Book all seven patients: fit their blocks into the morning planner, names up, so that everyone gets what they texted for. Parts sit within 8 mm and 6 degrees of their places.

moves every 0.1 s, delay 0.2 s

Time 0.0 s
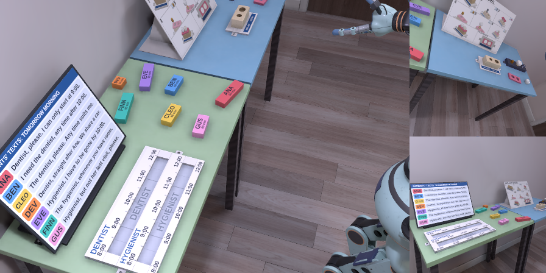C547 R614707573428534561561490578142t500418647i571541647m429541647e651624475

hold
B502500502
B509500506
B518501512
B528502518
B537502525
B544502530
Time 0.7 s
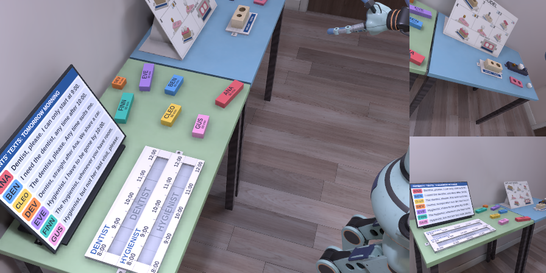C547 R608707575427534559559490580142t500418647i571541647m429541647e648624477

B549503534
B556504538
B560504540
B564505543
B567505546
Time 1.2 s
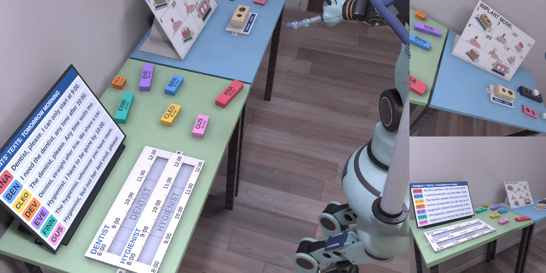C547 R573707584420534549549490587142t500418647i571541647m429541647e626624491

B569505547
B568505547
B567505546
B564505544
B561505541
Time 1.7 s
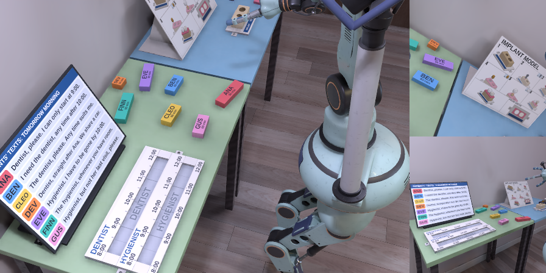C547 R523708589412534534533490594142t500418647i571541647m429541647e592624507

B556504538
B551503535
B544503531
B536502524
B528501519
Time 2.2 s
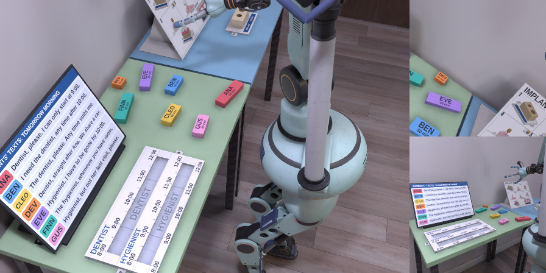C547 R483707587409534522519490598142t500418647i571541647m429541647e560624515

B519501514
B510500507
hold
hold
hold
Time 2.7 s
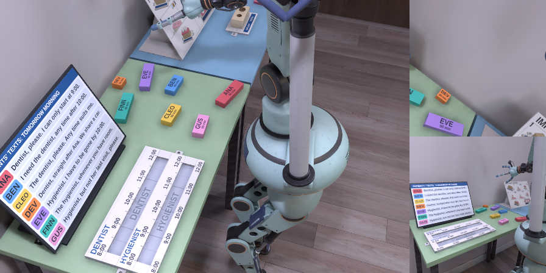C547 R465708584407534516513490599142t500418647i571541647m429541647e546624518

hold
hold
R499503496499499499500t500511500i491495500m509495500
R499507491498497497500t500512500i490494500m510494500
R497513482496494493500t500511500i490495500m510495500
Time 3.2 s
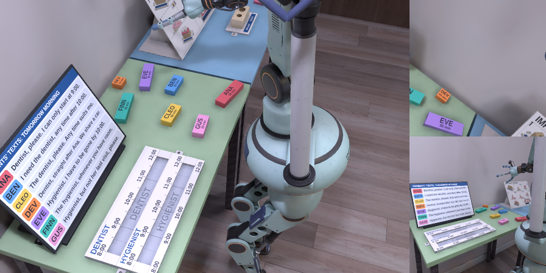C547 R465707584407534516513490599142t500418647i571541647m429541647e547624518

R496519474495491490500t500507499i491495499m509495499
R498525468494489487500t500506500i491495500m509495500
R501529463494488484500t500505500i491494500m509494500
R506531462495487481500t500506500i490494500m510494500
R510532463497487479500t500507500i490494500m510494500
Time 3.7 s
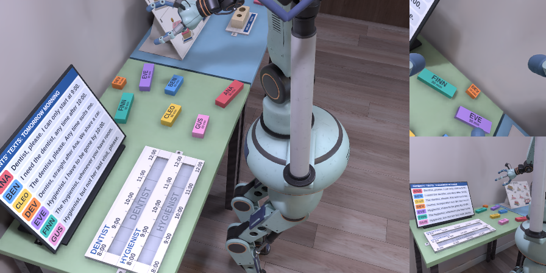C547 R465718570414551499497498600112t500434647i555532647m445532647e547624517

R515534465500487477500t500508500i490494500m510495500
R519533469503487476500t500508500i491495500m509495500
R521530476507486475500t500508500i496498500m504498500
R522528484512485475500t500508500i496498500m504497500
R516521494518486479500t500509500
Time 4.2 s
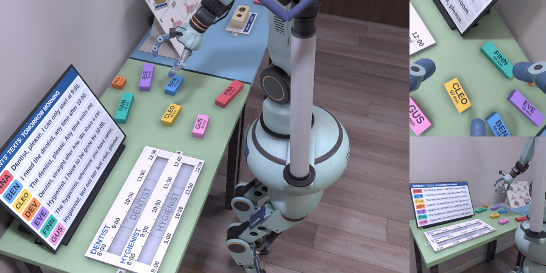C547 R472735552440578482476504597087t500444647i542524647m458525647e547624516

R509514501522486484500t500499500
R498505504522486491500t500506499i488493498m512493498
R490499505519488496500t500504500i499500500m501500500
R489497503513491499500t500512499i489494498m511494498
R491498501508494501500t500502500i505503500m495503500
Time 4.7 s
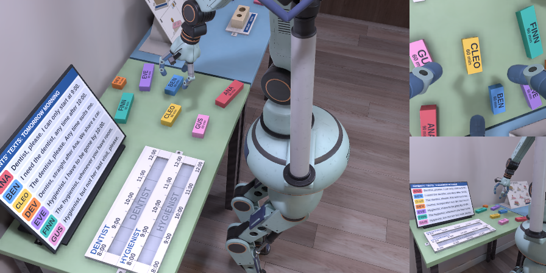C547 R478745550473596504448481583068t500453646i534520646m466519646e548623515

R495499500504497501500t500499500
Rm493504501
hold
hold
hold
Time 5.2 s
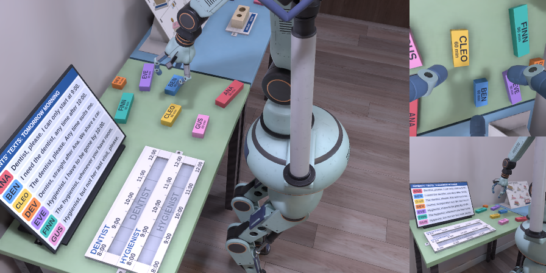C547 R475744550472595513442472577069t500457646i537521646m463521646e548623515

hold
R501500500
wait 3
R501502500
R501507500e500507500
R501514500e502516499
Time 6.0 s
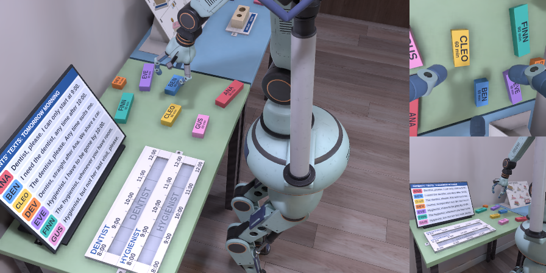C547 R475744550472595513442473577071t500456646i538522646m462522647e548623515

R502520500e502523498
R501522500500500500500e501523499
R499525500e498523501
R498523500e499522500
R499519500e501521499
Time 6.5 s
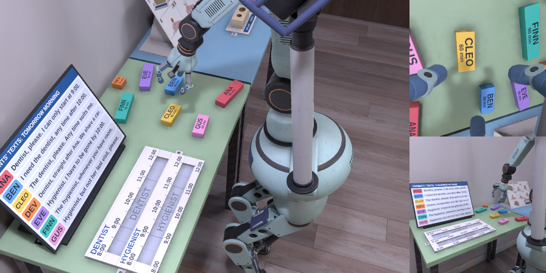C547 R476755550472595512442473577071t500456646i538522646m462522647e548632515

R500518500e502520499
R500521500e500520500
R499521500e499520500
R499519500e500519500
R500519500e500519500
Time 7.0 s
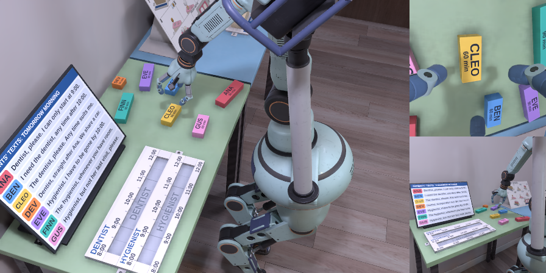C547 R476765550472595512442473577071t500456646i538522646m462522647e548644515

R500520500e499519500
R500520501e499519500
R499519501e500519499
R500515500e503519497
R500510499e506515496
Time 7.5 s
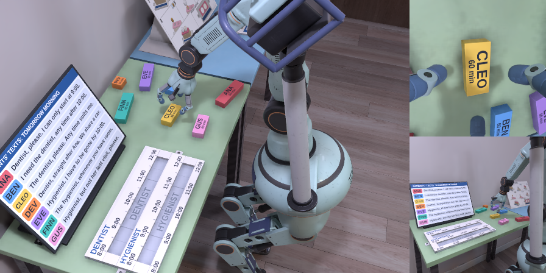C547 R475777551472595512442473577071t500456646i538522646m462522647e547654515

hold
hold
hold
hold
hold
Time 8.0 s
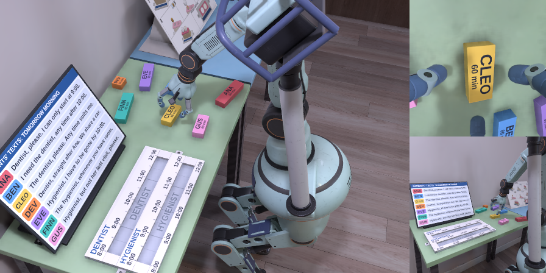C547 R475781550472595512442473577071t500456646i538522646m462522647e549661514

R499502503499500498500
R498504507498500495500
R496508512495500489500
R493511515494500485500
R492518517493500485500
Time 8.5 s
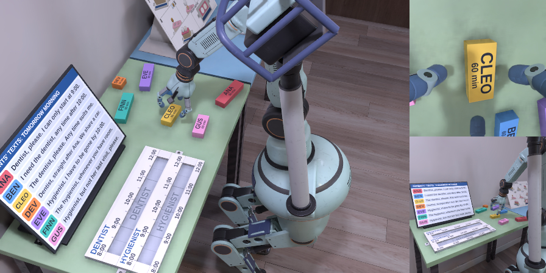C547 R475782552477597510441478577071t500456646i538522646m462522647e546661515

R494522515494500486500t500506500i495497501m505497500
R497522509496500491500t500512500i490494501m511494500
R499519503t500512500
R500511500t500512500i489494500m511494500
Rt500512500i489493500m511494500
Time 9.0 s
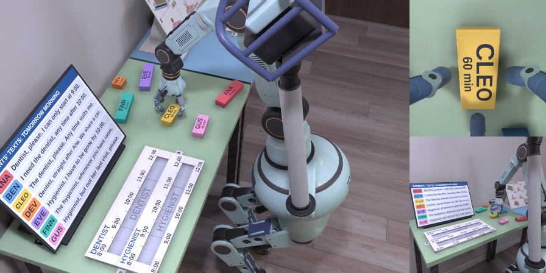C547 R473791559500600500438500579063t500461647i534520647m466520647e526668526

R500500500t500512500i489493500m511494500
Rt500502499i496497498m504498498
Rt500504497i491494495m508495495
Rt500508495i487492493m512493493
Ri488493494m511493495
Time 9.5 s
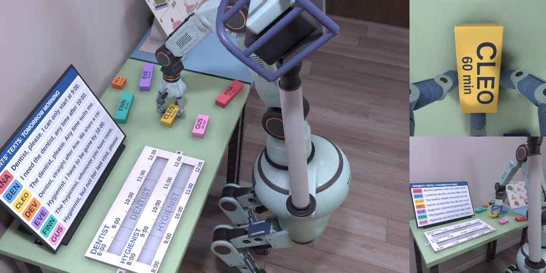C547 R473793559500600500438500579044t500471648i527516649m474516649e525669527

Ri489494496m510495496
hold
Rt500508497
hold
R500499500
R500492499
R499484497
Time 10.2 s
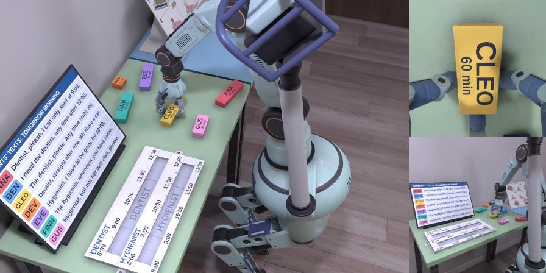C547 R473794559500600500438500579043t500471646i526515647m474515646e525669527

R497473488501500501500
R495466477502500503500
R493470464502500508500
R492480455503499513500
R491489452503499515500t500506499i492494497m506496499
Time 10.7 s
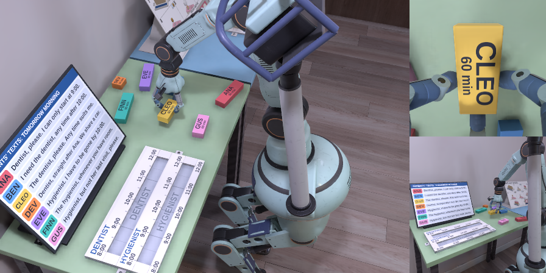C547 R471781551496600502438495578041t500471646i525516647m477513645e533665521

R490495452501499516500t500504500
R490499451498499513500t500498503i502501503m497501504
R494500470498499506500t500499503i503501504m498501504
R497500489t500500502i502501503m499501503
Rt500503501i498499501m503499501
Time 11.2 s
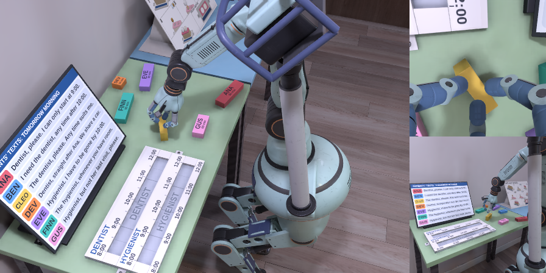C547 R466776528472596505440478577020t500480644i514509643m485509644e549660515

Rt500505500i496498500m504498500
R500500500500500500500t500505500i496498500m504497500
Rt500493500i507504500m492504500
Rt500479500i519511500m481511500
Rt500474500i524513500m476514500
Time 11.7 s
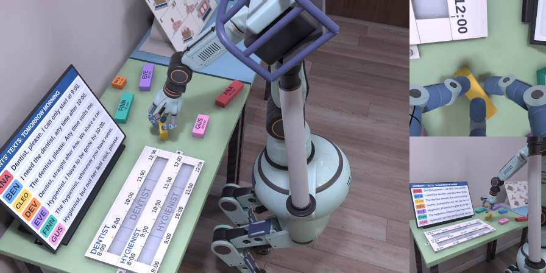C547 R465776525471595504440478577017t500483647i514508646m486508647e549660515

Ri518510500
hold
hold
hold
hold
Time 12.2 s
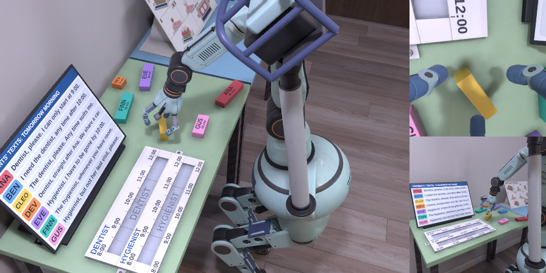C547 R465776525471595504440478577069t500457647i537521647m463521647e549660515

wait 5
R499500500
hold
hold
R501501501
R502503504499500500500
R504507508498500501500
R507512515497499502500
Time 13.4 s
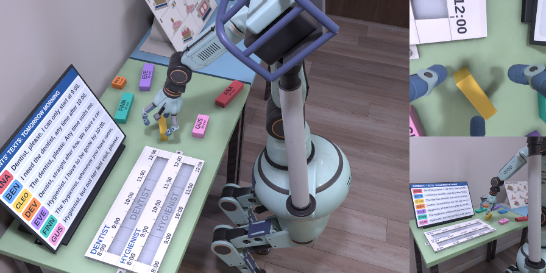C547 R465777525471596504440478577072t500456647i538522646m462522647e549660515

R509515520496499502500
R510517521496499502500
R510517521496499502500
R508513517497499502500
R505508511
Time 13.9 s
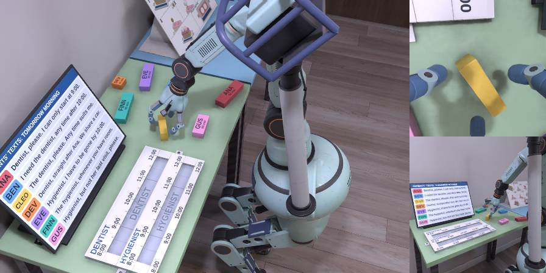C547 R469783533468595498440481578072t500456647i538522646m462522647e546661515

R503505505
R501502501500500500500
hold
hold
R496500499
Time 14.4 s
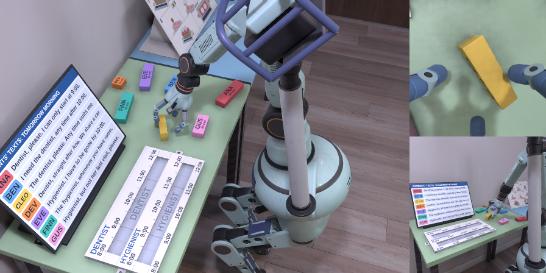C547 R471787538466594495440483578072t500456647i538522646m462522647e542662517

R493501499
R491501498
R489501498
R489500499
R490500499
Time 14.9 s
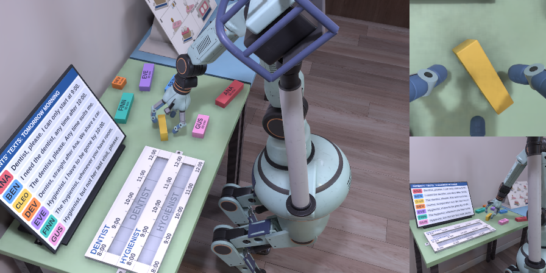C547 R469788538466594495440483578072t500456647i538522646m462522647e541662517

R490497498
R491494498
R491494498
R491495498
R490497498
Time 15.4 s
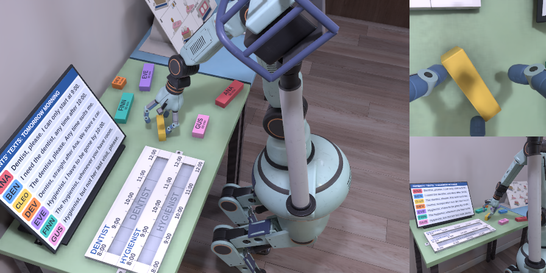C547 R463787537466594495440483578072t500456647i538522646m462522647e538663518

R490498499
R490499499
R491499499
R495498499501498500500
R499498499502496500500
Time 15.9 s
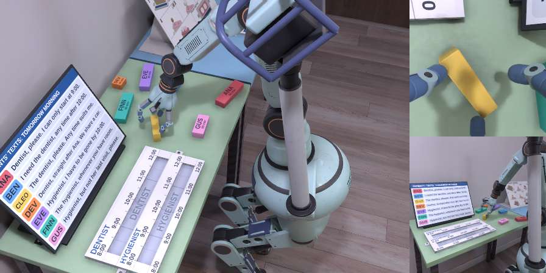C547 R458785536466594495440483578072t500456647i538522646m462522647e536664519

R500498499503494500500
R501498500504493500500
R501497500505492499500
R501497499505492499500
R500497499505493500500
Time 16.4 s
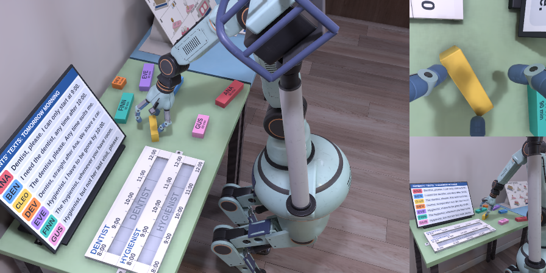C547 R457784536467594496433479572072t500456647i538522646m462522647e536664518

R500497500505493500500
R501497500505492499500
R501497500505492499500
R500498499504493500500
R500498499504493500500
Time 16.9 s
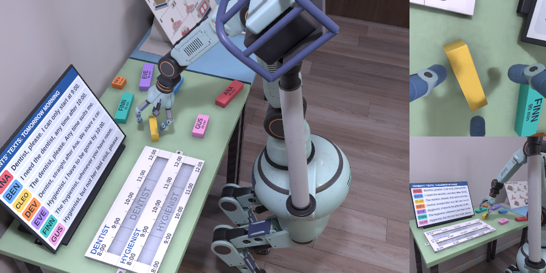C547 R457782536468595501423474559072t500456647i538522646m462522647e538663518

R501497500505492499500
R501497500505492499500
R500497499505493500500
R501497499505493500500
R501498500504494499500
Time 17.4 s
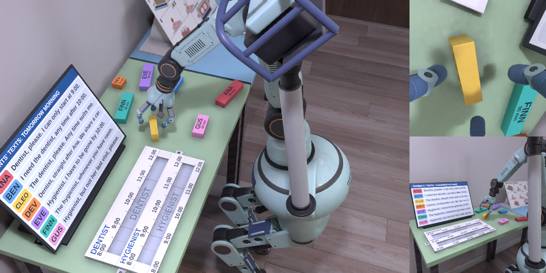C547 R457781536469595504415470544072t500456647i538522646m462522647e539663517

R500499500503496499500
hold
R500500500500499500500
R501500500
hold
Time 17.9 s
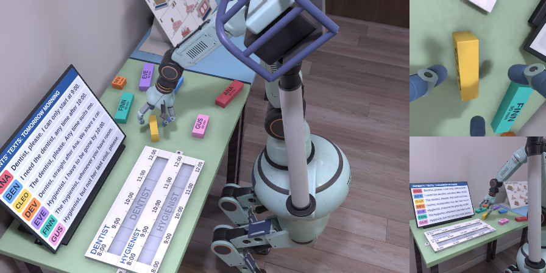C547 R457780536469595508412468534072t500456647i538522646m462522647e540662517

hold
R503502503
R506506508
R510511512
R512515514
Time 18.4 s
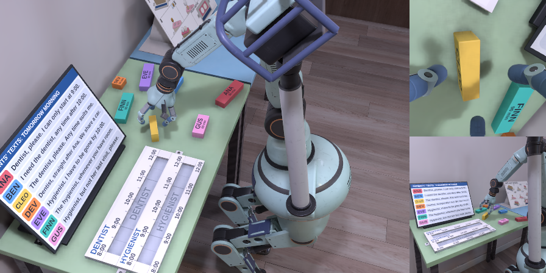C547 R458780536469595507411468534072t500456647i538522646m462522647e540662517

R510515512
R507513508
R504509505
R502506502
hold
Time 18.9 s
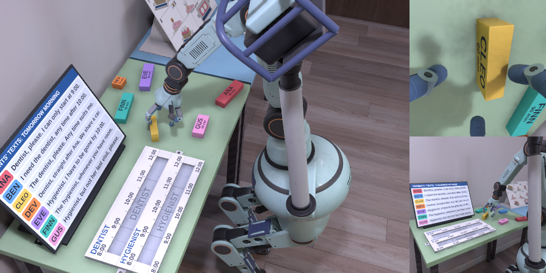C547 R463787542469595507412468534072t500456647i538522646m462522647e537663518

R500502500
hold
hold
R497501500i500499501
R495501499
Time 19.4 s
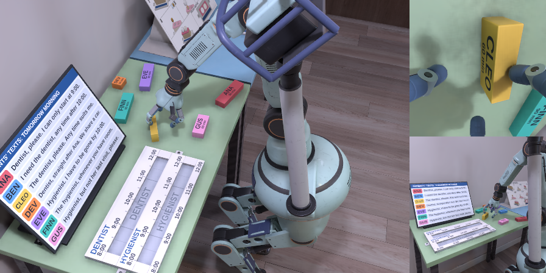C547 R463788543468595507412468534072t500456647i538523646m462522647e537663518

R493501499
R492501499
R490501498
R490502498i499498500
R490503498i500499500
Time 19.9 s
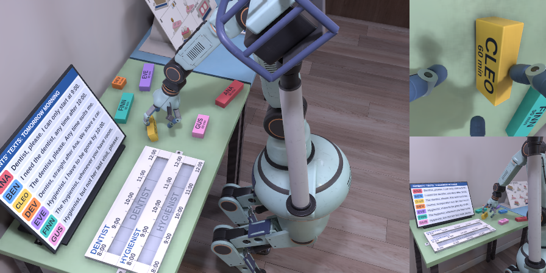C547 R461788542468595507412468534073t500456647i539523647m462522647e535664519

R490503498
R491503498i500501500
R491502499
R491497499
R492493498
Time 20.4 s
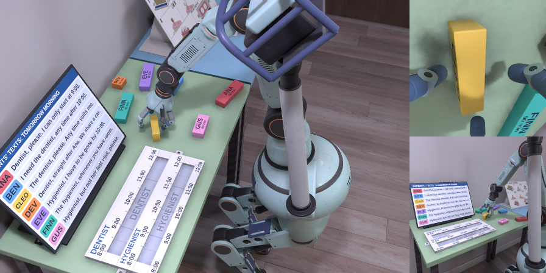C547 R455790541469595507411468534072t500456647i538521647m462522647e530666520

R496487497
R500483496501499501500
R502482495
R503484495
R501491497
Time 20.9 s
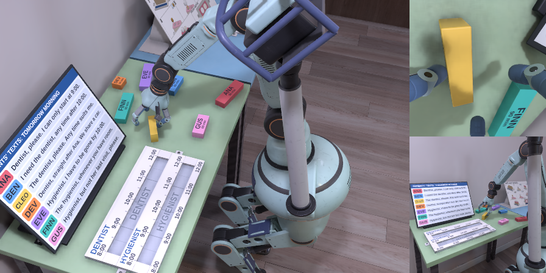C547 R452785540468594508412467533072t500456647i538522647m462522647e532665519

R500498499
R500500500500499500500
hold
hold
R500501501499500498500
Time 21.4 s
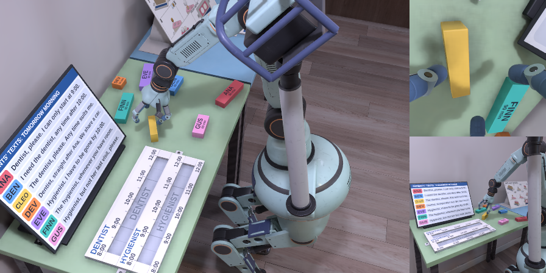C547 R453781538468594508411467532072t500456647i538522647m462522647e536663518

R500502502499500496500
R501504504498500492500
R501506505498500489500t500506500i495497500m505497500
R501509506497500487500t500501500i498498500m502499500
R501510507497500486500t500505499i493496498m507496498
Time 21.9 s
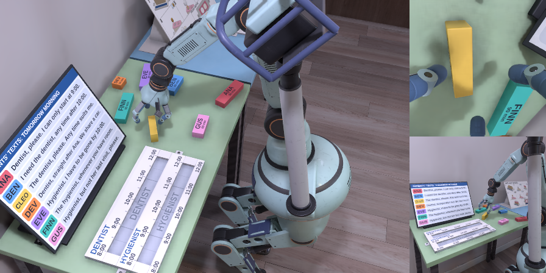C547 R453782539474596506409474533072t500456647i538522647m462522647e533664519

R501510506497499487500t500505500i495497500m505497500
R501511505497499489500t500511500i490495500m509495500
R501513503498500493500t500511501i490494501m509495501
R501513501t500512500i490494500m510494500
R500507500t500512500i489493500m511494500
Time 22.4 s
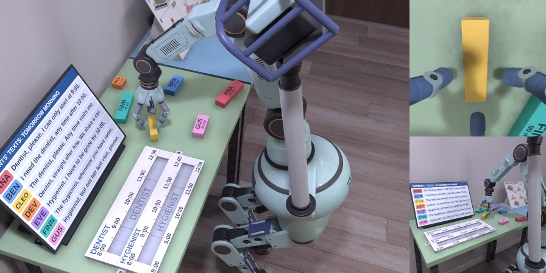C547 R455786542496600501406496533058t500462646i532518646m468519646e521670523

Rt500506500i498499500m506497500
Rt500504499i494496498m505497498
Rt500506497i490494495m509495496
Rt500504498i493496497m505497497
Rt500505498i494496497m505497498
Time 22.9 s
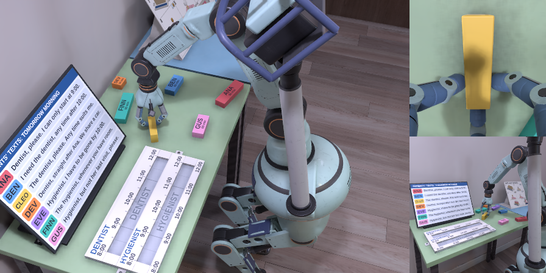C547 R455790543500600500406500533030t500478647i520512647m480512647e518671523

Ri494496497m505497498
hold
hold
R502498501500502498500
R504496502500504496500
R506495502500507494500
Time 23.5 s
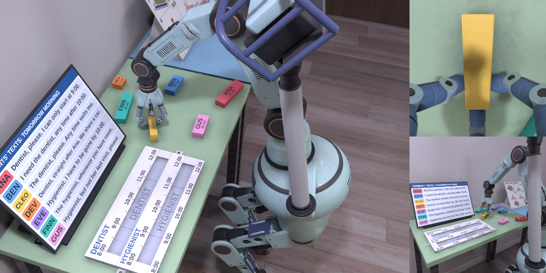C547 R455790543500600500406500533027t500478646i519511646m481511646e518671523

R508495502500509492500t500505498
R508496502501509490500t500506498m506497498
R508496502501509489500m506496498
R508497502500509488500i493495497
R507499503499509488500t500506497i492495497m507496497
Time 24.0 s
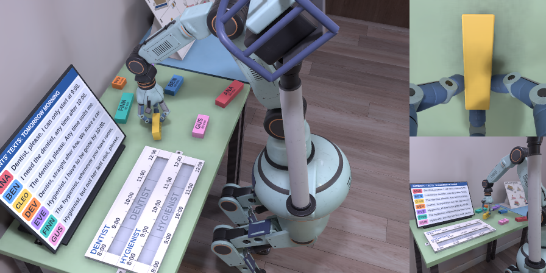C547 R459788544514599500412513547027t500478646i519511646m481511646e517672524

R506500503499508488500t500507497i491494496m508495496
R506500503499508488500t500508497
R507501503499507488500
R506501504498507488500
R506502504498507488500i491493496
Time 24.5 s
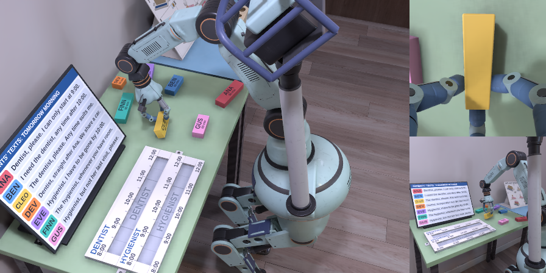C547 R464787545536593494426532559027t500479646i519511646m481510646e509678527

R506503504497507487500
R506504504497506487500
R506505505497505488500
R506506505496505487500
R505506505496505488500
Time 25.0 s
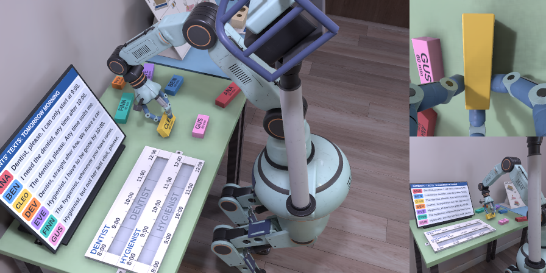C547 R468788547556582485444551566026t500479646i519510646m481510645e500686531

R504507503497503490500
R503506502498501494500
R502503501499501497500
hold
R500500500
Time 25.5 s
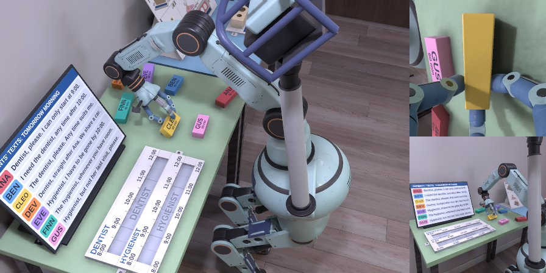C547 R470791549568570477458563566026t500479646i519510646m481510645e493696537

hold
Rt500506498i493495497m505497498
Rt500502499i498498499m502499499
Rt500499500i501501500m499501500
Rt500497500i503502500m497502500
Rt500496500i504502500m496502500
hold
Rm499500500
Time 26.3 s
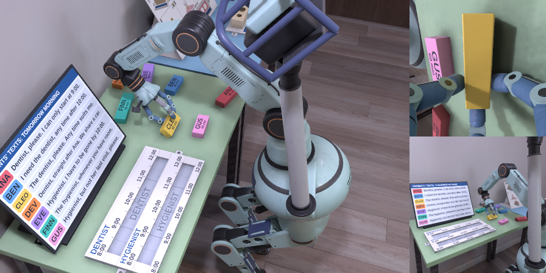C547 R470791549568570477458563566030t500477646i520512647m480511646e493696537

hold
R499500500t500494500i505503500m496503500
R495495501t500483500i515509500m485509501
R491490501t500483500
R489486500501500502500
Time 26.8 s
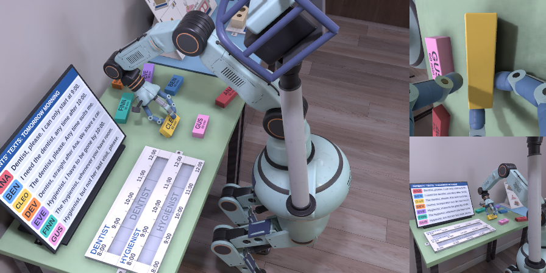C547 R470791549568570477458563566038t500473646i524513647m477512646e493696537

R489485498502500505500
R492487496503500508500m498502500
R496491496504500511500
R499494496504500512500m499501500
R500495496504500512500
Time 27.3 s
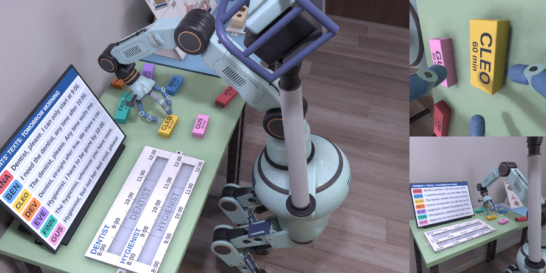C547 R465785549564574478455559567070t500456646i538522647m463521647e495693535

R501496496504500511500
R501497496503500511500
R501497497504500512500
R502497497504500512500
R503497497504500512500
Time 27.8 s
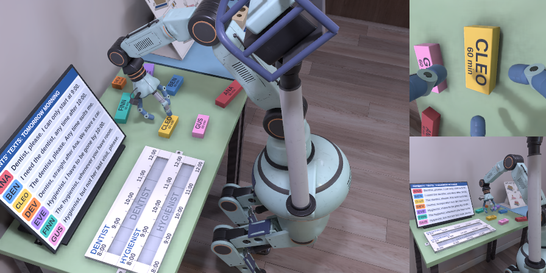C547 R464782546545588484443541571072t500456646i538522647m462522647e505681530

R503497497504500511500
R503498497504500511500
R503499497504500512500
R504498497504500512500
R504498498504500511500
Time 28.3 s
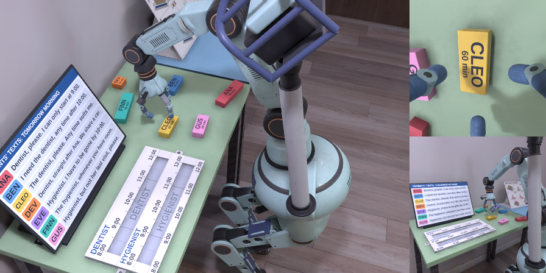C547 R465781545526596491436524573072t500456646i538522647m462522647e518672525

R504499498504500511500
R504499498504500511500
R505499497504500512500
R505499497503500512500
R505500498503500511500
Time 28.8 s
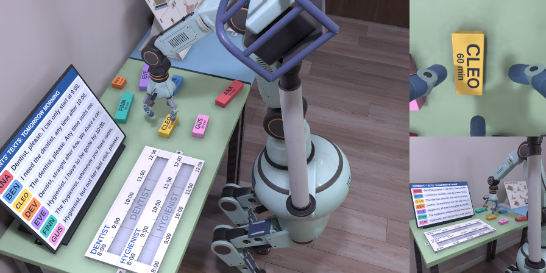C547 R466781544502600499433502574072t500456646i538522647m462522647e530666521

R505500499504500511500
R504500498504500511500
R505500498504500511500
R504500498503500510500
R503500499502500507500
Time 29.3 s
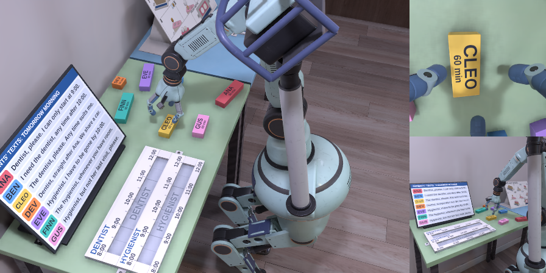C547 R468781543480598506435482574072t500456646i538522647m462522647e542662516

R502500500502500503500
R501500500501500501500
hold
hold
R500501501499500497500
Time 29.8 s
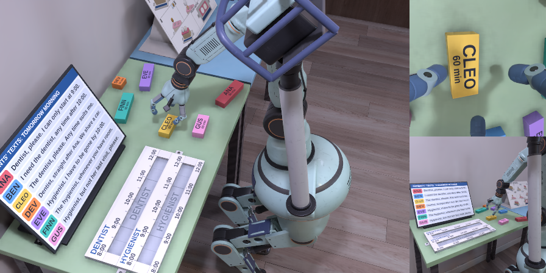C547 R470781542470595510437472573072t500456646i538522647m462522647e547661515

R500504502498500494500
R499508504496500489500
R499511505495501485500
R500517505494501483500
R500521505495501485500t500506500i495497500m505497500
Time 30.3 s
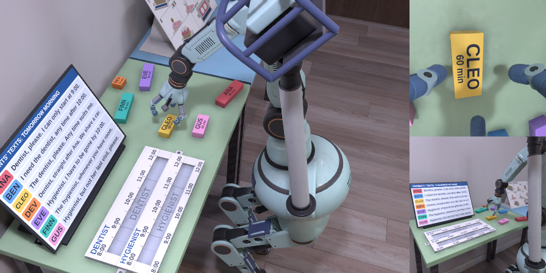C547 R470782543479597507435481574072t500456646i538522647m462522647e542662516

R500521503497500491500t500512500i490494500m510494500
R500519501t500512500i490494500m510494500
R501511500t500512500i489494500m510494500
Rt500512500i489494500m511494500
R500500500t500512500i489494500m511494500
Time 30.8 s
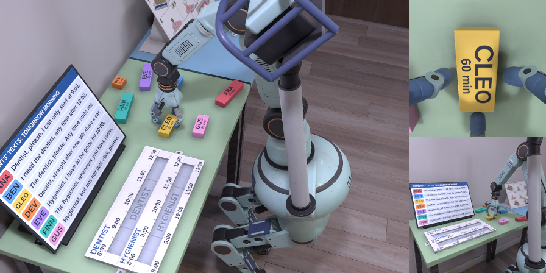C547 R470793545500600500434500575054t500466647i531518647m469518647e526667522

Rt500502499i497498498m503498498
Rt500504497i492495496m507495496
Rt500508495i488492493m512493493
Ri489493495m511493495
Rm511494496
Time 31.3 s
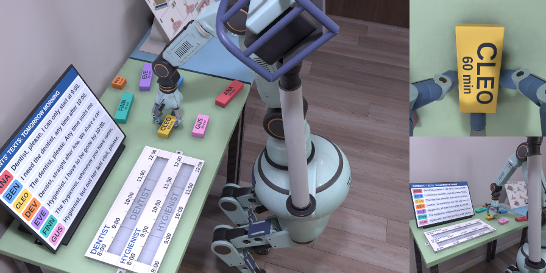C547 R471793545500600500434500575045t500471648i527516648m473516648e526667523

hold
hold
R500492499
R499483497
R498473488500500501500
R495466478501500503500
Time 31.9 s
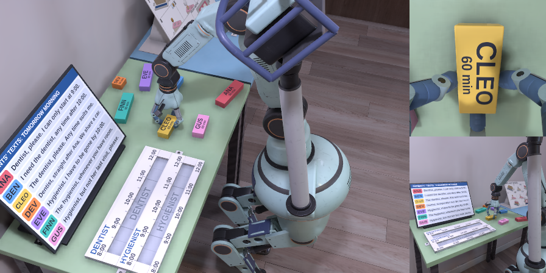C547 R470792545500600500434500575043t500471646i526515646m474515646e527667522

R492470466501500507500
R490479456501500512500
R490488453501500515500
R491494453499500516500
R490498451497499514500
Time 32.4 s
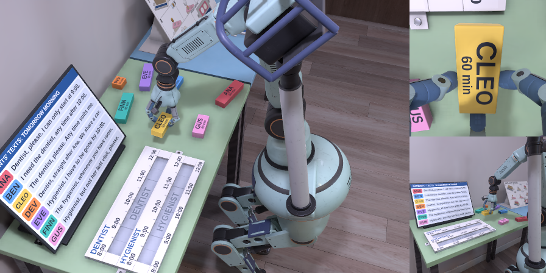C547 R467778530489599502434491575043t500471646i526515646m474515646e541662516

R488499450495499510500
R487500449495499505500
R488500449495498502500
R487500448494498501500
R487500449494498500500
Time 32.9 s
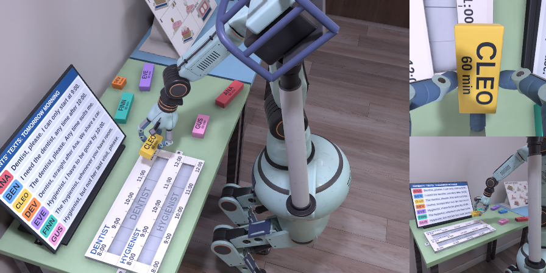C547 R460776504468595498437480575043t500471646i526515646m474515646e546661516

R487501449495498500500
R487501448495499500500
R488501450496499498500i490492496m510495497
R488501450497499496500
R487502450500499492500
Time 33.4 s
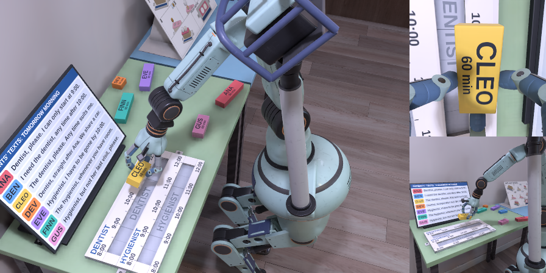C547 R454776476468594489435486575043t500471646i526515646m474515646e536663512

R486502451503499487500
R486504452505499485500
R487507453506499485500
R488514456505499488500
R490520461504500492500
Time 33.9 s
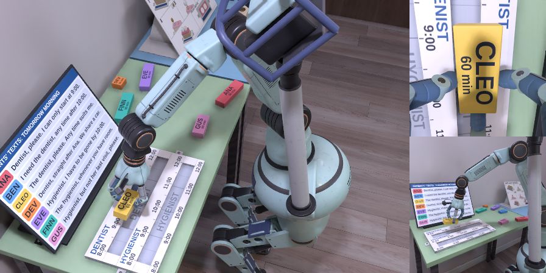C547 R447777449486599492432496574044t500471646i527514646m475515646e518672498

R494520476502500496500
R497517490
R499509498
R500503500i489494496m509494497
hold
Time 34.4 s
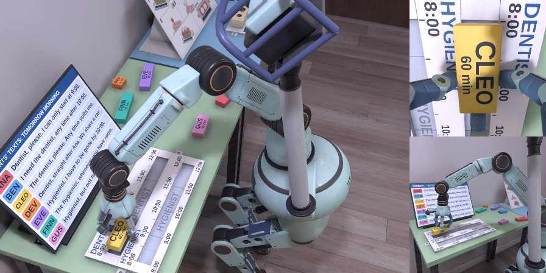C547 R443786432500600499432501573044t500471646i527514646m475515646e504686483

hold
R500501501500501500500
R500502502500502500500
R500503502501502500500
R500504501
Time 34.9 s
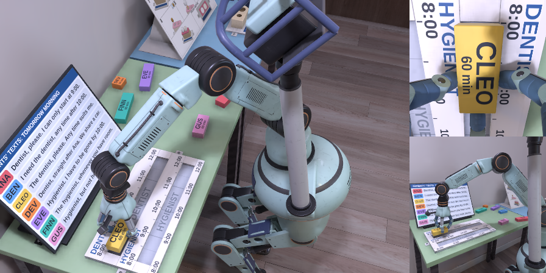C547 R443787432500600499432501573044t500471646i526515646m474515646e504686483

R500506500
R500506500
R500505500
R500505500
R499505499
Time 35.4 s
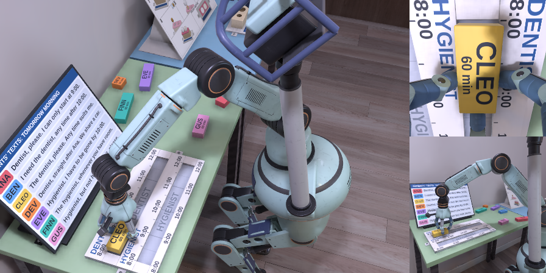C547 R443789433500600500433500575044t500471646i526515646m474515646e503687482

R499505499
R500504499
R500503499
hold
hold
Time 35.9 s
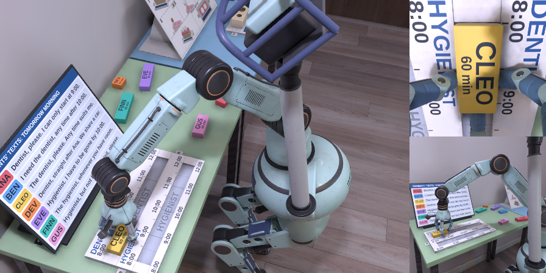C547 R443792433500600500433500574044t500471646i526515646m474515646e502688482

Rt500508498i491493497m508494497
Rt500503499i496497499m504497499
Rt500499500i501500500m499500500
Rt500498500i502501500m498502500
R500500500t500496500i504502500m496503500
Rt500487500i511507500m488507500
Rt500487500i511507500m489506500
Rt500491500i507505500m492504500
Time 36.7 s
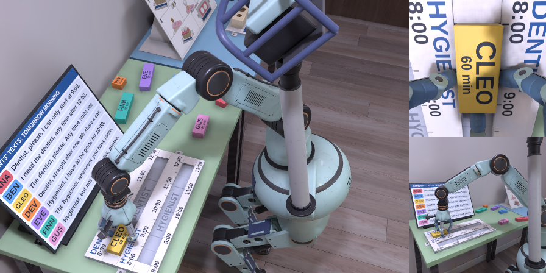C547 R443792432500600500433500575049t500468646i529516647m472516646e502688481

hold
R500498500
R500491501
R502483503
R507472512499500501500
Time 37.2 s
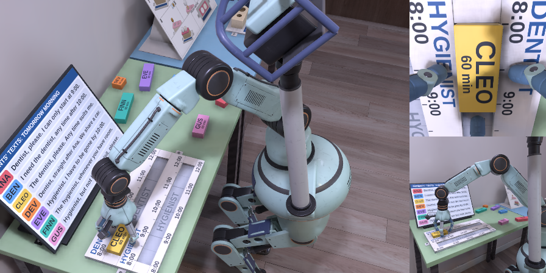C547 R443792432500600500433500575071t500456647i538522647m462522647e502688481

R513466523497500504500
R519471535495500509500
R524482542493501513500
R526492545493502514500
R526497546494502514500
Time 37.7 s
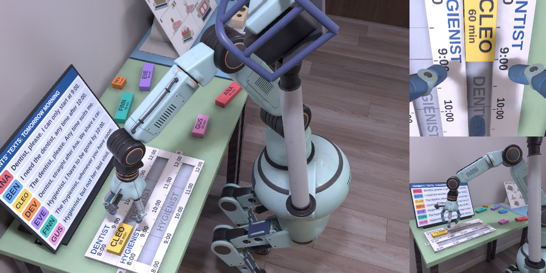C547 R448778442492600495433498574071t500456647i538522647m462522647e513676493

R526500545496502511500
R527501546499502506500
R527501548501503502500
R526500547503504500500
R526500547504504499500
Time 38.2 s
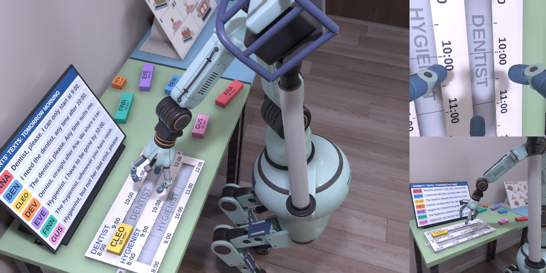C547 R463776470470594486438491578071t500456647i538522647m462522647e538663512

R526500547504504499500
R526500547504504499500
R525500547504504498500
R525500547504504495500
R525500547505504493500
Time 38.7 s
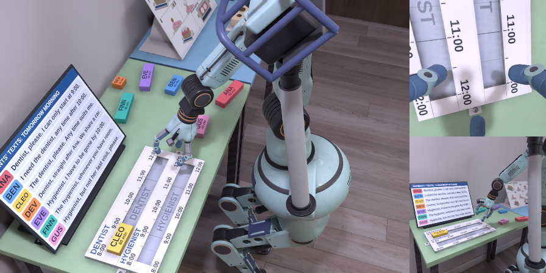C547 R478776496469595493443487581071t500456647i538522647m462522647e558660519

R525500549505505491500
R524500548504505489500
R524500548503504490500
R525499548502504491500
R526499549502504493500
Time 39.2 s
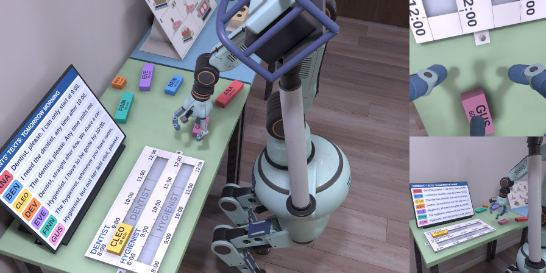C547 R492776522482598501448489585071t500456647i538522647m462522647e570660513

R525500548501503494500
R523500546499503492500
R521500544497503490500
R523500545498502492500
R525500548499502496500
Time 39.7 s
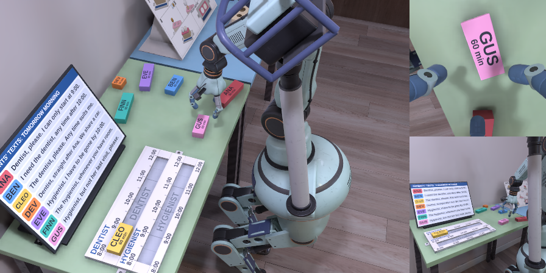C547 R506776547495600501453496588071t500456647i538522647m462522647e564660503

R526500549500502499500
R526501550501502499500
R525505547
R523508544501501499500
R518508534
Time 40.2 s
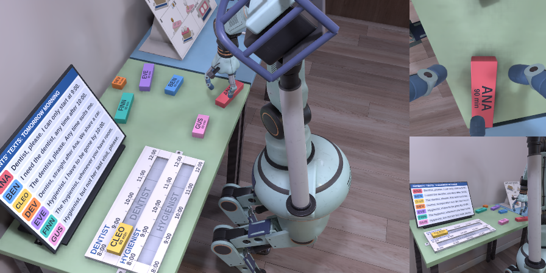C547 R520777573499600499456500590071t500456647i538522647m462522647e549660509

R512507523
R504504511
hold
R500500500
R500500500
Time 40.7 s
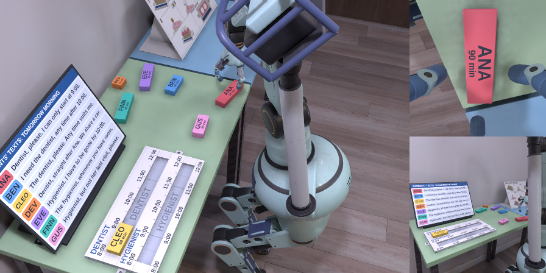C547 R527780585500600500456500590071t500456647i538522647m462522647e543662520

R500501501
R502505505
R505510510
R507520514
R508529515t500506500i495497500m505497500
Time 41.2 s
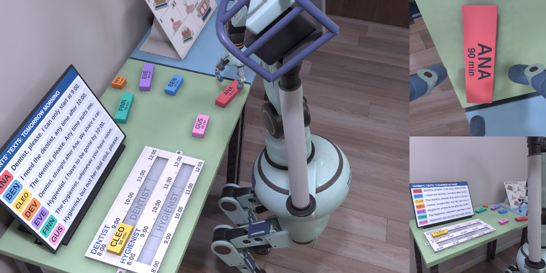C547 R527782587500600500456500590071t500456647i538522647m462522647e542662522

R506527510t500512500i490494500m510494500
R502518504t500512500i490494500m510494500
R500509500t500512500i489494500m511494500
Rt500512500i489494500m511494500
Rt500512500i489494500m511494500
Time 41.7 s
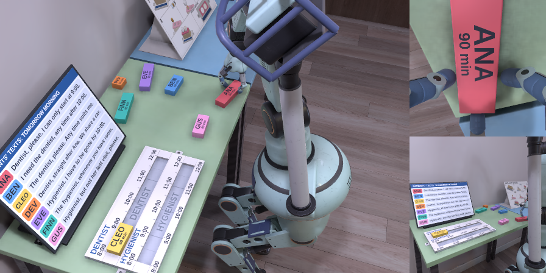C547 R530793592500600500456500590051t500467647i529517647m471517647e538665534

Rt500502498i496497498m503498498
Rt500505497i492494496m507495496
Rt500508495i488492493m511493493
Rm511494495
Ri490493495
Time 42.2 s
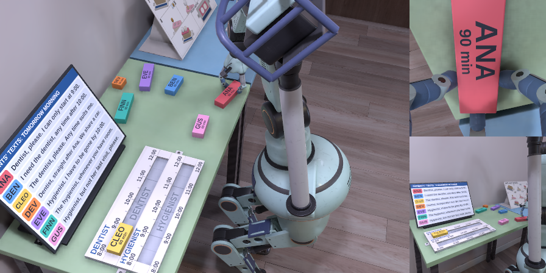C547 R530794592500600500456500590044t500470647i526515647m474515647e538666535

Rm510495497
Ri490493496
hold
R500498500
R500491499
R498482497
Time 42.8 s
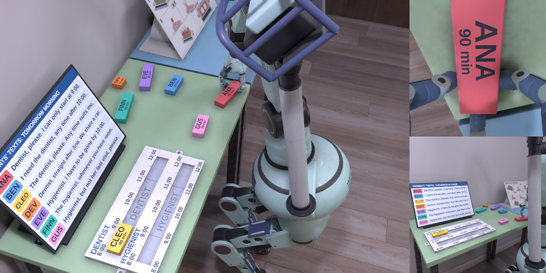C547 R530794592500600500456500590043t500471646i526515646m474515646e538666535

R493472488
R486466478
R480471466499499500500
R475481458499498500500
R473491455
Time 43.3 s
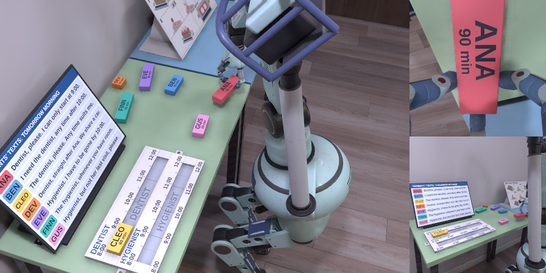C547 R527782587500600501456500590043t500471646i526515646m474515646e542662523

R472497454499498501500
R471500454499497501500
R471501453499497501500
R473500455501496505500
R476499458503496509500
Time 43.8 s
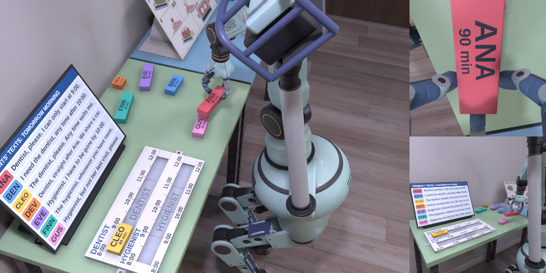C547 R512777563500600501453499588043t500471646i526515646m474515646e552660507

R476499457503496509500
R475499456501496508500
R472499454499496508500
R472499453498496507500
R472500452497495508500
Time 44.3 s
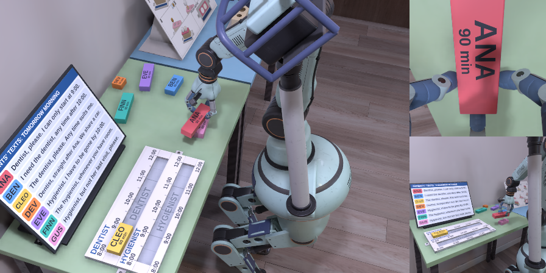C547 R500777541490599506448490585043t500471646i526515646m474515646e566660506

R472500453497495509500
R473499454496495509500
R472499452495495508500
R472500453495495505500
R471501452496495501500
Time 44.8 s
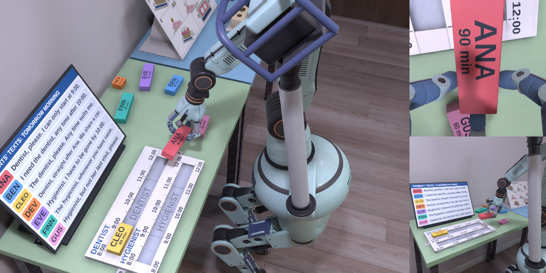C547 R484776516475597503443483580043t500471646i526515646m474515646e565659516

R470501451497496495500
R470501452498497490500
R470503453500497486500
R471505455502498485500
R473510457503499486500
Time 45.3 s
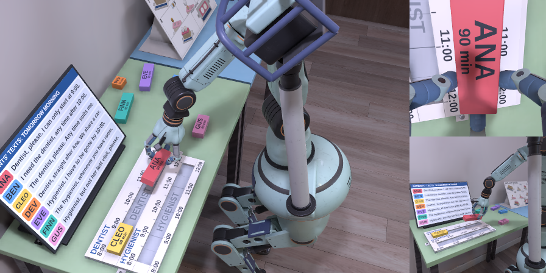C547 R469776490476597495437488576043t500471646i526515646m474515646e544661516

R475514460503499489500
R483517473501499494500
R492516487
R498509496
hold
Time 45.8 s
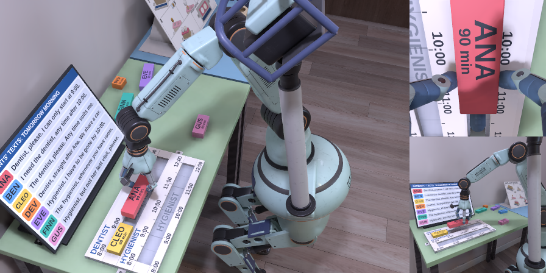C547 R454782467501600501433500574043t500471646i526515646m475515646e517672502

Rm509494497
hold
hold
R501502500499500501500
R501504501498501501500
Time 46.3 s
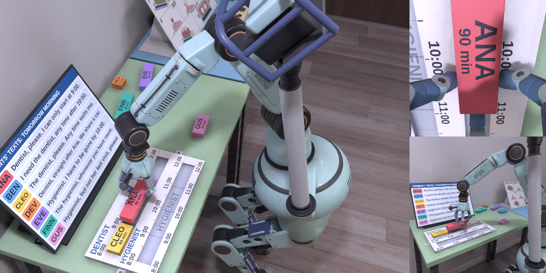C547 R454785466501600500433501574043t500471646i526515646m474514646e516673501

R501504501
R500504500
R500505500
R500506500
R500506500
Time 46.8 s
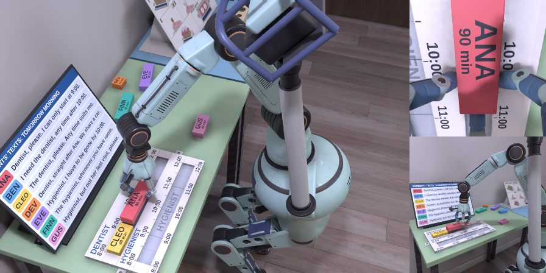C547 R454787466500600498434501575043t500471646i526515646m474514646e516673501

R500505500
R500505500
R500505500
R500505500
R500505499
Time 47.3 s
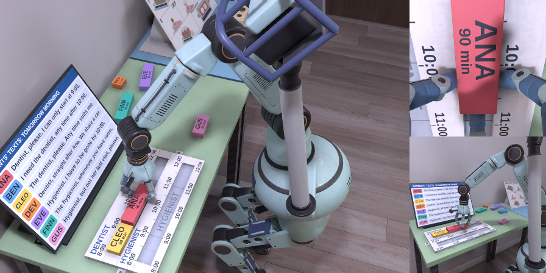C547 R454790466500600498434501575043t500471646i526515646m474514646e514674501

R500505498
R500504498
R500502499
hold
R500500500
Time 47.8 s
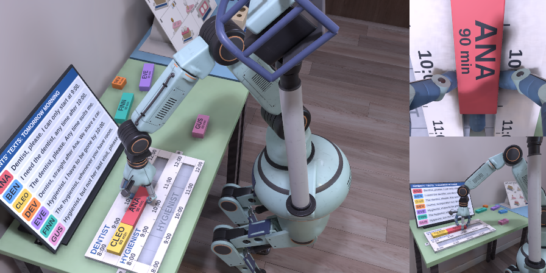C547 R454793465500600498434501575043t500471646i526515646m474514646e513675500

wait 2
Rt500505498i494495498m505496498
Rt500501500i499499500m501499500
R500499500t500498500i502501500m499501500
Rt500497500i503502500m497502500
Rt500492500i507504500m493504500
Rt500487500i511507500m488507500
Rt500489500i509505500m490506500
Rt500494500m494504500
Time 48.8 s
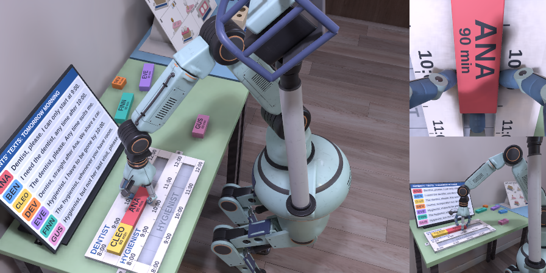C547 R454792465500600498434501575051t500466646i529517647m471516646e513675500

Ri502501500
R500495501
R499486502
R498475510
R496467521499500502500
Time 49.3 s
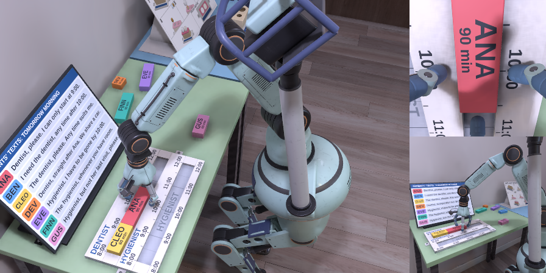C547 R454792465500600498434501575071t500456647i538522647m462522646e513675500

R495469533498500507500
R495478542498500512500
R495488546498500516500
R496496548499501518500
R497499550501501515500
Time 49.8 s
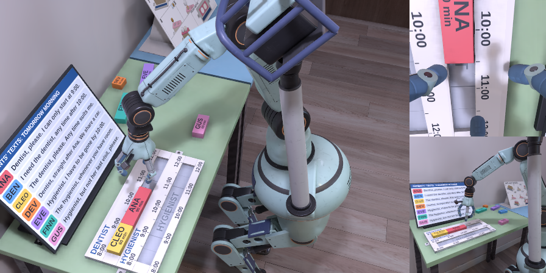C547 R451777479490599495434497575071t500456647i538522647m462522646e525667509

R497500551503501511500
R496500552504501507500
R496500552505501504500
R496501553506501502500
R496501553506501501500
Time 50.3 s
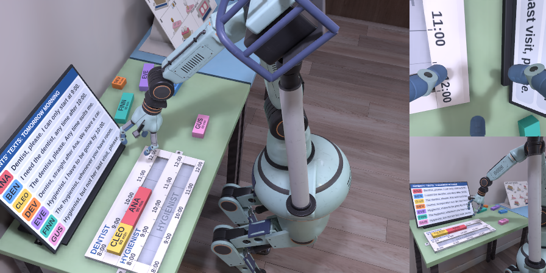C547 R449776503467594496437481575071t500456647i538522647m462522646e538663515

R495500553506501501500
R495500554506502501500
R495501553506502501500
R493501552506501501500
R491500552505501500500
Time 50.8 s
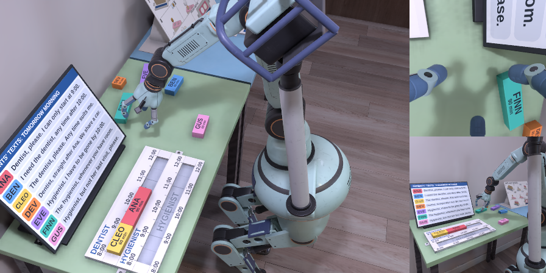C547 R446776533463593505439471574071t500456647i538522647m462522646e536663517

R490500553505501500500
R488501551505501501500
R485501552505501501500
R482501550504501501500
R479502548503501501500
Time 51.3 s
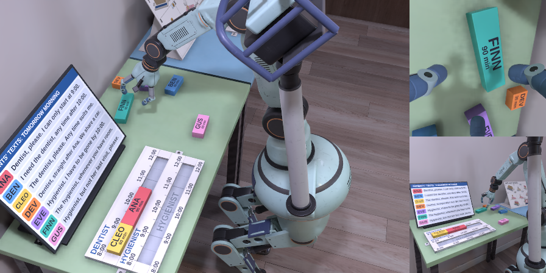C547 R442776562462591514441464572071t500456647i538522647m462522646e527667524

R476506545503501501500
R473511540503501501500
R476512530
R482510519502500501500
R490505508
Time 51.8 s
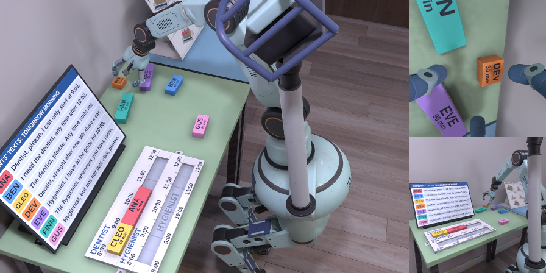C547 R431778588461590520442460571071t500456647i538522647m462522646e514676536

R497502502
hold
hold
R498501500499500498500
R497502501497500496500
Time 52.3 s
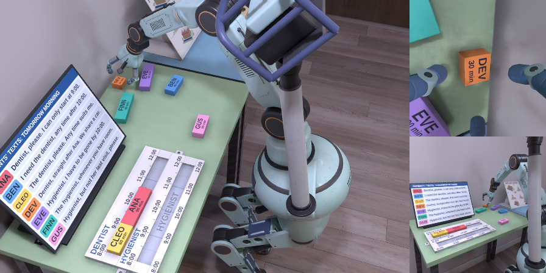C547 R424781596460589522443457570071t500456647i538522647m462522646e510681539

R495504504495500492500
R493506506493500488500
R492509506492500486500
R492511506491500486500
R492514506492500487500
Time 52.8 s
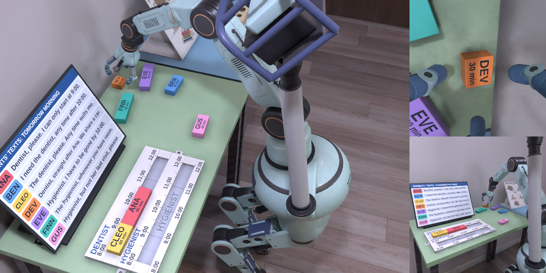C547 R422783597471595515439470573071t500456647i538522647m462522646e505686543

R494518505493500489500
R497519503496500494500
R499516501
R500509500
hold
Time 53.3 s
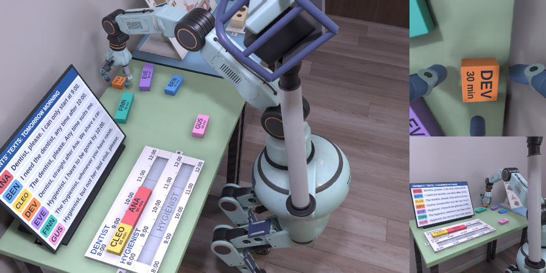C547 R420792599492600502435493575071t500456647i538522647m462522646e494704552

hold
hold
Rt500505500i496497500m504498500
hold
Rt500505500i496498500m504498500
Rt500505500i495498500m504498500
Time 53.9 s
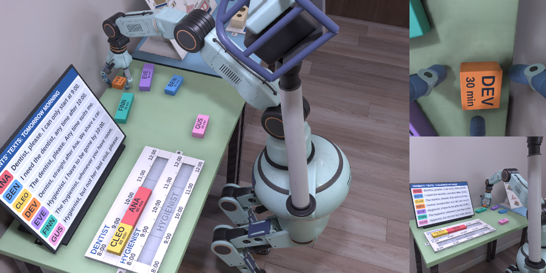C547 R420794599492600503435493575070t500457647i538522647m463522646e493704552

Rt500505500i495498500m504498500
Rt500505500i495497500m504498500
Rt500505500i496497500m504498500
Rt500505500i496497500m504498500
Rt500505500i496497500m504498500
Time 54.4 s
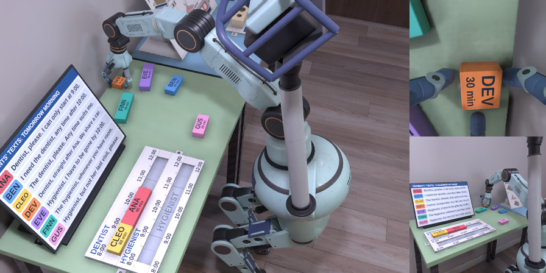C547 R420794599492600503435493575055t500465647i531518647m469518646e493704552

Rt500505500i495498500m504497500
Rt500499500i499500500m504497500
Rt500499500
Ri501499499m504498500
Rm504498500
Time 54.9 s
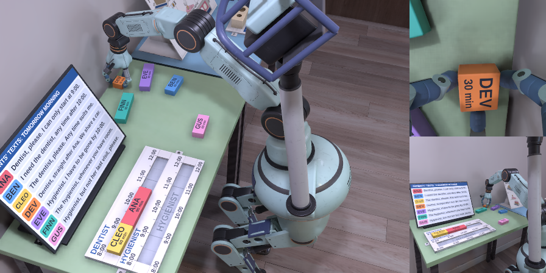C547 R420794599492600503435493575045t500470647i527517647m474515646e493704552

hold
Rm504498500
Rm501499500
Rt500505499i495498499m503498499
Rt500508498i491495498m507496497
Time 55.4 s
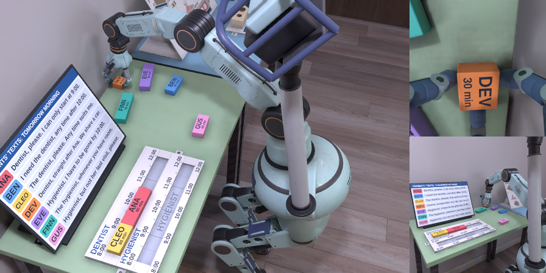C547 R420794599492600503435493575043t500469647i528516646m479513647e493704552

Rt500510497i488493496m510494495
Rm510494495
hold
Rm509495496
hold
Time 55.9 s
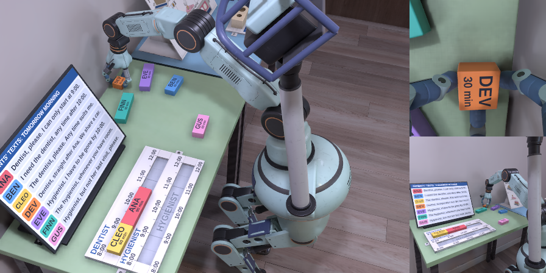C547 R420794599492600503435493575039t500471647i526516646m480511645e493704552

hold
R501492499
R502482498
R509471492501500501500
R517465484502500503500
R524468474504500507500
R527479467506500512500
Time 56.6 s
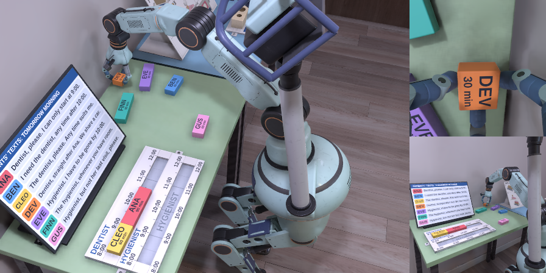C547 R421787598491600503435492575039t500471647i526516646m480511645e496699550

R527488463508499514500
R526495461507499514500
R524499456505499513500
R522500452502500510500
R518501450499499505500
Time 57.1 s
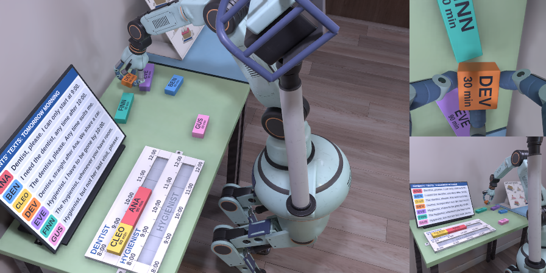C547 R433776583472595513438471573039t500471647i526516646m480511645e517674532

R515501449497499502500
R513501450496499500500
R511500449495498500500
R510500448495498500500i491493496m508496497
R509500449495498499500
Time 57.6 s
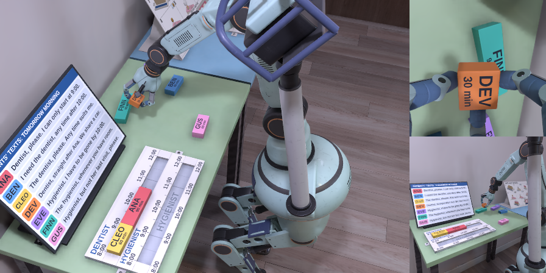C547 R444776553459590514441463572039t500471647i526516646m480511645e532665520

R508500448495498499500
R507501448495499500500
R507500448495499500500
R507500448495498498500
R507500448495498492500
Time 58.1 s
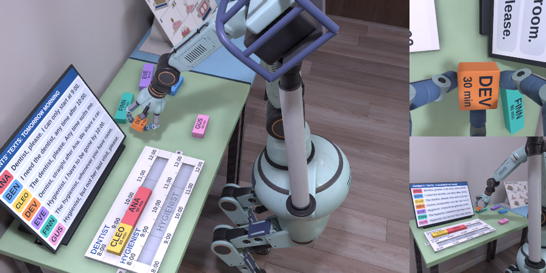C547 R449776524459591505439468573039t500471647i526515646m480512646e540662516

R507501449496499487500
R506502451498499484500
R507504452499499483500
R508510453500500485500
R509515457501500488500
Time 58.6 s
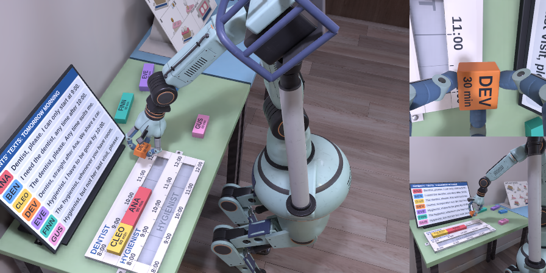C547 R454777497474597499434483573039t500471647i526515646m480512646e537663514

R506517472
R503516486
R502510495499500499500
hold
hold
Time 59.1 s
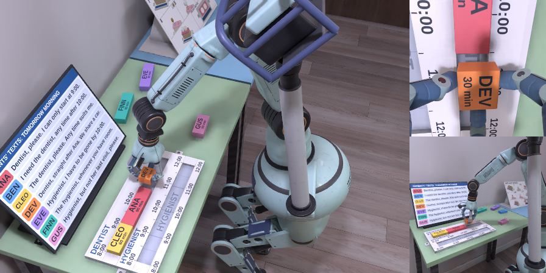C547 R458784478490600500432493573039t500471647i526515646m480512646e525667508

hold
hold
R500502501501501499500
R500504501501501498500
R500505500
R500505500
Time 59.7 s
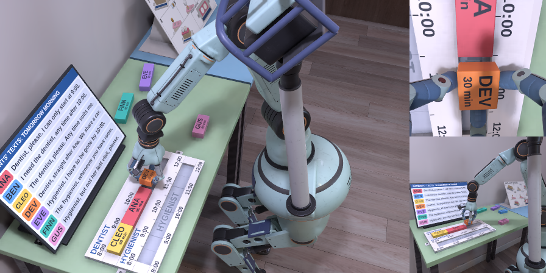C547 R458785478492600500432494573039t500471647i526515646m480512646e524668507

R500505500
R500506500
R500506500
R500506500
R500506500
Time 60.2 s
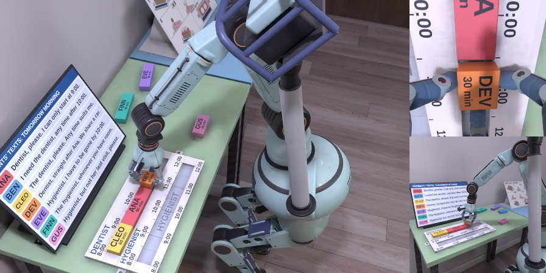C547 R458788478493600501433495574039t500471647i526515646m480512646e522669506

R500505500
R500505500
R500505499
R499505498
R500504499
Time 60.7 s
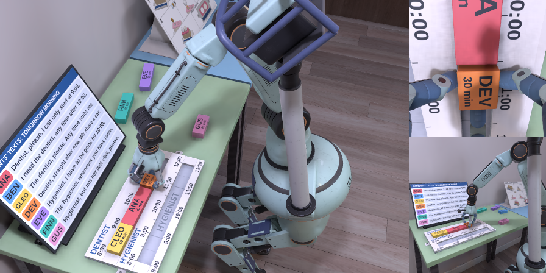C547 R458791478493600501433495574039t500471647i526515646m480512646e520670506

R500500500
hold
hold
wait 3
Rt500508497m507496498
Rt500504499i495497499m503498499
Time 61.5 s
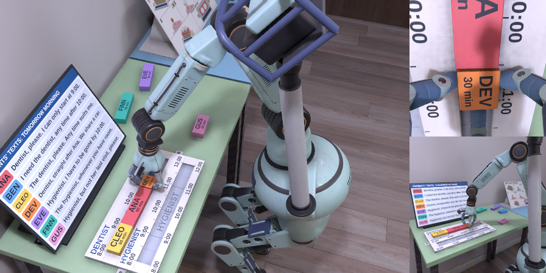C547 R458792478493600501433495574039t500471646i527515646m481512646e519670505

R500499500t500499500i501500500m499500500
Rt500497500i502501500m498501500
Rt500496500i504502500m496502500
Rt500489500i510506500m486508500
Rt500487500i512507500m484509500
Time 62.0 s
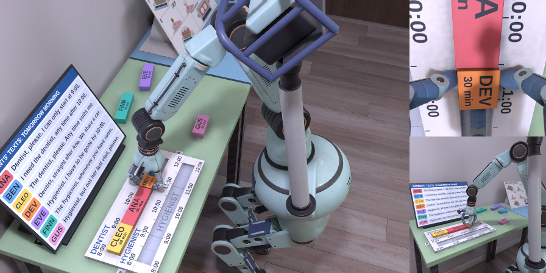C547 R458792478493600501433495574043t500469647i528517646m479513646e520670505

Rt500490500i507504500
hold
R500499500t500499500
R500492500
R501484502
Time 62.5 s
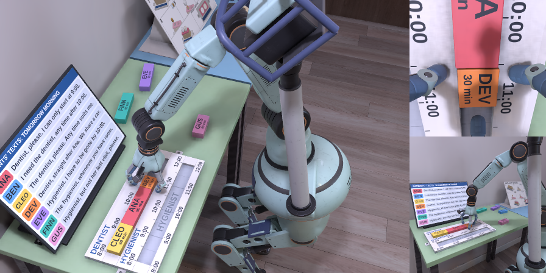C547 R458792478493600501433495574071t500456647i538522646m463522646e520670505

R502473513500500502500
R504467526499500504500
R507472538498500508500
R509481547499500513500
R510491550500501516500
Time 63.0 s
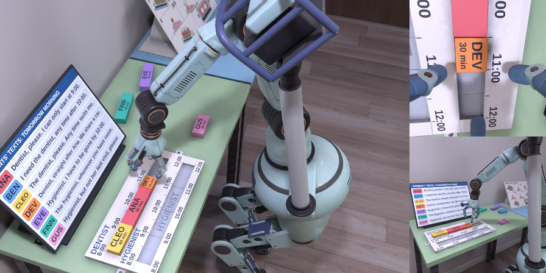C547 R459780486488599499433492574071t500456647i538522646m463522646e529666510

R510497552501501516500
R509500552503502511500
R508500554505502505500
R508500553505502501500
R508501553505502499500
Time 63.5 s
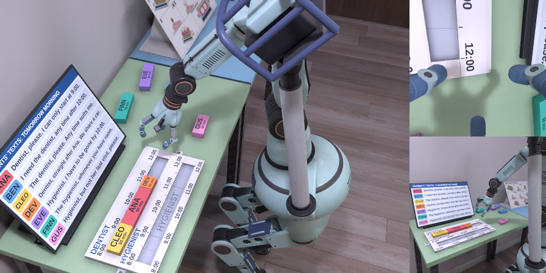C547 R464776514464593501438476575071t500456647i538522646m463522646e550660516

R508500555506502498500
R508500553505502497500
R508500555505502497500
R508501554505502497500
R508501555505503497500
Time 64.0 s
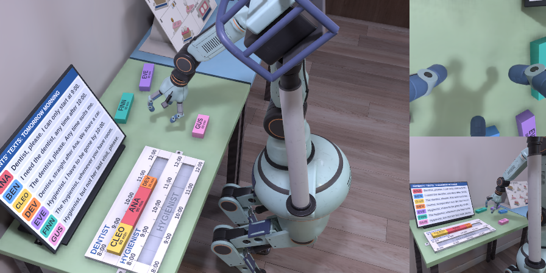C547 R468776540466594509440471574071t500456647i538522646m463522646e551660513

R508501555505503497500
R508501555505502497500
R508502555504502496500
R507506551504502497500
R507511548504501498500
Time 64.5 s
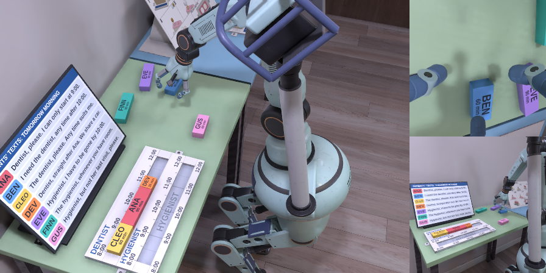C547 R472776570471594517441468574071t500456647i538522646m463522646e543662517

R505511537503501498500
R503509524
R501505512
R500502503501500500500
R500501500
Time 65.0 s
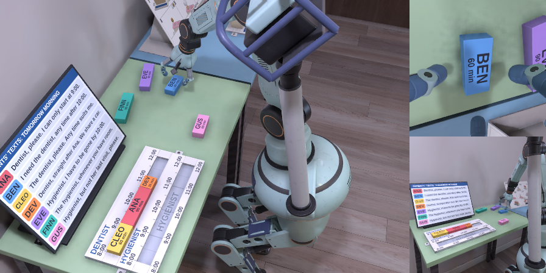C547 R476780593475594522441467574071t500456647i538522646m463522646e534665527

hold
hold
R499501501499500498500
R499502503497500497500
R497504506494500494500
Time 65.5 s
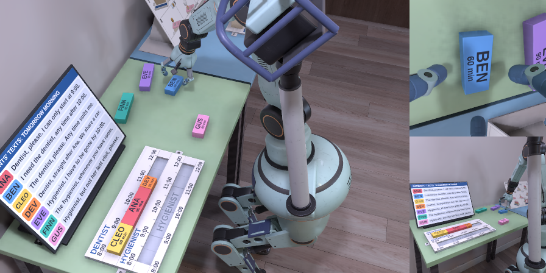C547 R476781593475594523441467574071t500456647i538522646m463522646e533665527

R496506508492500491500
R495509510490500489500
R495511511490500489500
R496516510491500490500
R497520508492500492500t500505500i496497500m503498500
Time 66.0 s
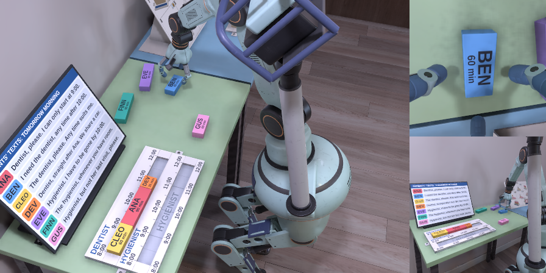C547 R474784597490599509437486577071t500456647i538522646m463522646e527670535

R498519504496500495500t500512500i490494500m510494500
R499515501499500499500t500512500
R500508499t500512500i490494500m510494500
R500503500t500512500i490494500m510494500
Rt500512500i490494500m509494500
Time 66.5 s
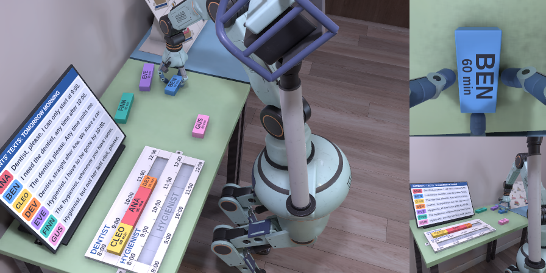C547 R473793599500600500437500577052t500467647i530517646m471517646e518678546

Rt500502499i498499499m502499499
Rt500504497i494496497m506496497
Rt500508496i489493495m510494495
Rt500509496i489493495
hold
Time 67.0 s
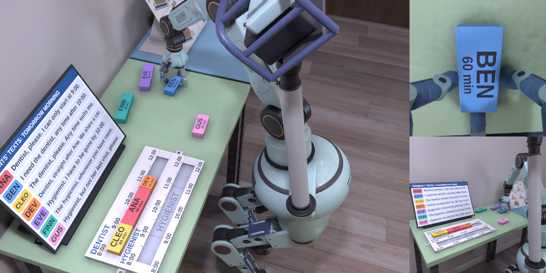C547 R473793599499600500437500577045t500471647i527516647m474516646e518678546

Rt500508497
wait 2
R500491499
R500481497
R499471486501500501500
R498466473503500503500
R498471461506500507500
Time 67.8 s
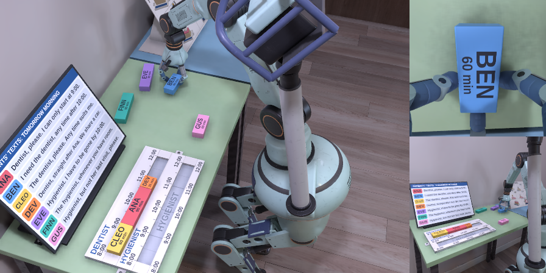C547 R473789599499600500437499577044t500471646i526516646m474515646e519677544

R498480454508500511500
R497489450508499514500
R497495448507499515500
R497499447504499512500
R496500447500498507500i491493496
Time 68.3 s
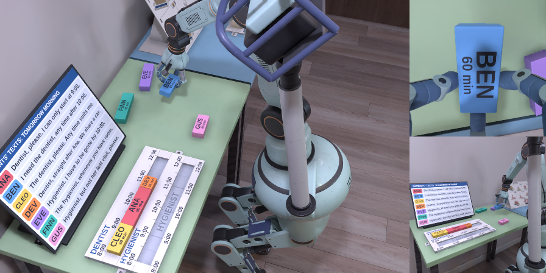C547 R471776578483598512438480576044t500471646i526516646m474515646e535664523

R495501446497498504500
R495501447496498502500
R495501446495498501500
R495501446494498500500
R494500445494498496500
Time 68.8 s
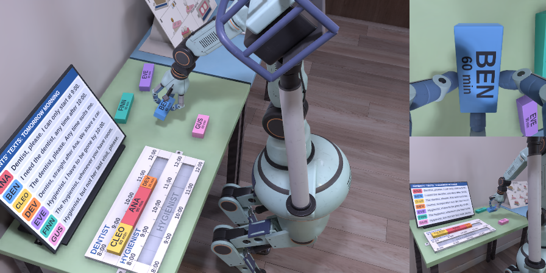C547 R469776548470594513439470574044t500471646i527515646m474515646e549660514

R494501446493498491500
R493502448494498486500
R493503448495498483500
R493508448497499484500
R494513452499500487500
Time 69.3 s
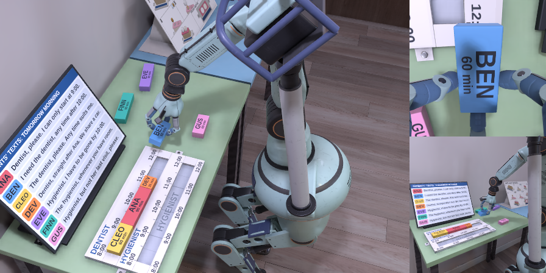C547 R467777522477597504436482574044t500471646i527515646m474515646e547661516

R496516468499500492500
R498515485
R499509495
hold
hold
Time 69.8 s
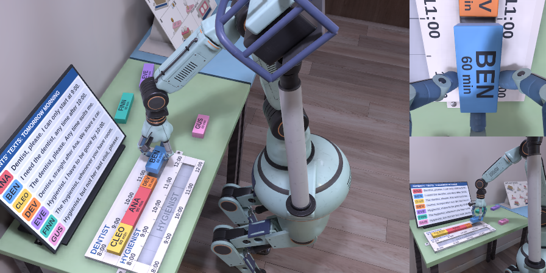C547 R465783499499600501433498574044t500471646i527515646m474515646e531665513

hold
R500501501
R500502501499501499500
R500504501
R500505500
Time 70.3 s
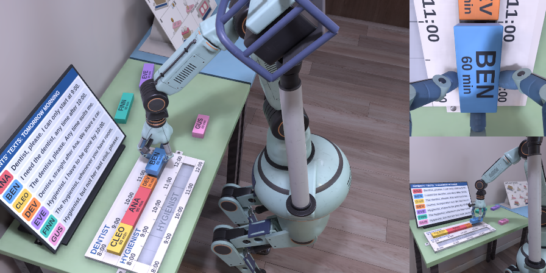C547 R465784498499600500433499574044t500471646i527515646m474515646e530665513

R500505500
R500505500
R500506500
R500506500
R500506500
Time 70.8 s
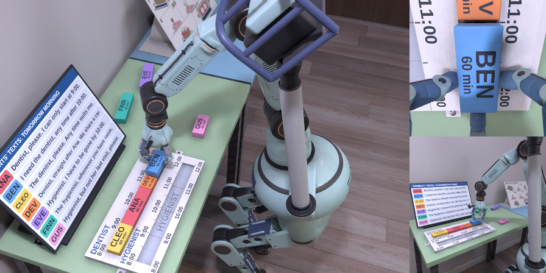C547 R465787498500600500433500574044t500471646i527515646m474515646e528666513

R500505500
R500505500
R500506500
R500506500
R500505500
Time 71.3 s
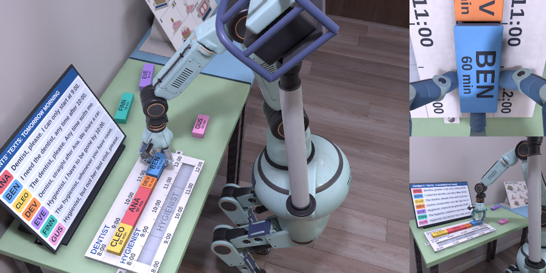C547 R465790498500600500433500574044t500471646i527515646m474515646e526667512

R500503500
R500502500
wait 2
R500500500t500505498i494496498m506497498
R500499500t500501500i499499500m501499500
Rt500498500i501501500m498501500
Rt500496500i503502500m497502500
Rt500491500i507504500m493504500
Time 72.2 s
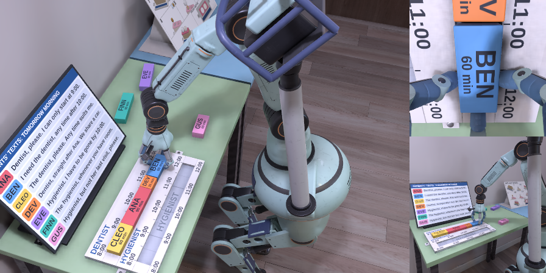C547 R465792498500600500433500574044t500471646i527515646m474515646e525668512

Rt500486500i512507500m489506500
Rt500489500i508505500
Rt500494500
Rm497501501
R500493501
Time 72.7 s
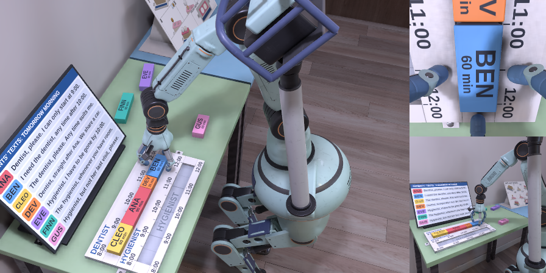C547 R465792498500600500433500574070t500456647i538522646m464521646e525668512

R500485502
R499475511500500501500
R497467522500500503500
R496471534500499507500
R495481543501498512500
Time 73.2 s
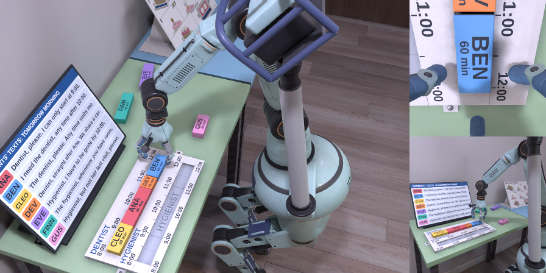C547 R464784502498600500433499574072t500456647i538522646m462522647e529666513

R495490547503498515500
R495496548505498516500
R494499548506497513500
R493500549507496509500
R493500550507496505500
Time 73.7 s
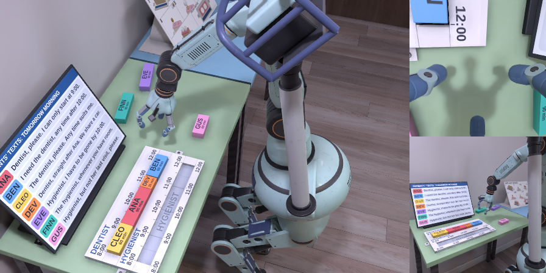C547 R461776526474597503433480571072t500456647i538522646m462522647e544661516

R492501551507496501500
R492501552507496499500
R492501552507496499500
R492500553506496499500
R492501552506496498500
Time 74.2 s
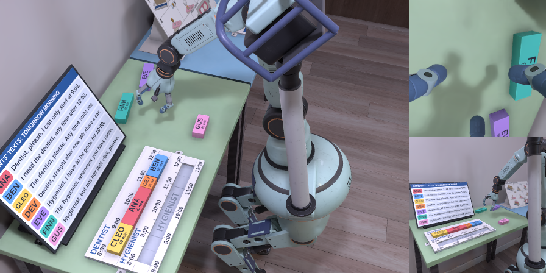C547 R457776553469594511429469563072t500456647i538522646m462522647e539663518

R492501552506496498500
R492501551506497499500
R493501552505497499500
R493502550505498499500
R493506548504499499500
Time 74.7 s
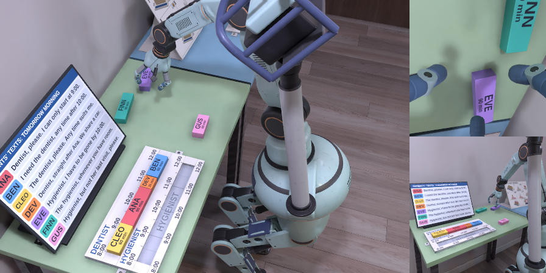C547 R452776582470594518423465554072t500456647i538522646m462522647e529667526

R493511544504499499500
R495511534
R497508521502500500500
R498504510
hold
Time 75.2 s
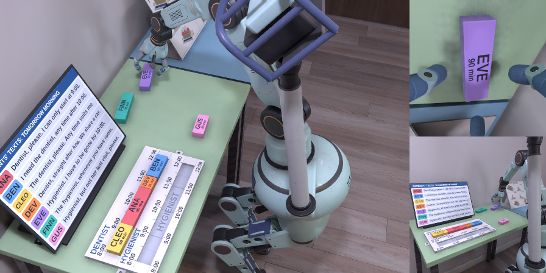C547 R449780605472593522421464550072t500456647i538522646m462522647e520674539

hold
hold
R499501502499500498500
R498502506497500496500
R496504510494500493500
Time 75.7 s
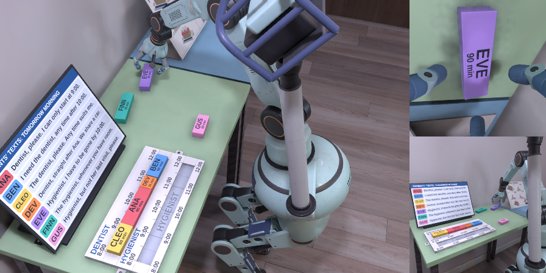C547 R448781607472593523421464550072t500456647i538522646m462522647e518676540

R494506514491500490500
R493508516490500488500
R494511517490500488500
R495516516491500489500
R496520513492500491500t500506500i495497501m506497500
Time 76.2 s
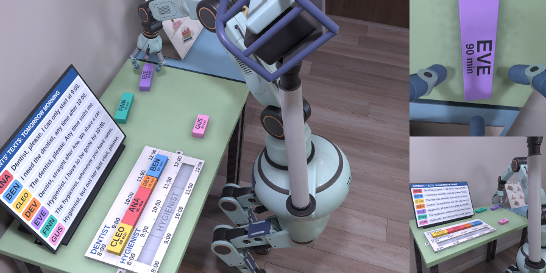C547 R446784613488599509417485554072t500456647i538522646m462522647e511685549

R497520507495500495500t500512500i490494501m511494500
R499516502499500498500t500512500m511494500
R500509499t500512500i489494500m511494500
Rt500512500i489493500m512494500
Rt500512500i489493500m512494500
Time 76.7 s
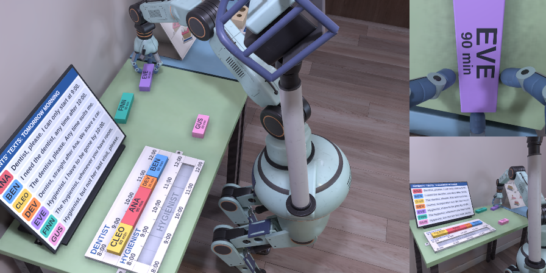C547 R445793617500600500416500554051t500467647i530517647m471517647e503699560

Rt500502499i496497498m504498498
Rt500505497i491495495m508495495
Rt500508495i487492493m512492493
hold
Ri489493495m511494495
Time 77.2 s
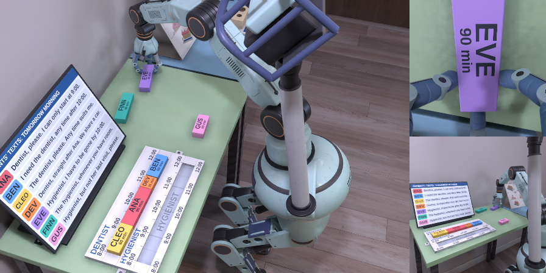C547 R445793617500600500416500554044t500471647i527515647m474515647e503699560

hold
Rm511495496
hold
R500498500
R500491499
R500482497
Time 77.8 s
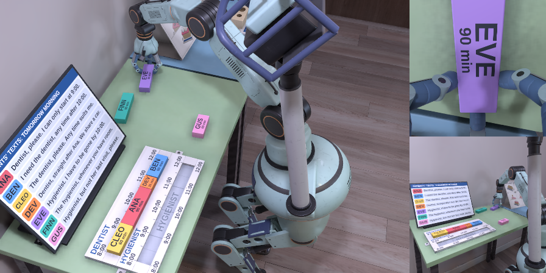C547 R445793617500600500416500554043t500471646i526515646m475514646e503699560

R502471487501500502500
R503463475503500504500
R505466463506500508500
R507475455508501511500
R508485452509501513500
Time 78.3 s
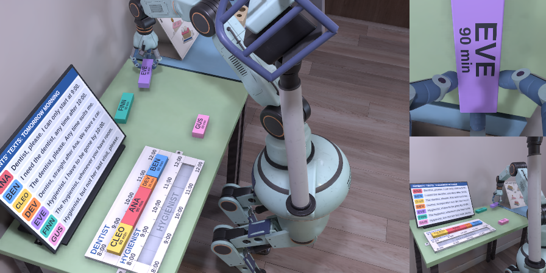C547 R446782611497600502416496554043t500471646i526515646m475514646e507690553

R508493453508501514500
R508497449505501513500m510493496
R508499447501501509500
R508500446498502505500
R507501446496502502500
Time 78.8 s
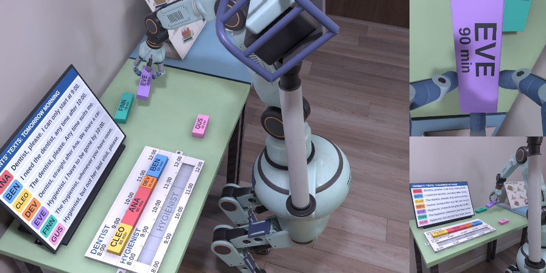C547 R449774586473595518422468553043t500471646i527515646m475514646e525669530

R507502446495502501500
R507503447494502501500
R507503447494502500500
R506503446494502500500
R506502447493502500500
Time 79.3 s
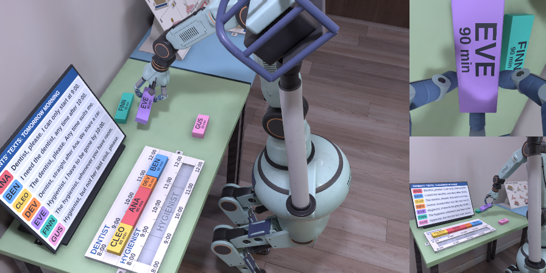C547 R453774559468594515426466557043t500471646i526515646m475514646e536663519

R506502447493502500500
R507502445493502500500
R507501445493502500500
R506500447493502500500
R506501447493502500500
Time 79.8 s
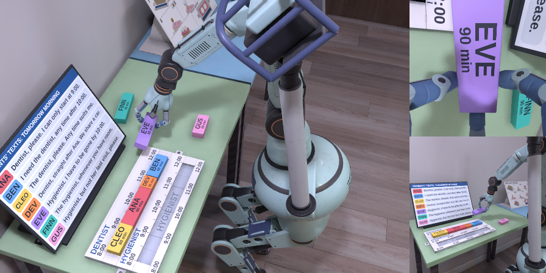C547 R457776526468595505429472565043t500471646i526515646m475514646e544661516

R506500445493501499500
R506500446493501498500
R506500446493502498500
R507500445493502499500
R506500446494501498500
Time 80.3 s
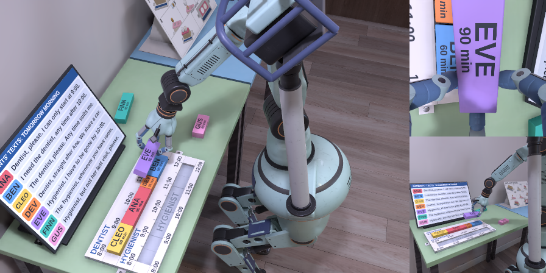C547 R461776497468595496431480570043t500471646i526515646m475514646e545661516

R506500445495501496500
R505501445497501492500
R505502445500501487500
R504503447504501485500
R504505448506501484500
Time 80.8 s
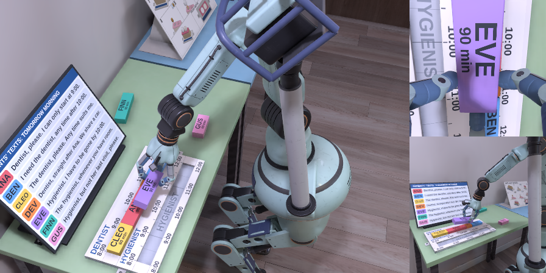C547 R465776467474596489433491573043t500471646i526515646m475514646e538663512

R504512450506501486500
R503519457504500491500
R503521472502500495500
R502518487
R500510497t500510497m510495497
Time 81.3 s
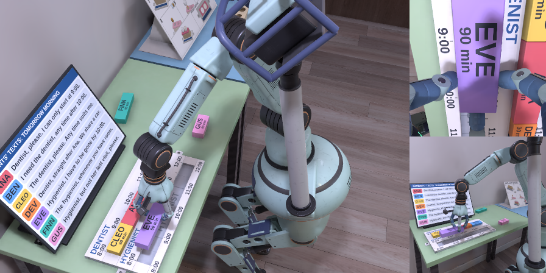C547 R468781440499600499433500574043t500471646i526515646m475514646e520672493

hold
hold
hold
R500501501499500500500
R500502501498500500500
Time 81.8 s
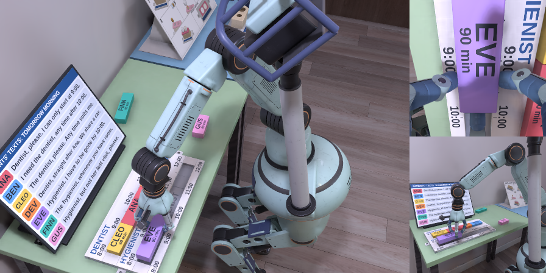C547 R468787437500600500433501574043t500471646i526515646m475514646e517675489

R500503501
R500505500
R500506500
R500505500
R500505500
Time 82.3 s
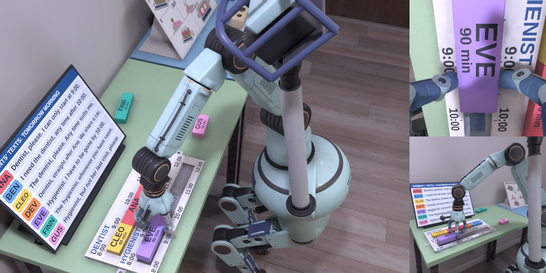C547 R468788437500600498433502574043t500471646i526515646m475514646e517675490

R500505500
R499505499
R499505499i490492497m510494497
R500503499
R500502500
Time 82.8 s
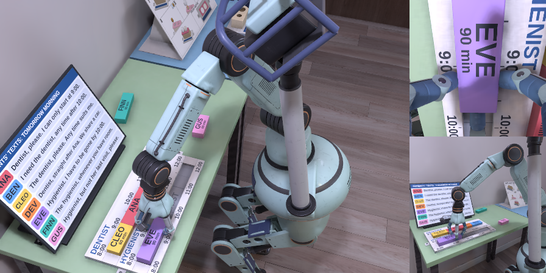C547 R468791437500600498433502574043t500471646i526515646m475514646e515676489

R500501500
R500500500
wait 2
Rt500506498i493496498m505496498
R500499500t500501500i499499500m501499500
Rt500498500i502501500m498501500
Rt500496500i503502500m497502500
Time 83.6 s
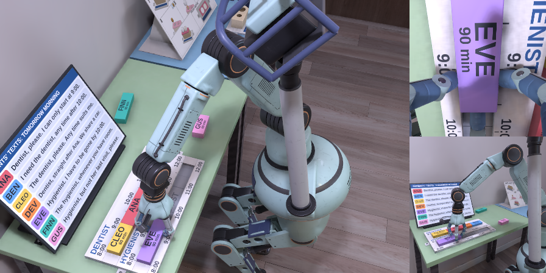C547 R468792437500600498433502574043t500471646i527515647m475514646e515676488

Rt500492500i506504500m493504500
Rt500486500i511507500m488507500
Rt500489500i509505500m490506500
Rt500494500
R500499500i502501500
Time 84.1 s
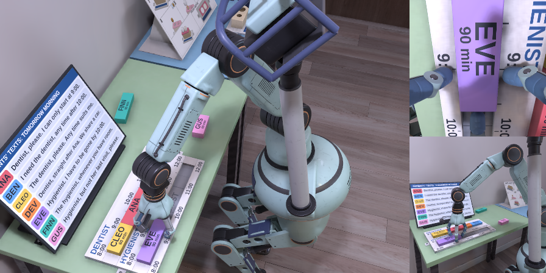C547 R468792437500600498433502574064t500459647i535520647m466519647e515676488

R500493501
R501484503
R504473511499500501500
R507467522498500502500i500500499
R511471534496499506500
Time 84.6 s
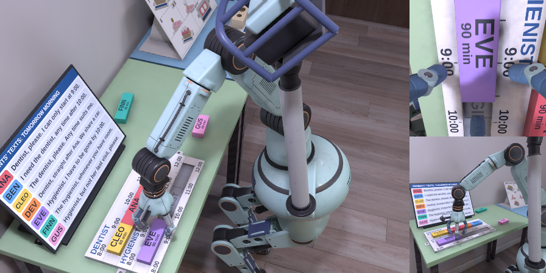C547 R468787438500600498433502574072t500456647i538522647m462522647e517675490

R514480543494499511500
R515490547493500514500
R515497548494499514500
R515499548497499511500
R515500549500499509500
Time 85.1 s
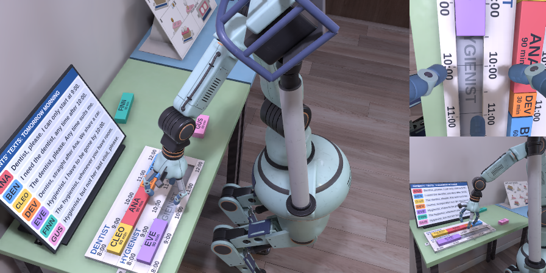C547 R475776459482598487432498574072t500456647i538522646m462522647e536663510

R515500549503500505500
R515500549505500502500
R514500549507500499500
R513500549508499497500
R513500550507499495500
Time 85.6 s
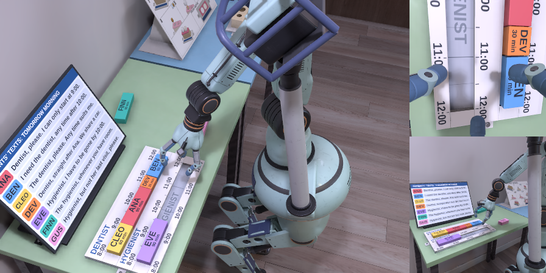C547 R483776485471595488432488572072t500456647i538522646m462522647e558660522

R514500549507500493500
R513499550507500492500
R513499549506499493500
R513500549505499494500
R513502548504500495500
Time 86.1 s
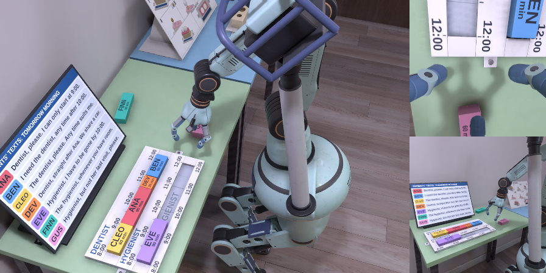C547 R490776510480598498430487570072t500456647i538522646m462522647e570660517

R513505548504500496500
R512508545503500497500
R509508534502500498500
R505506522502500498500
R502503511
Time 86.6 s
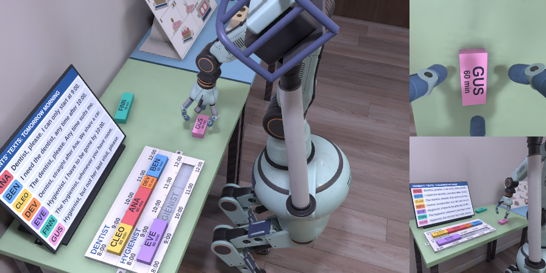C547 R498779537487599504428488569072t500456647i538522646m462522647e566659507

hold
hold
hold
R499504502499500498500
R499510505498500495500
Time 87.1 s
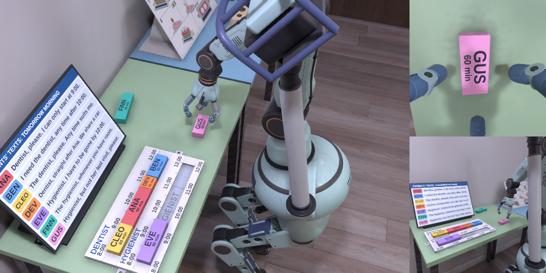C547 R499780542488599505428488568072t500456647i538522646m462522647e562659506

R499521508497500493500
R499530509496500492500t500506500i495497500m505497500
R499527506t500512500i490494500m510494500
R500519502499500498500t500512500i490494500m511494500
R501509500t500513500i490494500m511494500
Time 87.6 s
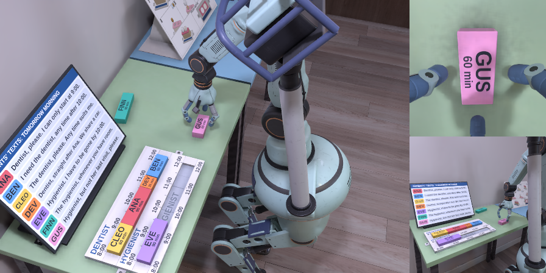C547 R499790545499600500427499569067t500459647i537521646m464521647e549660513

Rt500513500i490494500m511494500
Rt500513500i490495500m511494500
Rt500503498i496498498m504497498
Rt500505496i492495496m508494495
R499501500t500508495i488492494m512492493
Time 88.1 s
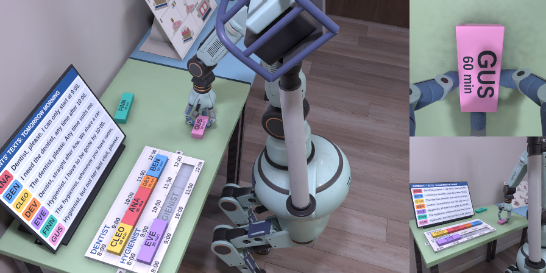C547 R499793545500600500427500568044t500472649i527516648m474516649e543661516

Ri489493495m511493495
Rm510494496
Ri490494496
hold
hold
R500492499
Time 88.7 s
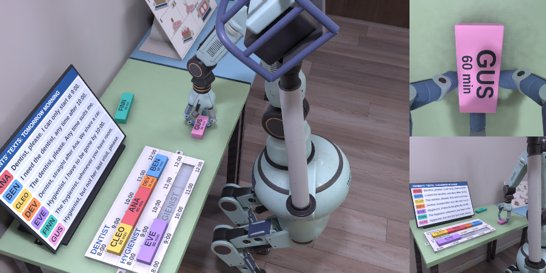C547 R499793545500600500427500568043t500471647i527515646m475515646e543662516

R499482497
R497472487
R494466475501500501500
R490471462501501504500
R488481453500501507500
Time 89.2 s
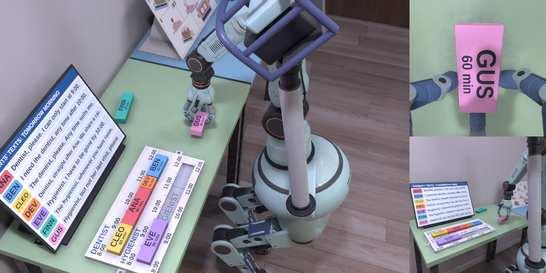C547 R498786543500600500427500568043t500471647i527515646m475515646e550660513

R488491450499501509500
R487496448498501510500
R487499448497501510500
R486499448495501509500
R487500447493501508500
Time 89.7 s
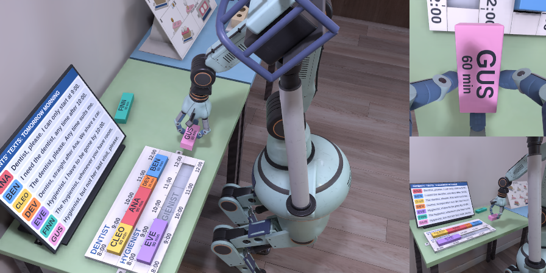C547 R491777516485599501429488570043t500471647i527515646m475515646e567659514

R487500447493501507500
R486500447494501501500
R485501447496501494500
R484503447499501488500
R484505447502501485500
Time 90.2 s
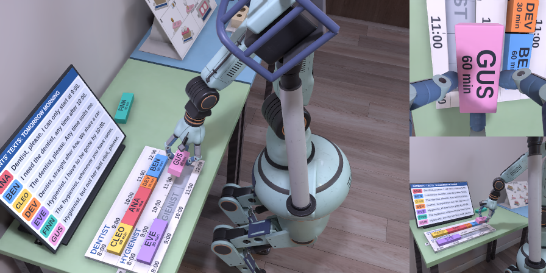C547 R483776487477597493432489573043t500471647i527515646m475515646e560660521

R485510450503500487500
R487514455503500490500
R492516469502500494500i490493497m510495497
R496516485
R499509496
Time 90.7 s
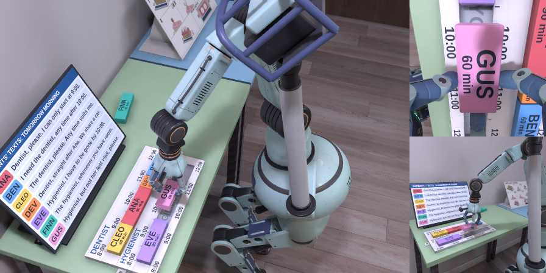C547 R476781461499600499432500573043t500471647i527515646m475515646e532665507

hold
R500500500
hold
hold
R500501500500501500500
R500503500500502500500
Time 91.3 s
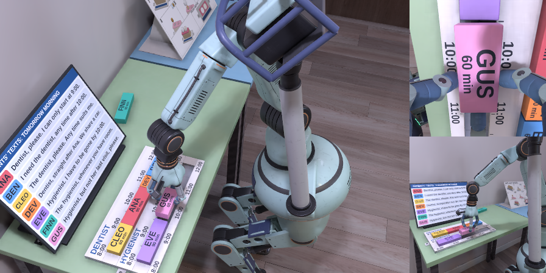C547 R475784459499600499432500573043t500471647i527515646m475515646e527667503

R500504500
R500505500
R500506500
R500506500
R500505500
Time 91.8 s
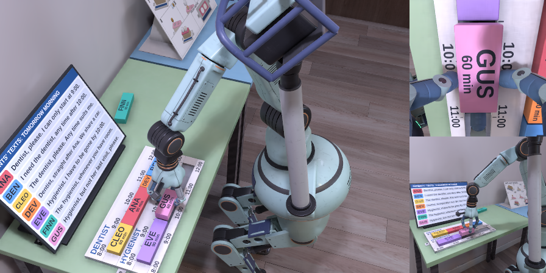C547 R475786459499600499433500575043t500471647i527515646m475515646e526667503

R500505500
R500505500
R501505500
R501506500
R500506499
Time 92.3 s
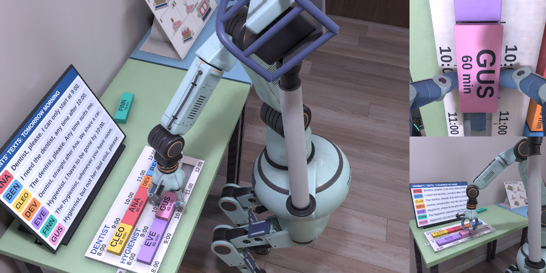C547 R475789459499600499433500574043t500471647i527515646m475515646e525668502

R499505498
R499503499
R500502500
R500501500
hold
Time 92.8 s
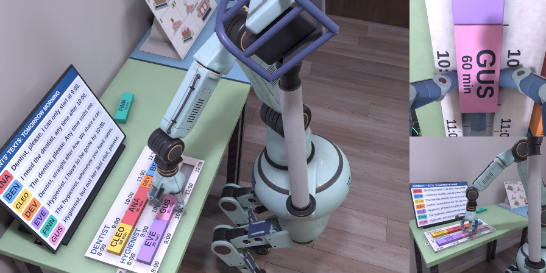C547 R475792458499600499433500574043t500471647i527515646m475515646e523669500

hold
R500499500t500507498i491494497m507495498
Rt500503499i497498499m503498499
Rt500499500i501500500m499500500
Rt500497500i503502500m498502500
Rt500495500i504502500m496503500
Rt500485500i512507500m487507500
Rt500487500i509506500m489506500
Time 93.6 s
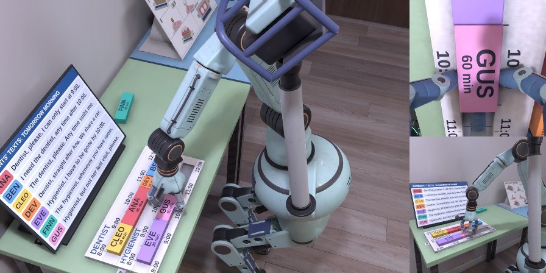C547 R475792458499600499433500574047t500469647i529516647m474516647e523669500

Rt500491500i506504500m492504500
hold
R500495500
R500487501
R497476509499500501500
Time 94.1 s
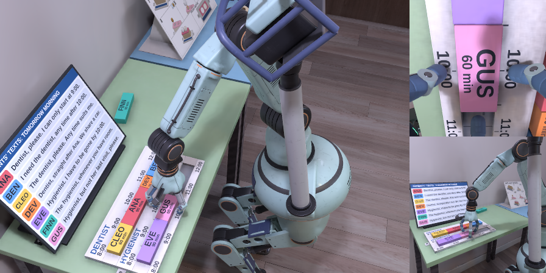C547 R475792458499600499433500574072t500456647i538522647m463522647e523669500

R493468520499500503500
R490470532498500507500
R488479543496499511500
R487489548496498514500
R487495550498498517500
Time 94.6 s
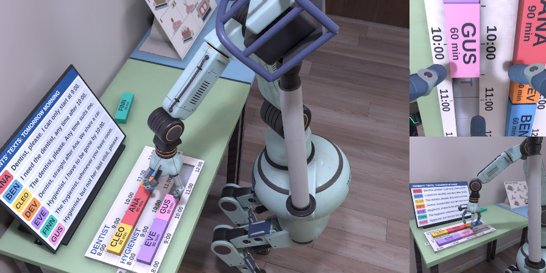C547 R472779467494600497433498574072t500456647i538522647m463522647e533664509

R487499550501498515500
R487500551504498510500
R486500552506497506500
R486500552507497503500
R485501553507497501500
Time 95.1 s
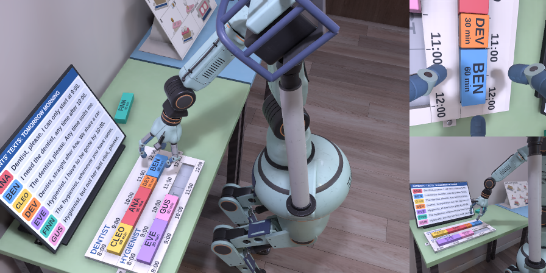C547 R465776493470595493432483572072t500456647i538522647m463522647e548661516

R484501552507497500500
R482501552507498500500
R481501551507498500500
R479501550507497500500
R477501549506497500500
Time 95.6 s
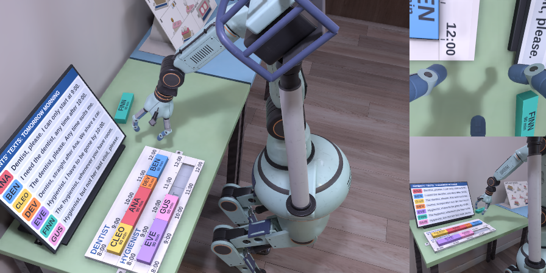C547 R456776522467594502429474565072t500456647i538522647m463522647e544661516

R475501548505498500500
R473501547505499500500
R472505545505499500500
R472510542504499500500
R477511534503500501500
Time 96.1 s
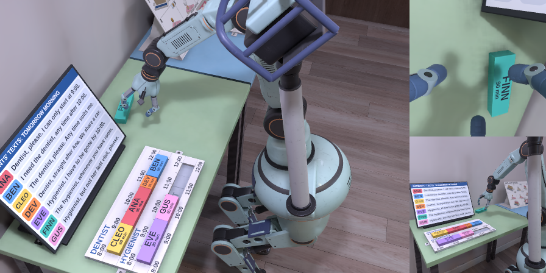C547 R443776549467594509426468559072t500456647i538522647m463522647e530666520

R484510522502500501500
R491506511
R497503504
hold
hold
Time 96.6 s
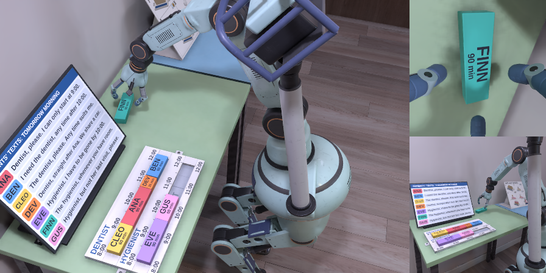C547 R433780564467593513425466557072t500456647i538522647m463522647e518672527

R499500500
R499501502500500498500
R498502505499500495500
R496505509496500491500
R494507512495500488500
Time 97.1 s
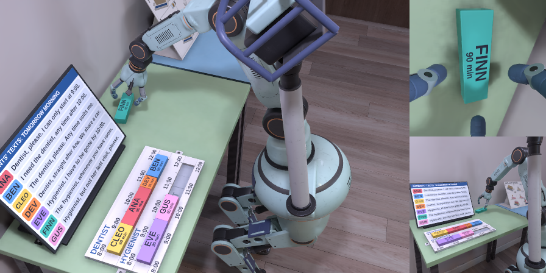C547 R432781565467594513425466557072t500456647i538522647m463522647e518672527

R492508513494500486500
R493510514494500486500
R494516514495500487500
R495520511496500489500t500506500i495497500m505497500
R497520506498500494500t500512500i489494500m510494500
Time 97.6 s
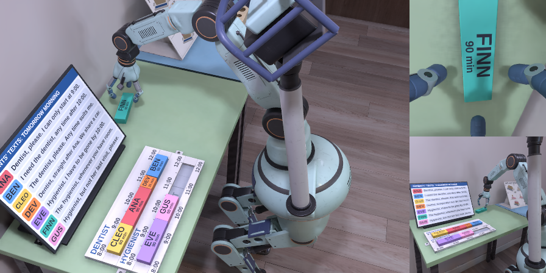C547 R430784570487599505420486559072t500456647i538522647m463522647e506682535

R499516502t500513500m510494500
R500508500500500500500t500513500i489494500m511493500
Rt500513500i489494500m511493500
Rt500507500i492496500m508495500
Rt500503498i496497498m504497498
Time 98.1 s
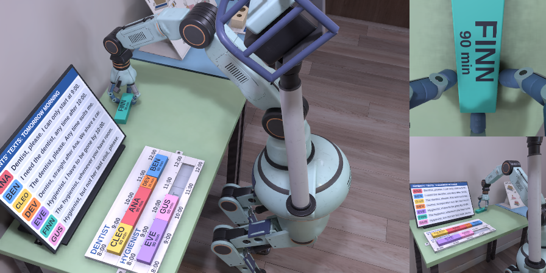C547 R429793574500600500419500559048t500469647i528516647m472517647e498691539

Rt500506496i492494495m509495495
Rt500510495i488492494m512493494
Rt500510496i489493495
Ri489494496m510494496
hold
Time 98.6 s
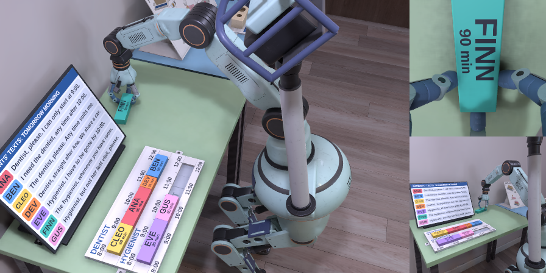C547 R429793574500600500419500559044t500470647i527515647m474515647e498691539

hold
R500493499
R502484499
R511473496500500501500
R521465492501500503500
R531468486503501507500
R538477480505502511500
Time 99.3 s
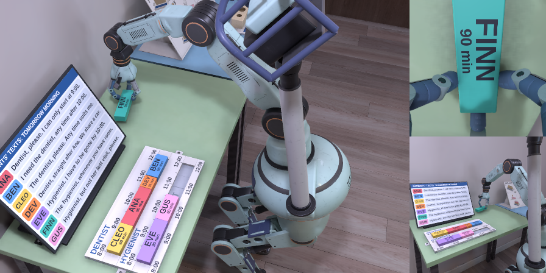C547 R431787573499600500419499559044t500471646i526515647m474515646e502687537

R540486475506502514500
R539493471506502515500
R536498467504503512500
R534500462501503509500
R530501459498503505500
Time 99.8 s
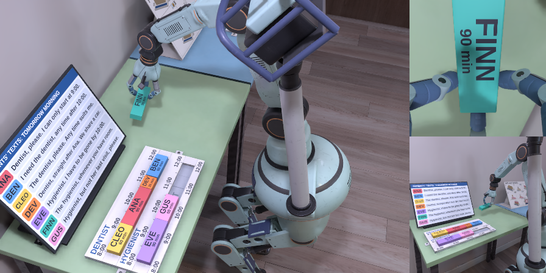C547 R449775562477597510424476560044t500471646i526515647m474515646e528667523

R526502457496503502500
R523502455494503500500
R521502453494504499500
R519501453494503499500
R517501453493503498500
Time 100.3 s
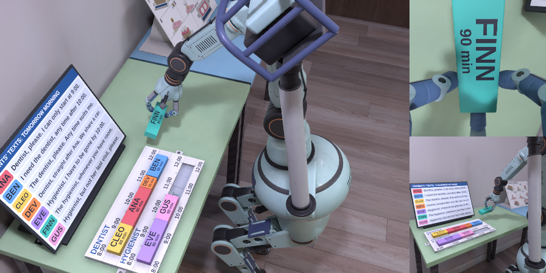C547 R465776539468594509431470566044t500471646i526515647m474515646e549660514

R517501452493503493500
R516501452494503488500
R516502453495502485500
R516503454497502484500
R518508457499502486500
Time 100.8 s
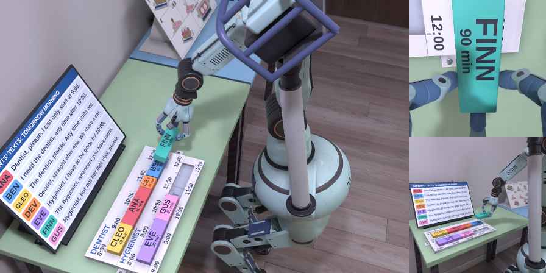C547 R476777513477597502433483573044t500471646i526515647m474515646e556660516

R518513462499501489500i489492495
R513514474499500493500
R507513487
R503509496
hold
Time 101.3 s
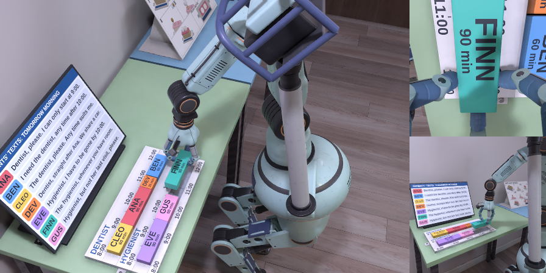C547 R485781493498600500433498574044t500471646i526515646m474515646e546661516

hold
hold
hold
R500502500499500500500
R500504500
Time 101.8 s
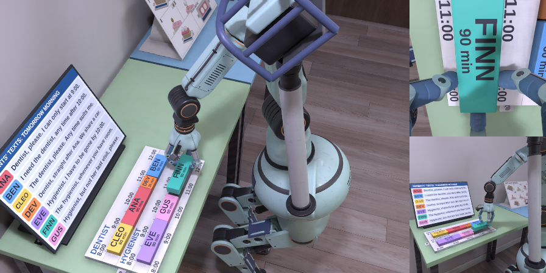C547 R486784491499600500433499574044t500471646i526515646m474515646e545661516

R500505500
R500505500
R500506500
R500506500
R500505500
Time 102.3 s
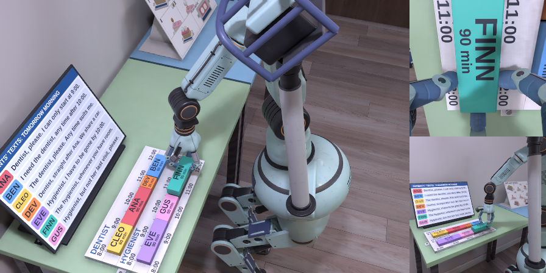C547 R486786491499600499433500574044t500471646i526515646m474515646e543661515

R500505500
R500505500
R500505500
R500506500
R500506500
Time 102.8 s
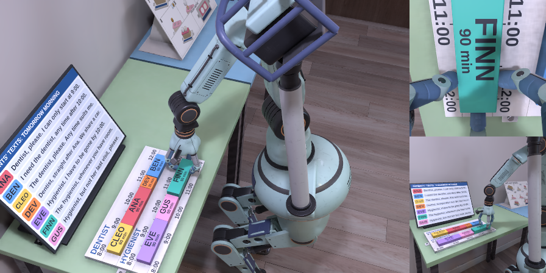C547 R486789491499600499433500574044t500471646i526515646m474515646e540662514

R500505500
hold
R500501500
hold
hold
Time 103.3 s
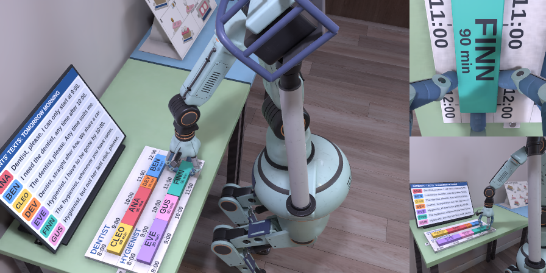C547 R486792491499600499433500574044t500471646i526515646m474515646e538663514

Rt500507498i492495497m507495498
R500499500t500502499i497498499m503498499
Rt500499500i501500500m499501500
Rt500497500i503501500m497502500
Rt500495500i504502500m496503500
Rt500486500i512507500m488507500
Rt500488500i509506500m490505500
Rt500492500
R500498500
R500491500
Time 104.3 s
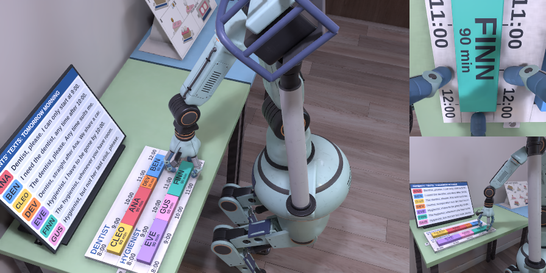C547 R486792491499600499433500574061t500461647i534519647m467520647e538663514

R501481500
R503467500499500504500
R504457501498500508500
R506455502497500512500
R507460502497500513500
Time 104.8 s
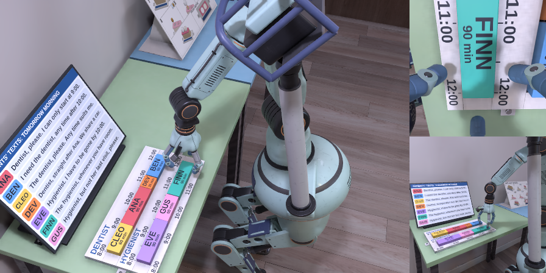C547 R486783491497600498433499574072t500456647i538522646m462522646e547661517

R505471501497500511500
R503484500498500507500
R501492500
R500498500500500501500
hold
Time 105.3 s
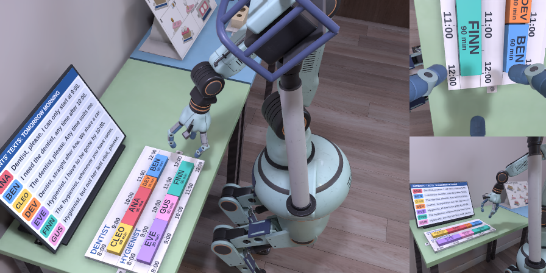C547 R489765492477597494434490575072t500456647i538522646m462522646e573661526

hold
hold
hold
hold
hold
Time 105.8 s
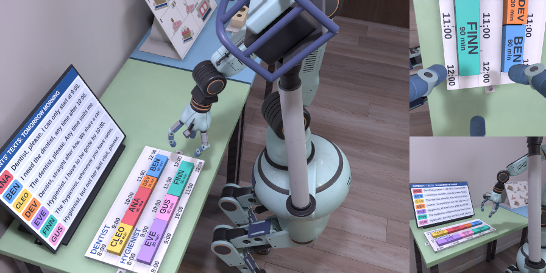C547 R489764492476597493434489575072t500456647i538522646m462522646e573661526

hold
hold
hold
hold
hold
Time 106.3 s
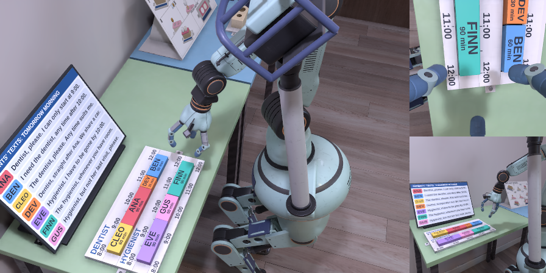C547 R489764492476597493434489575072t500456647i538522646m462522646e573661526

done
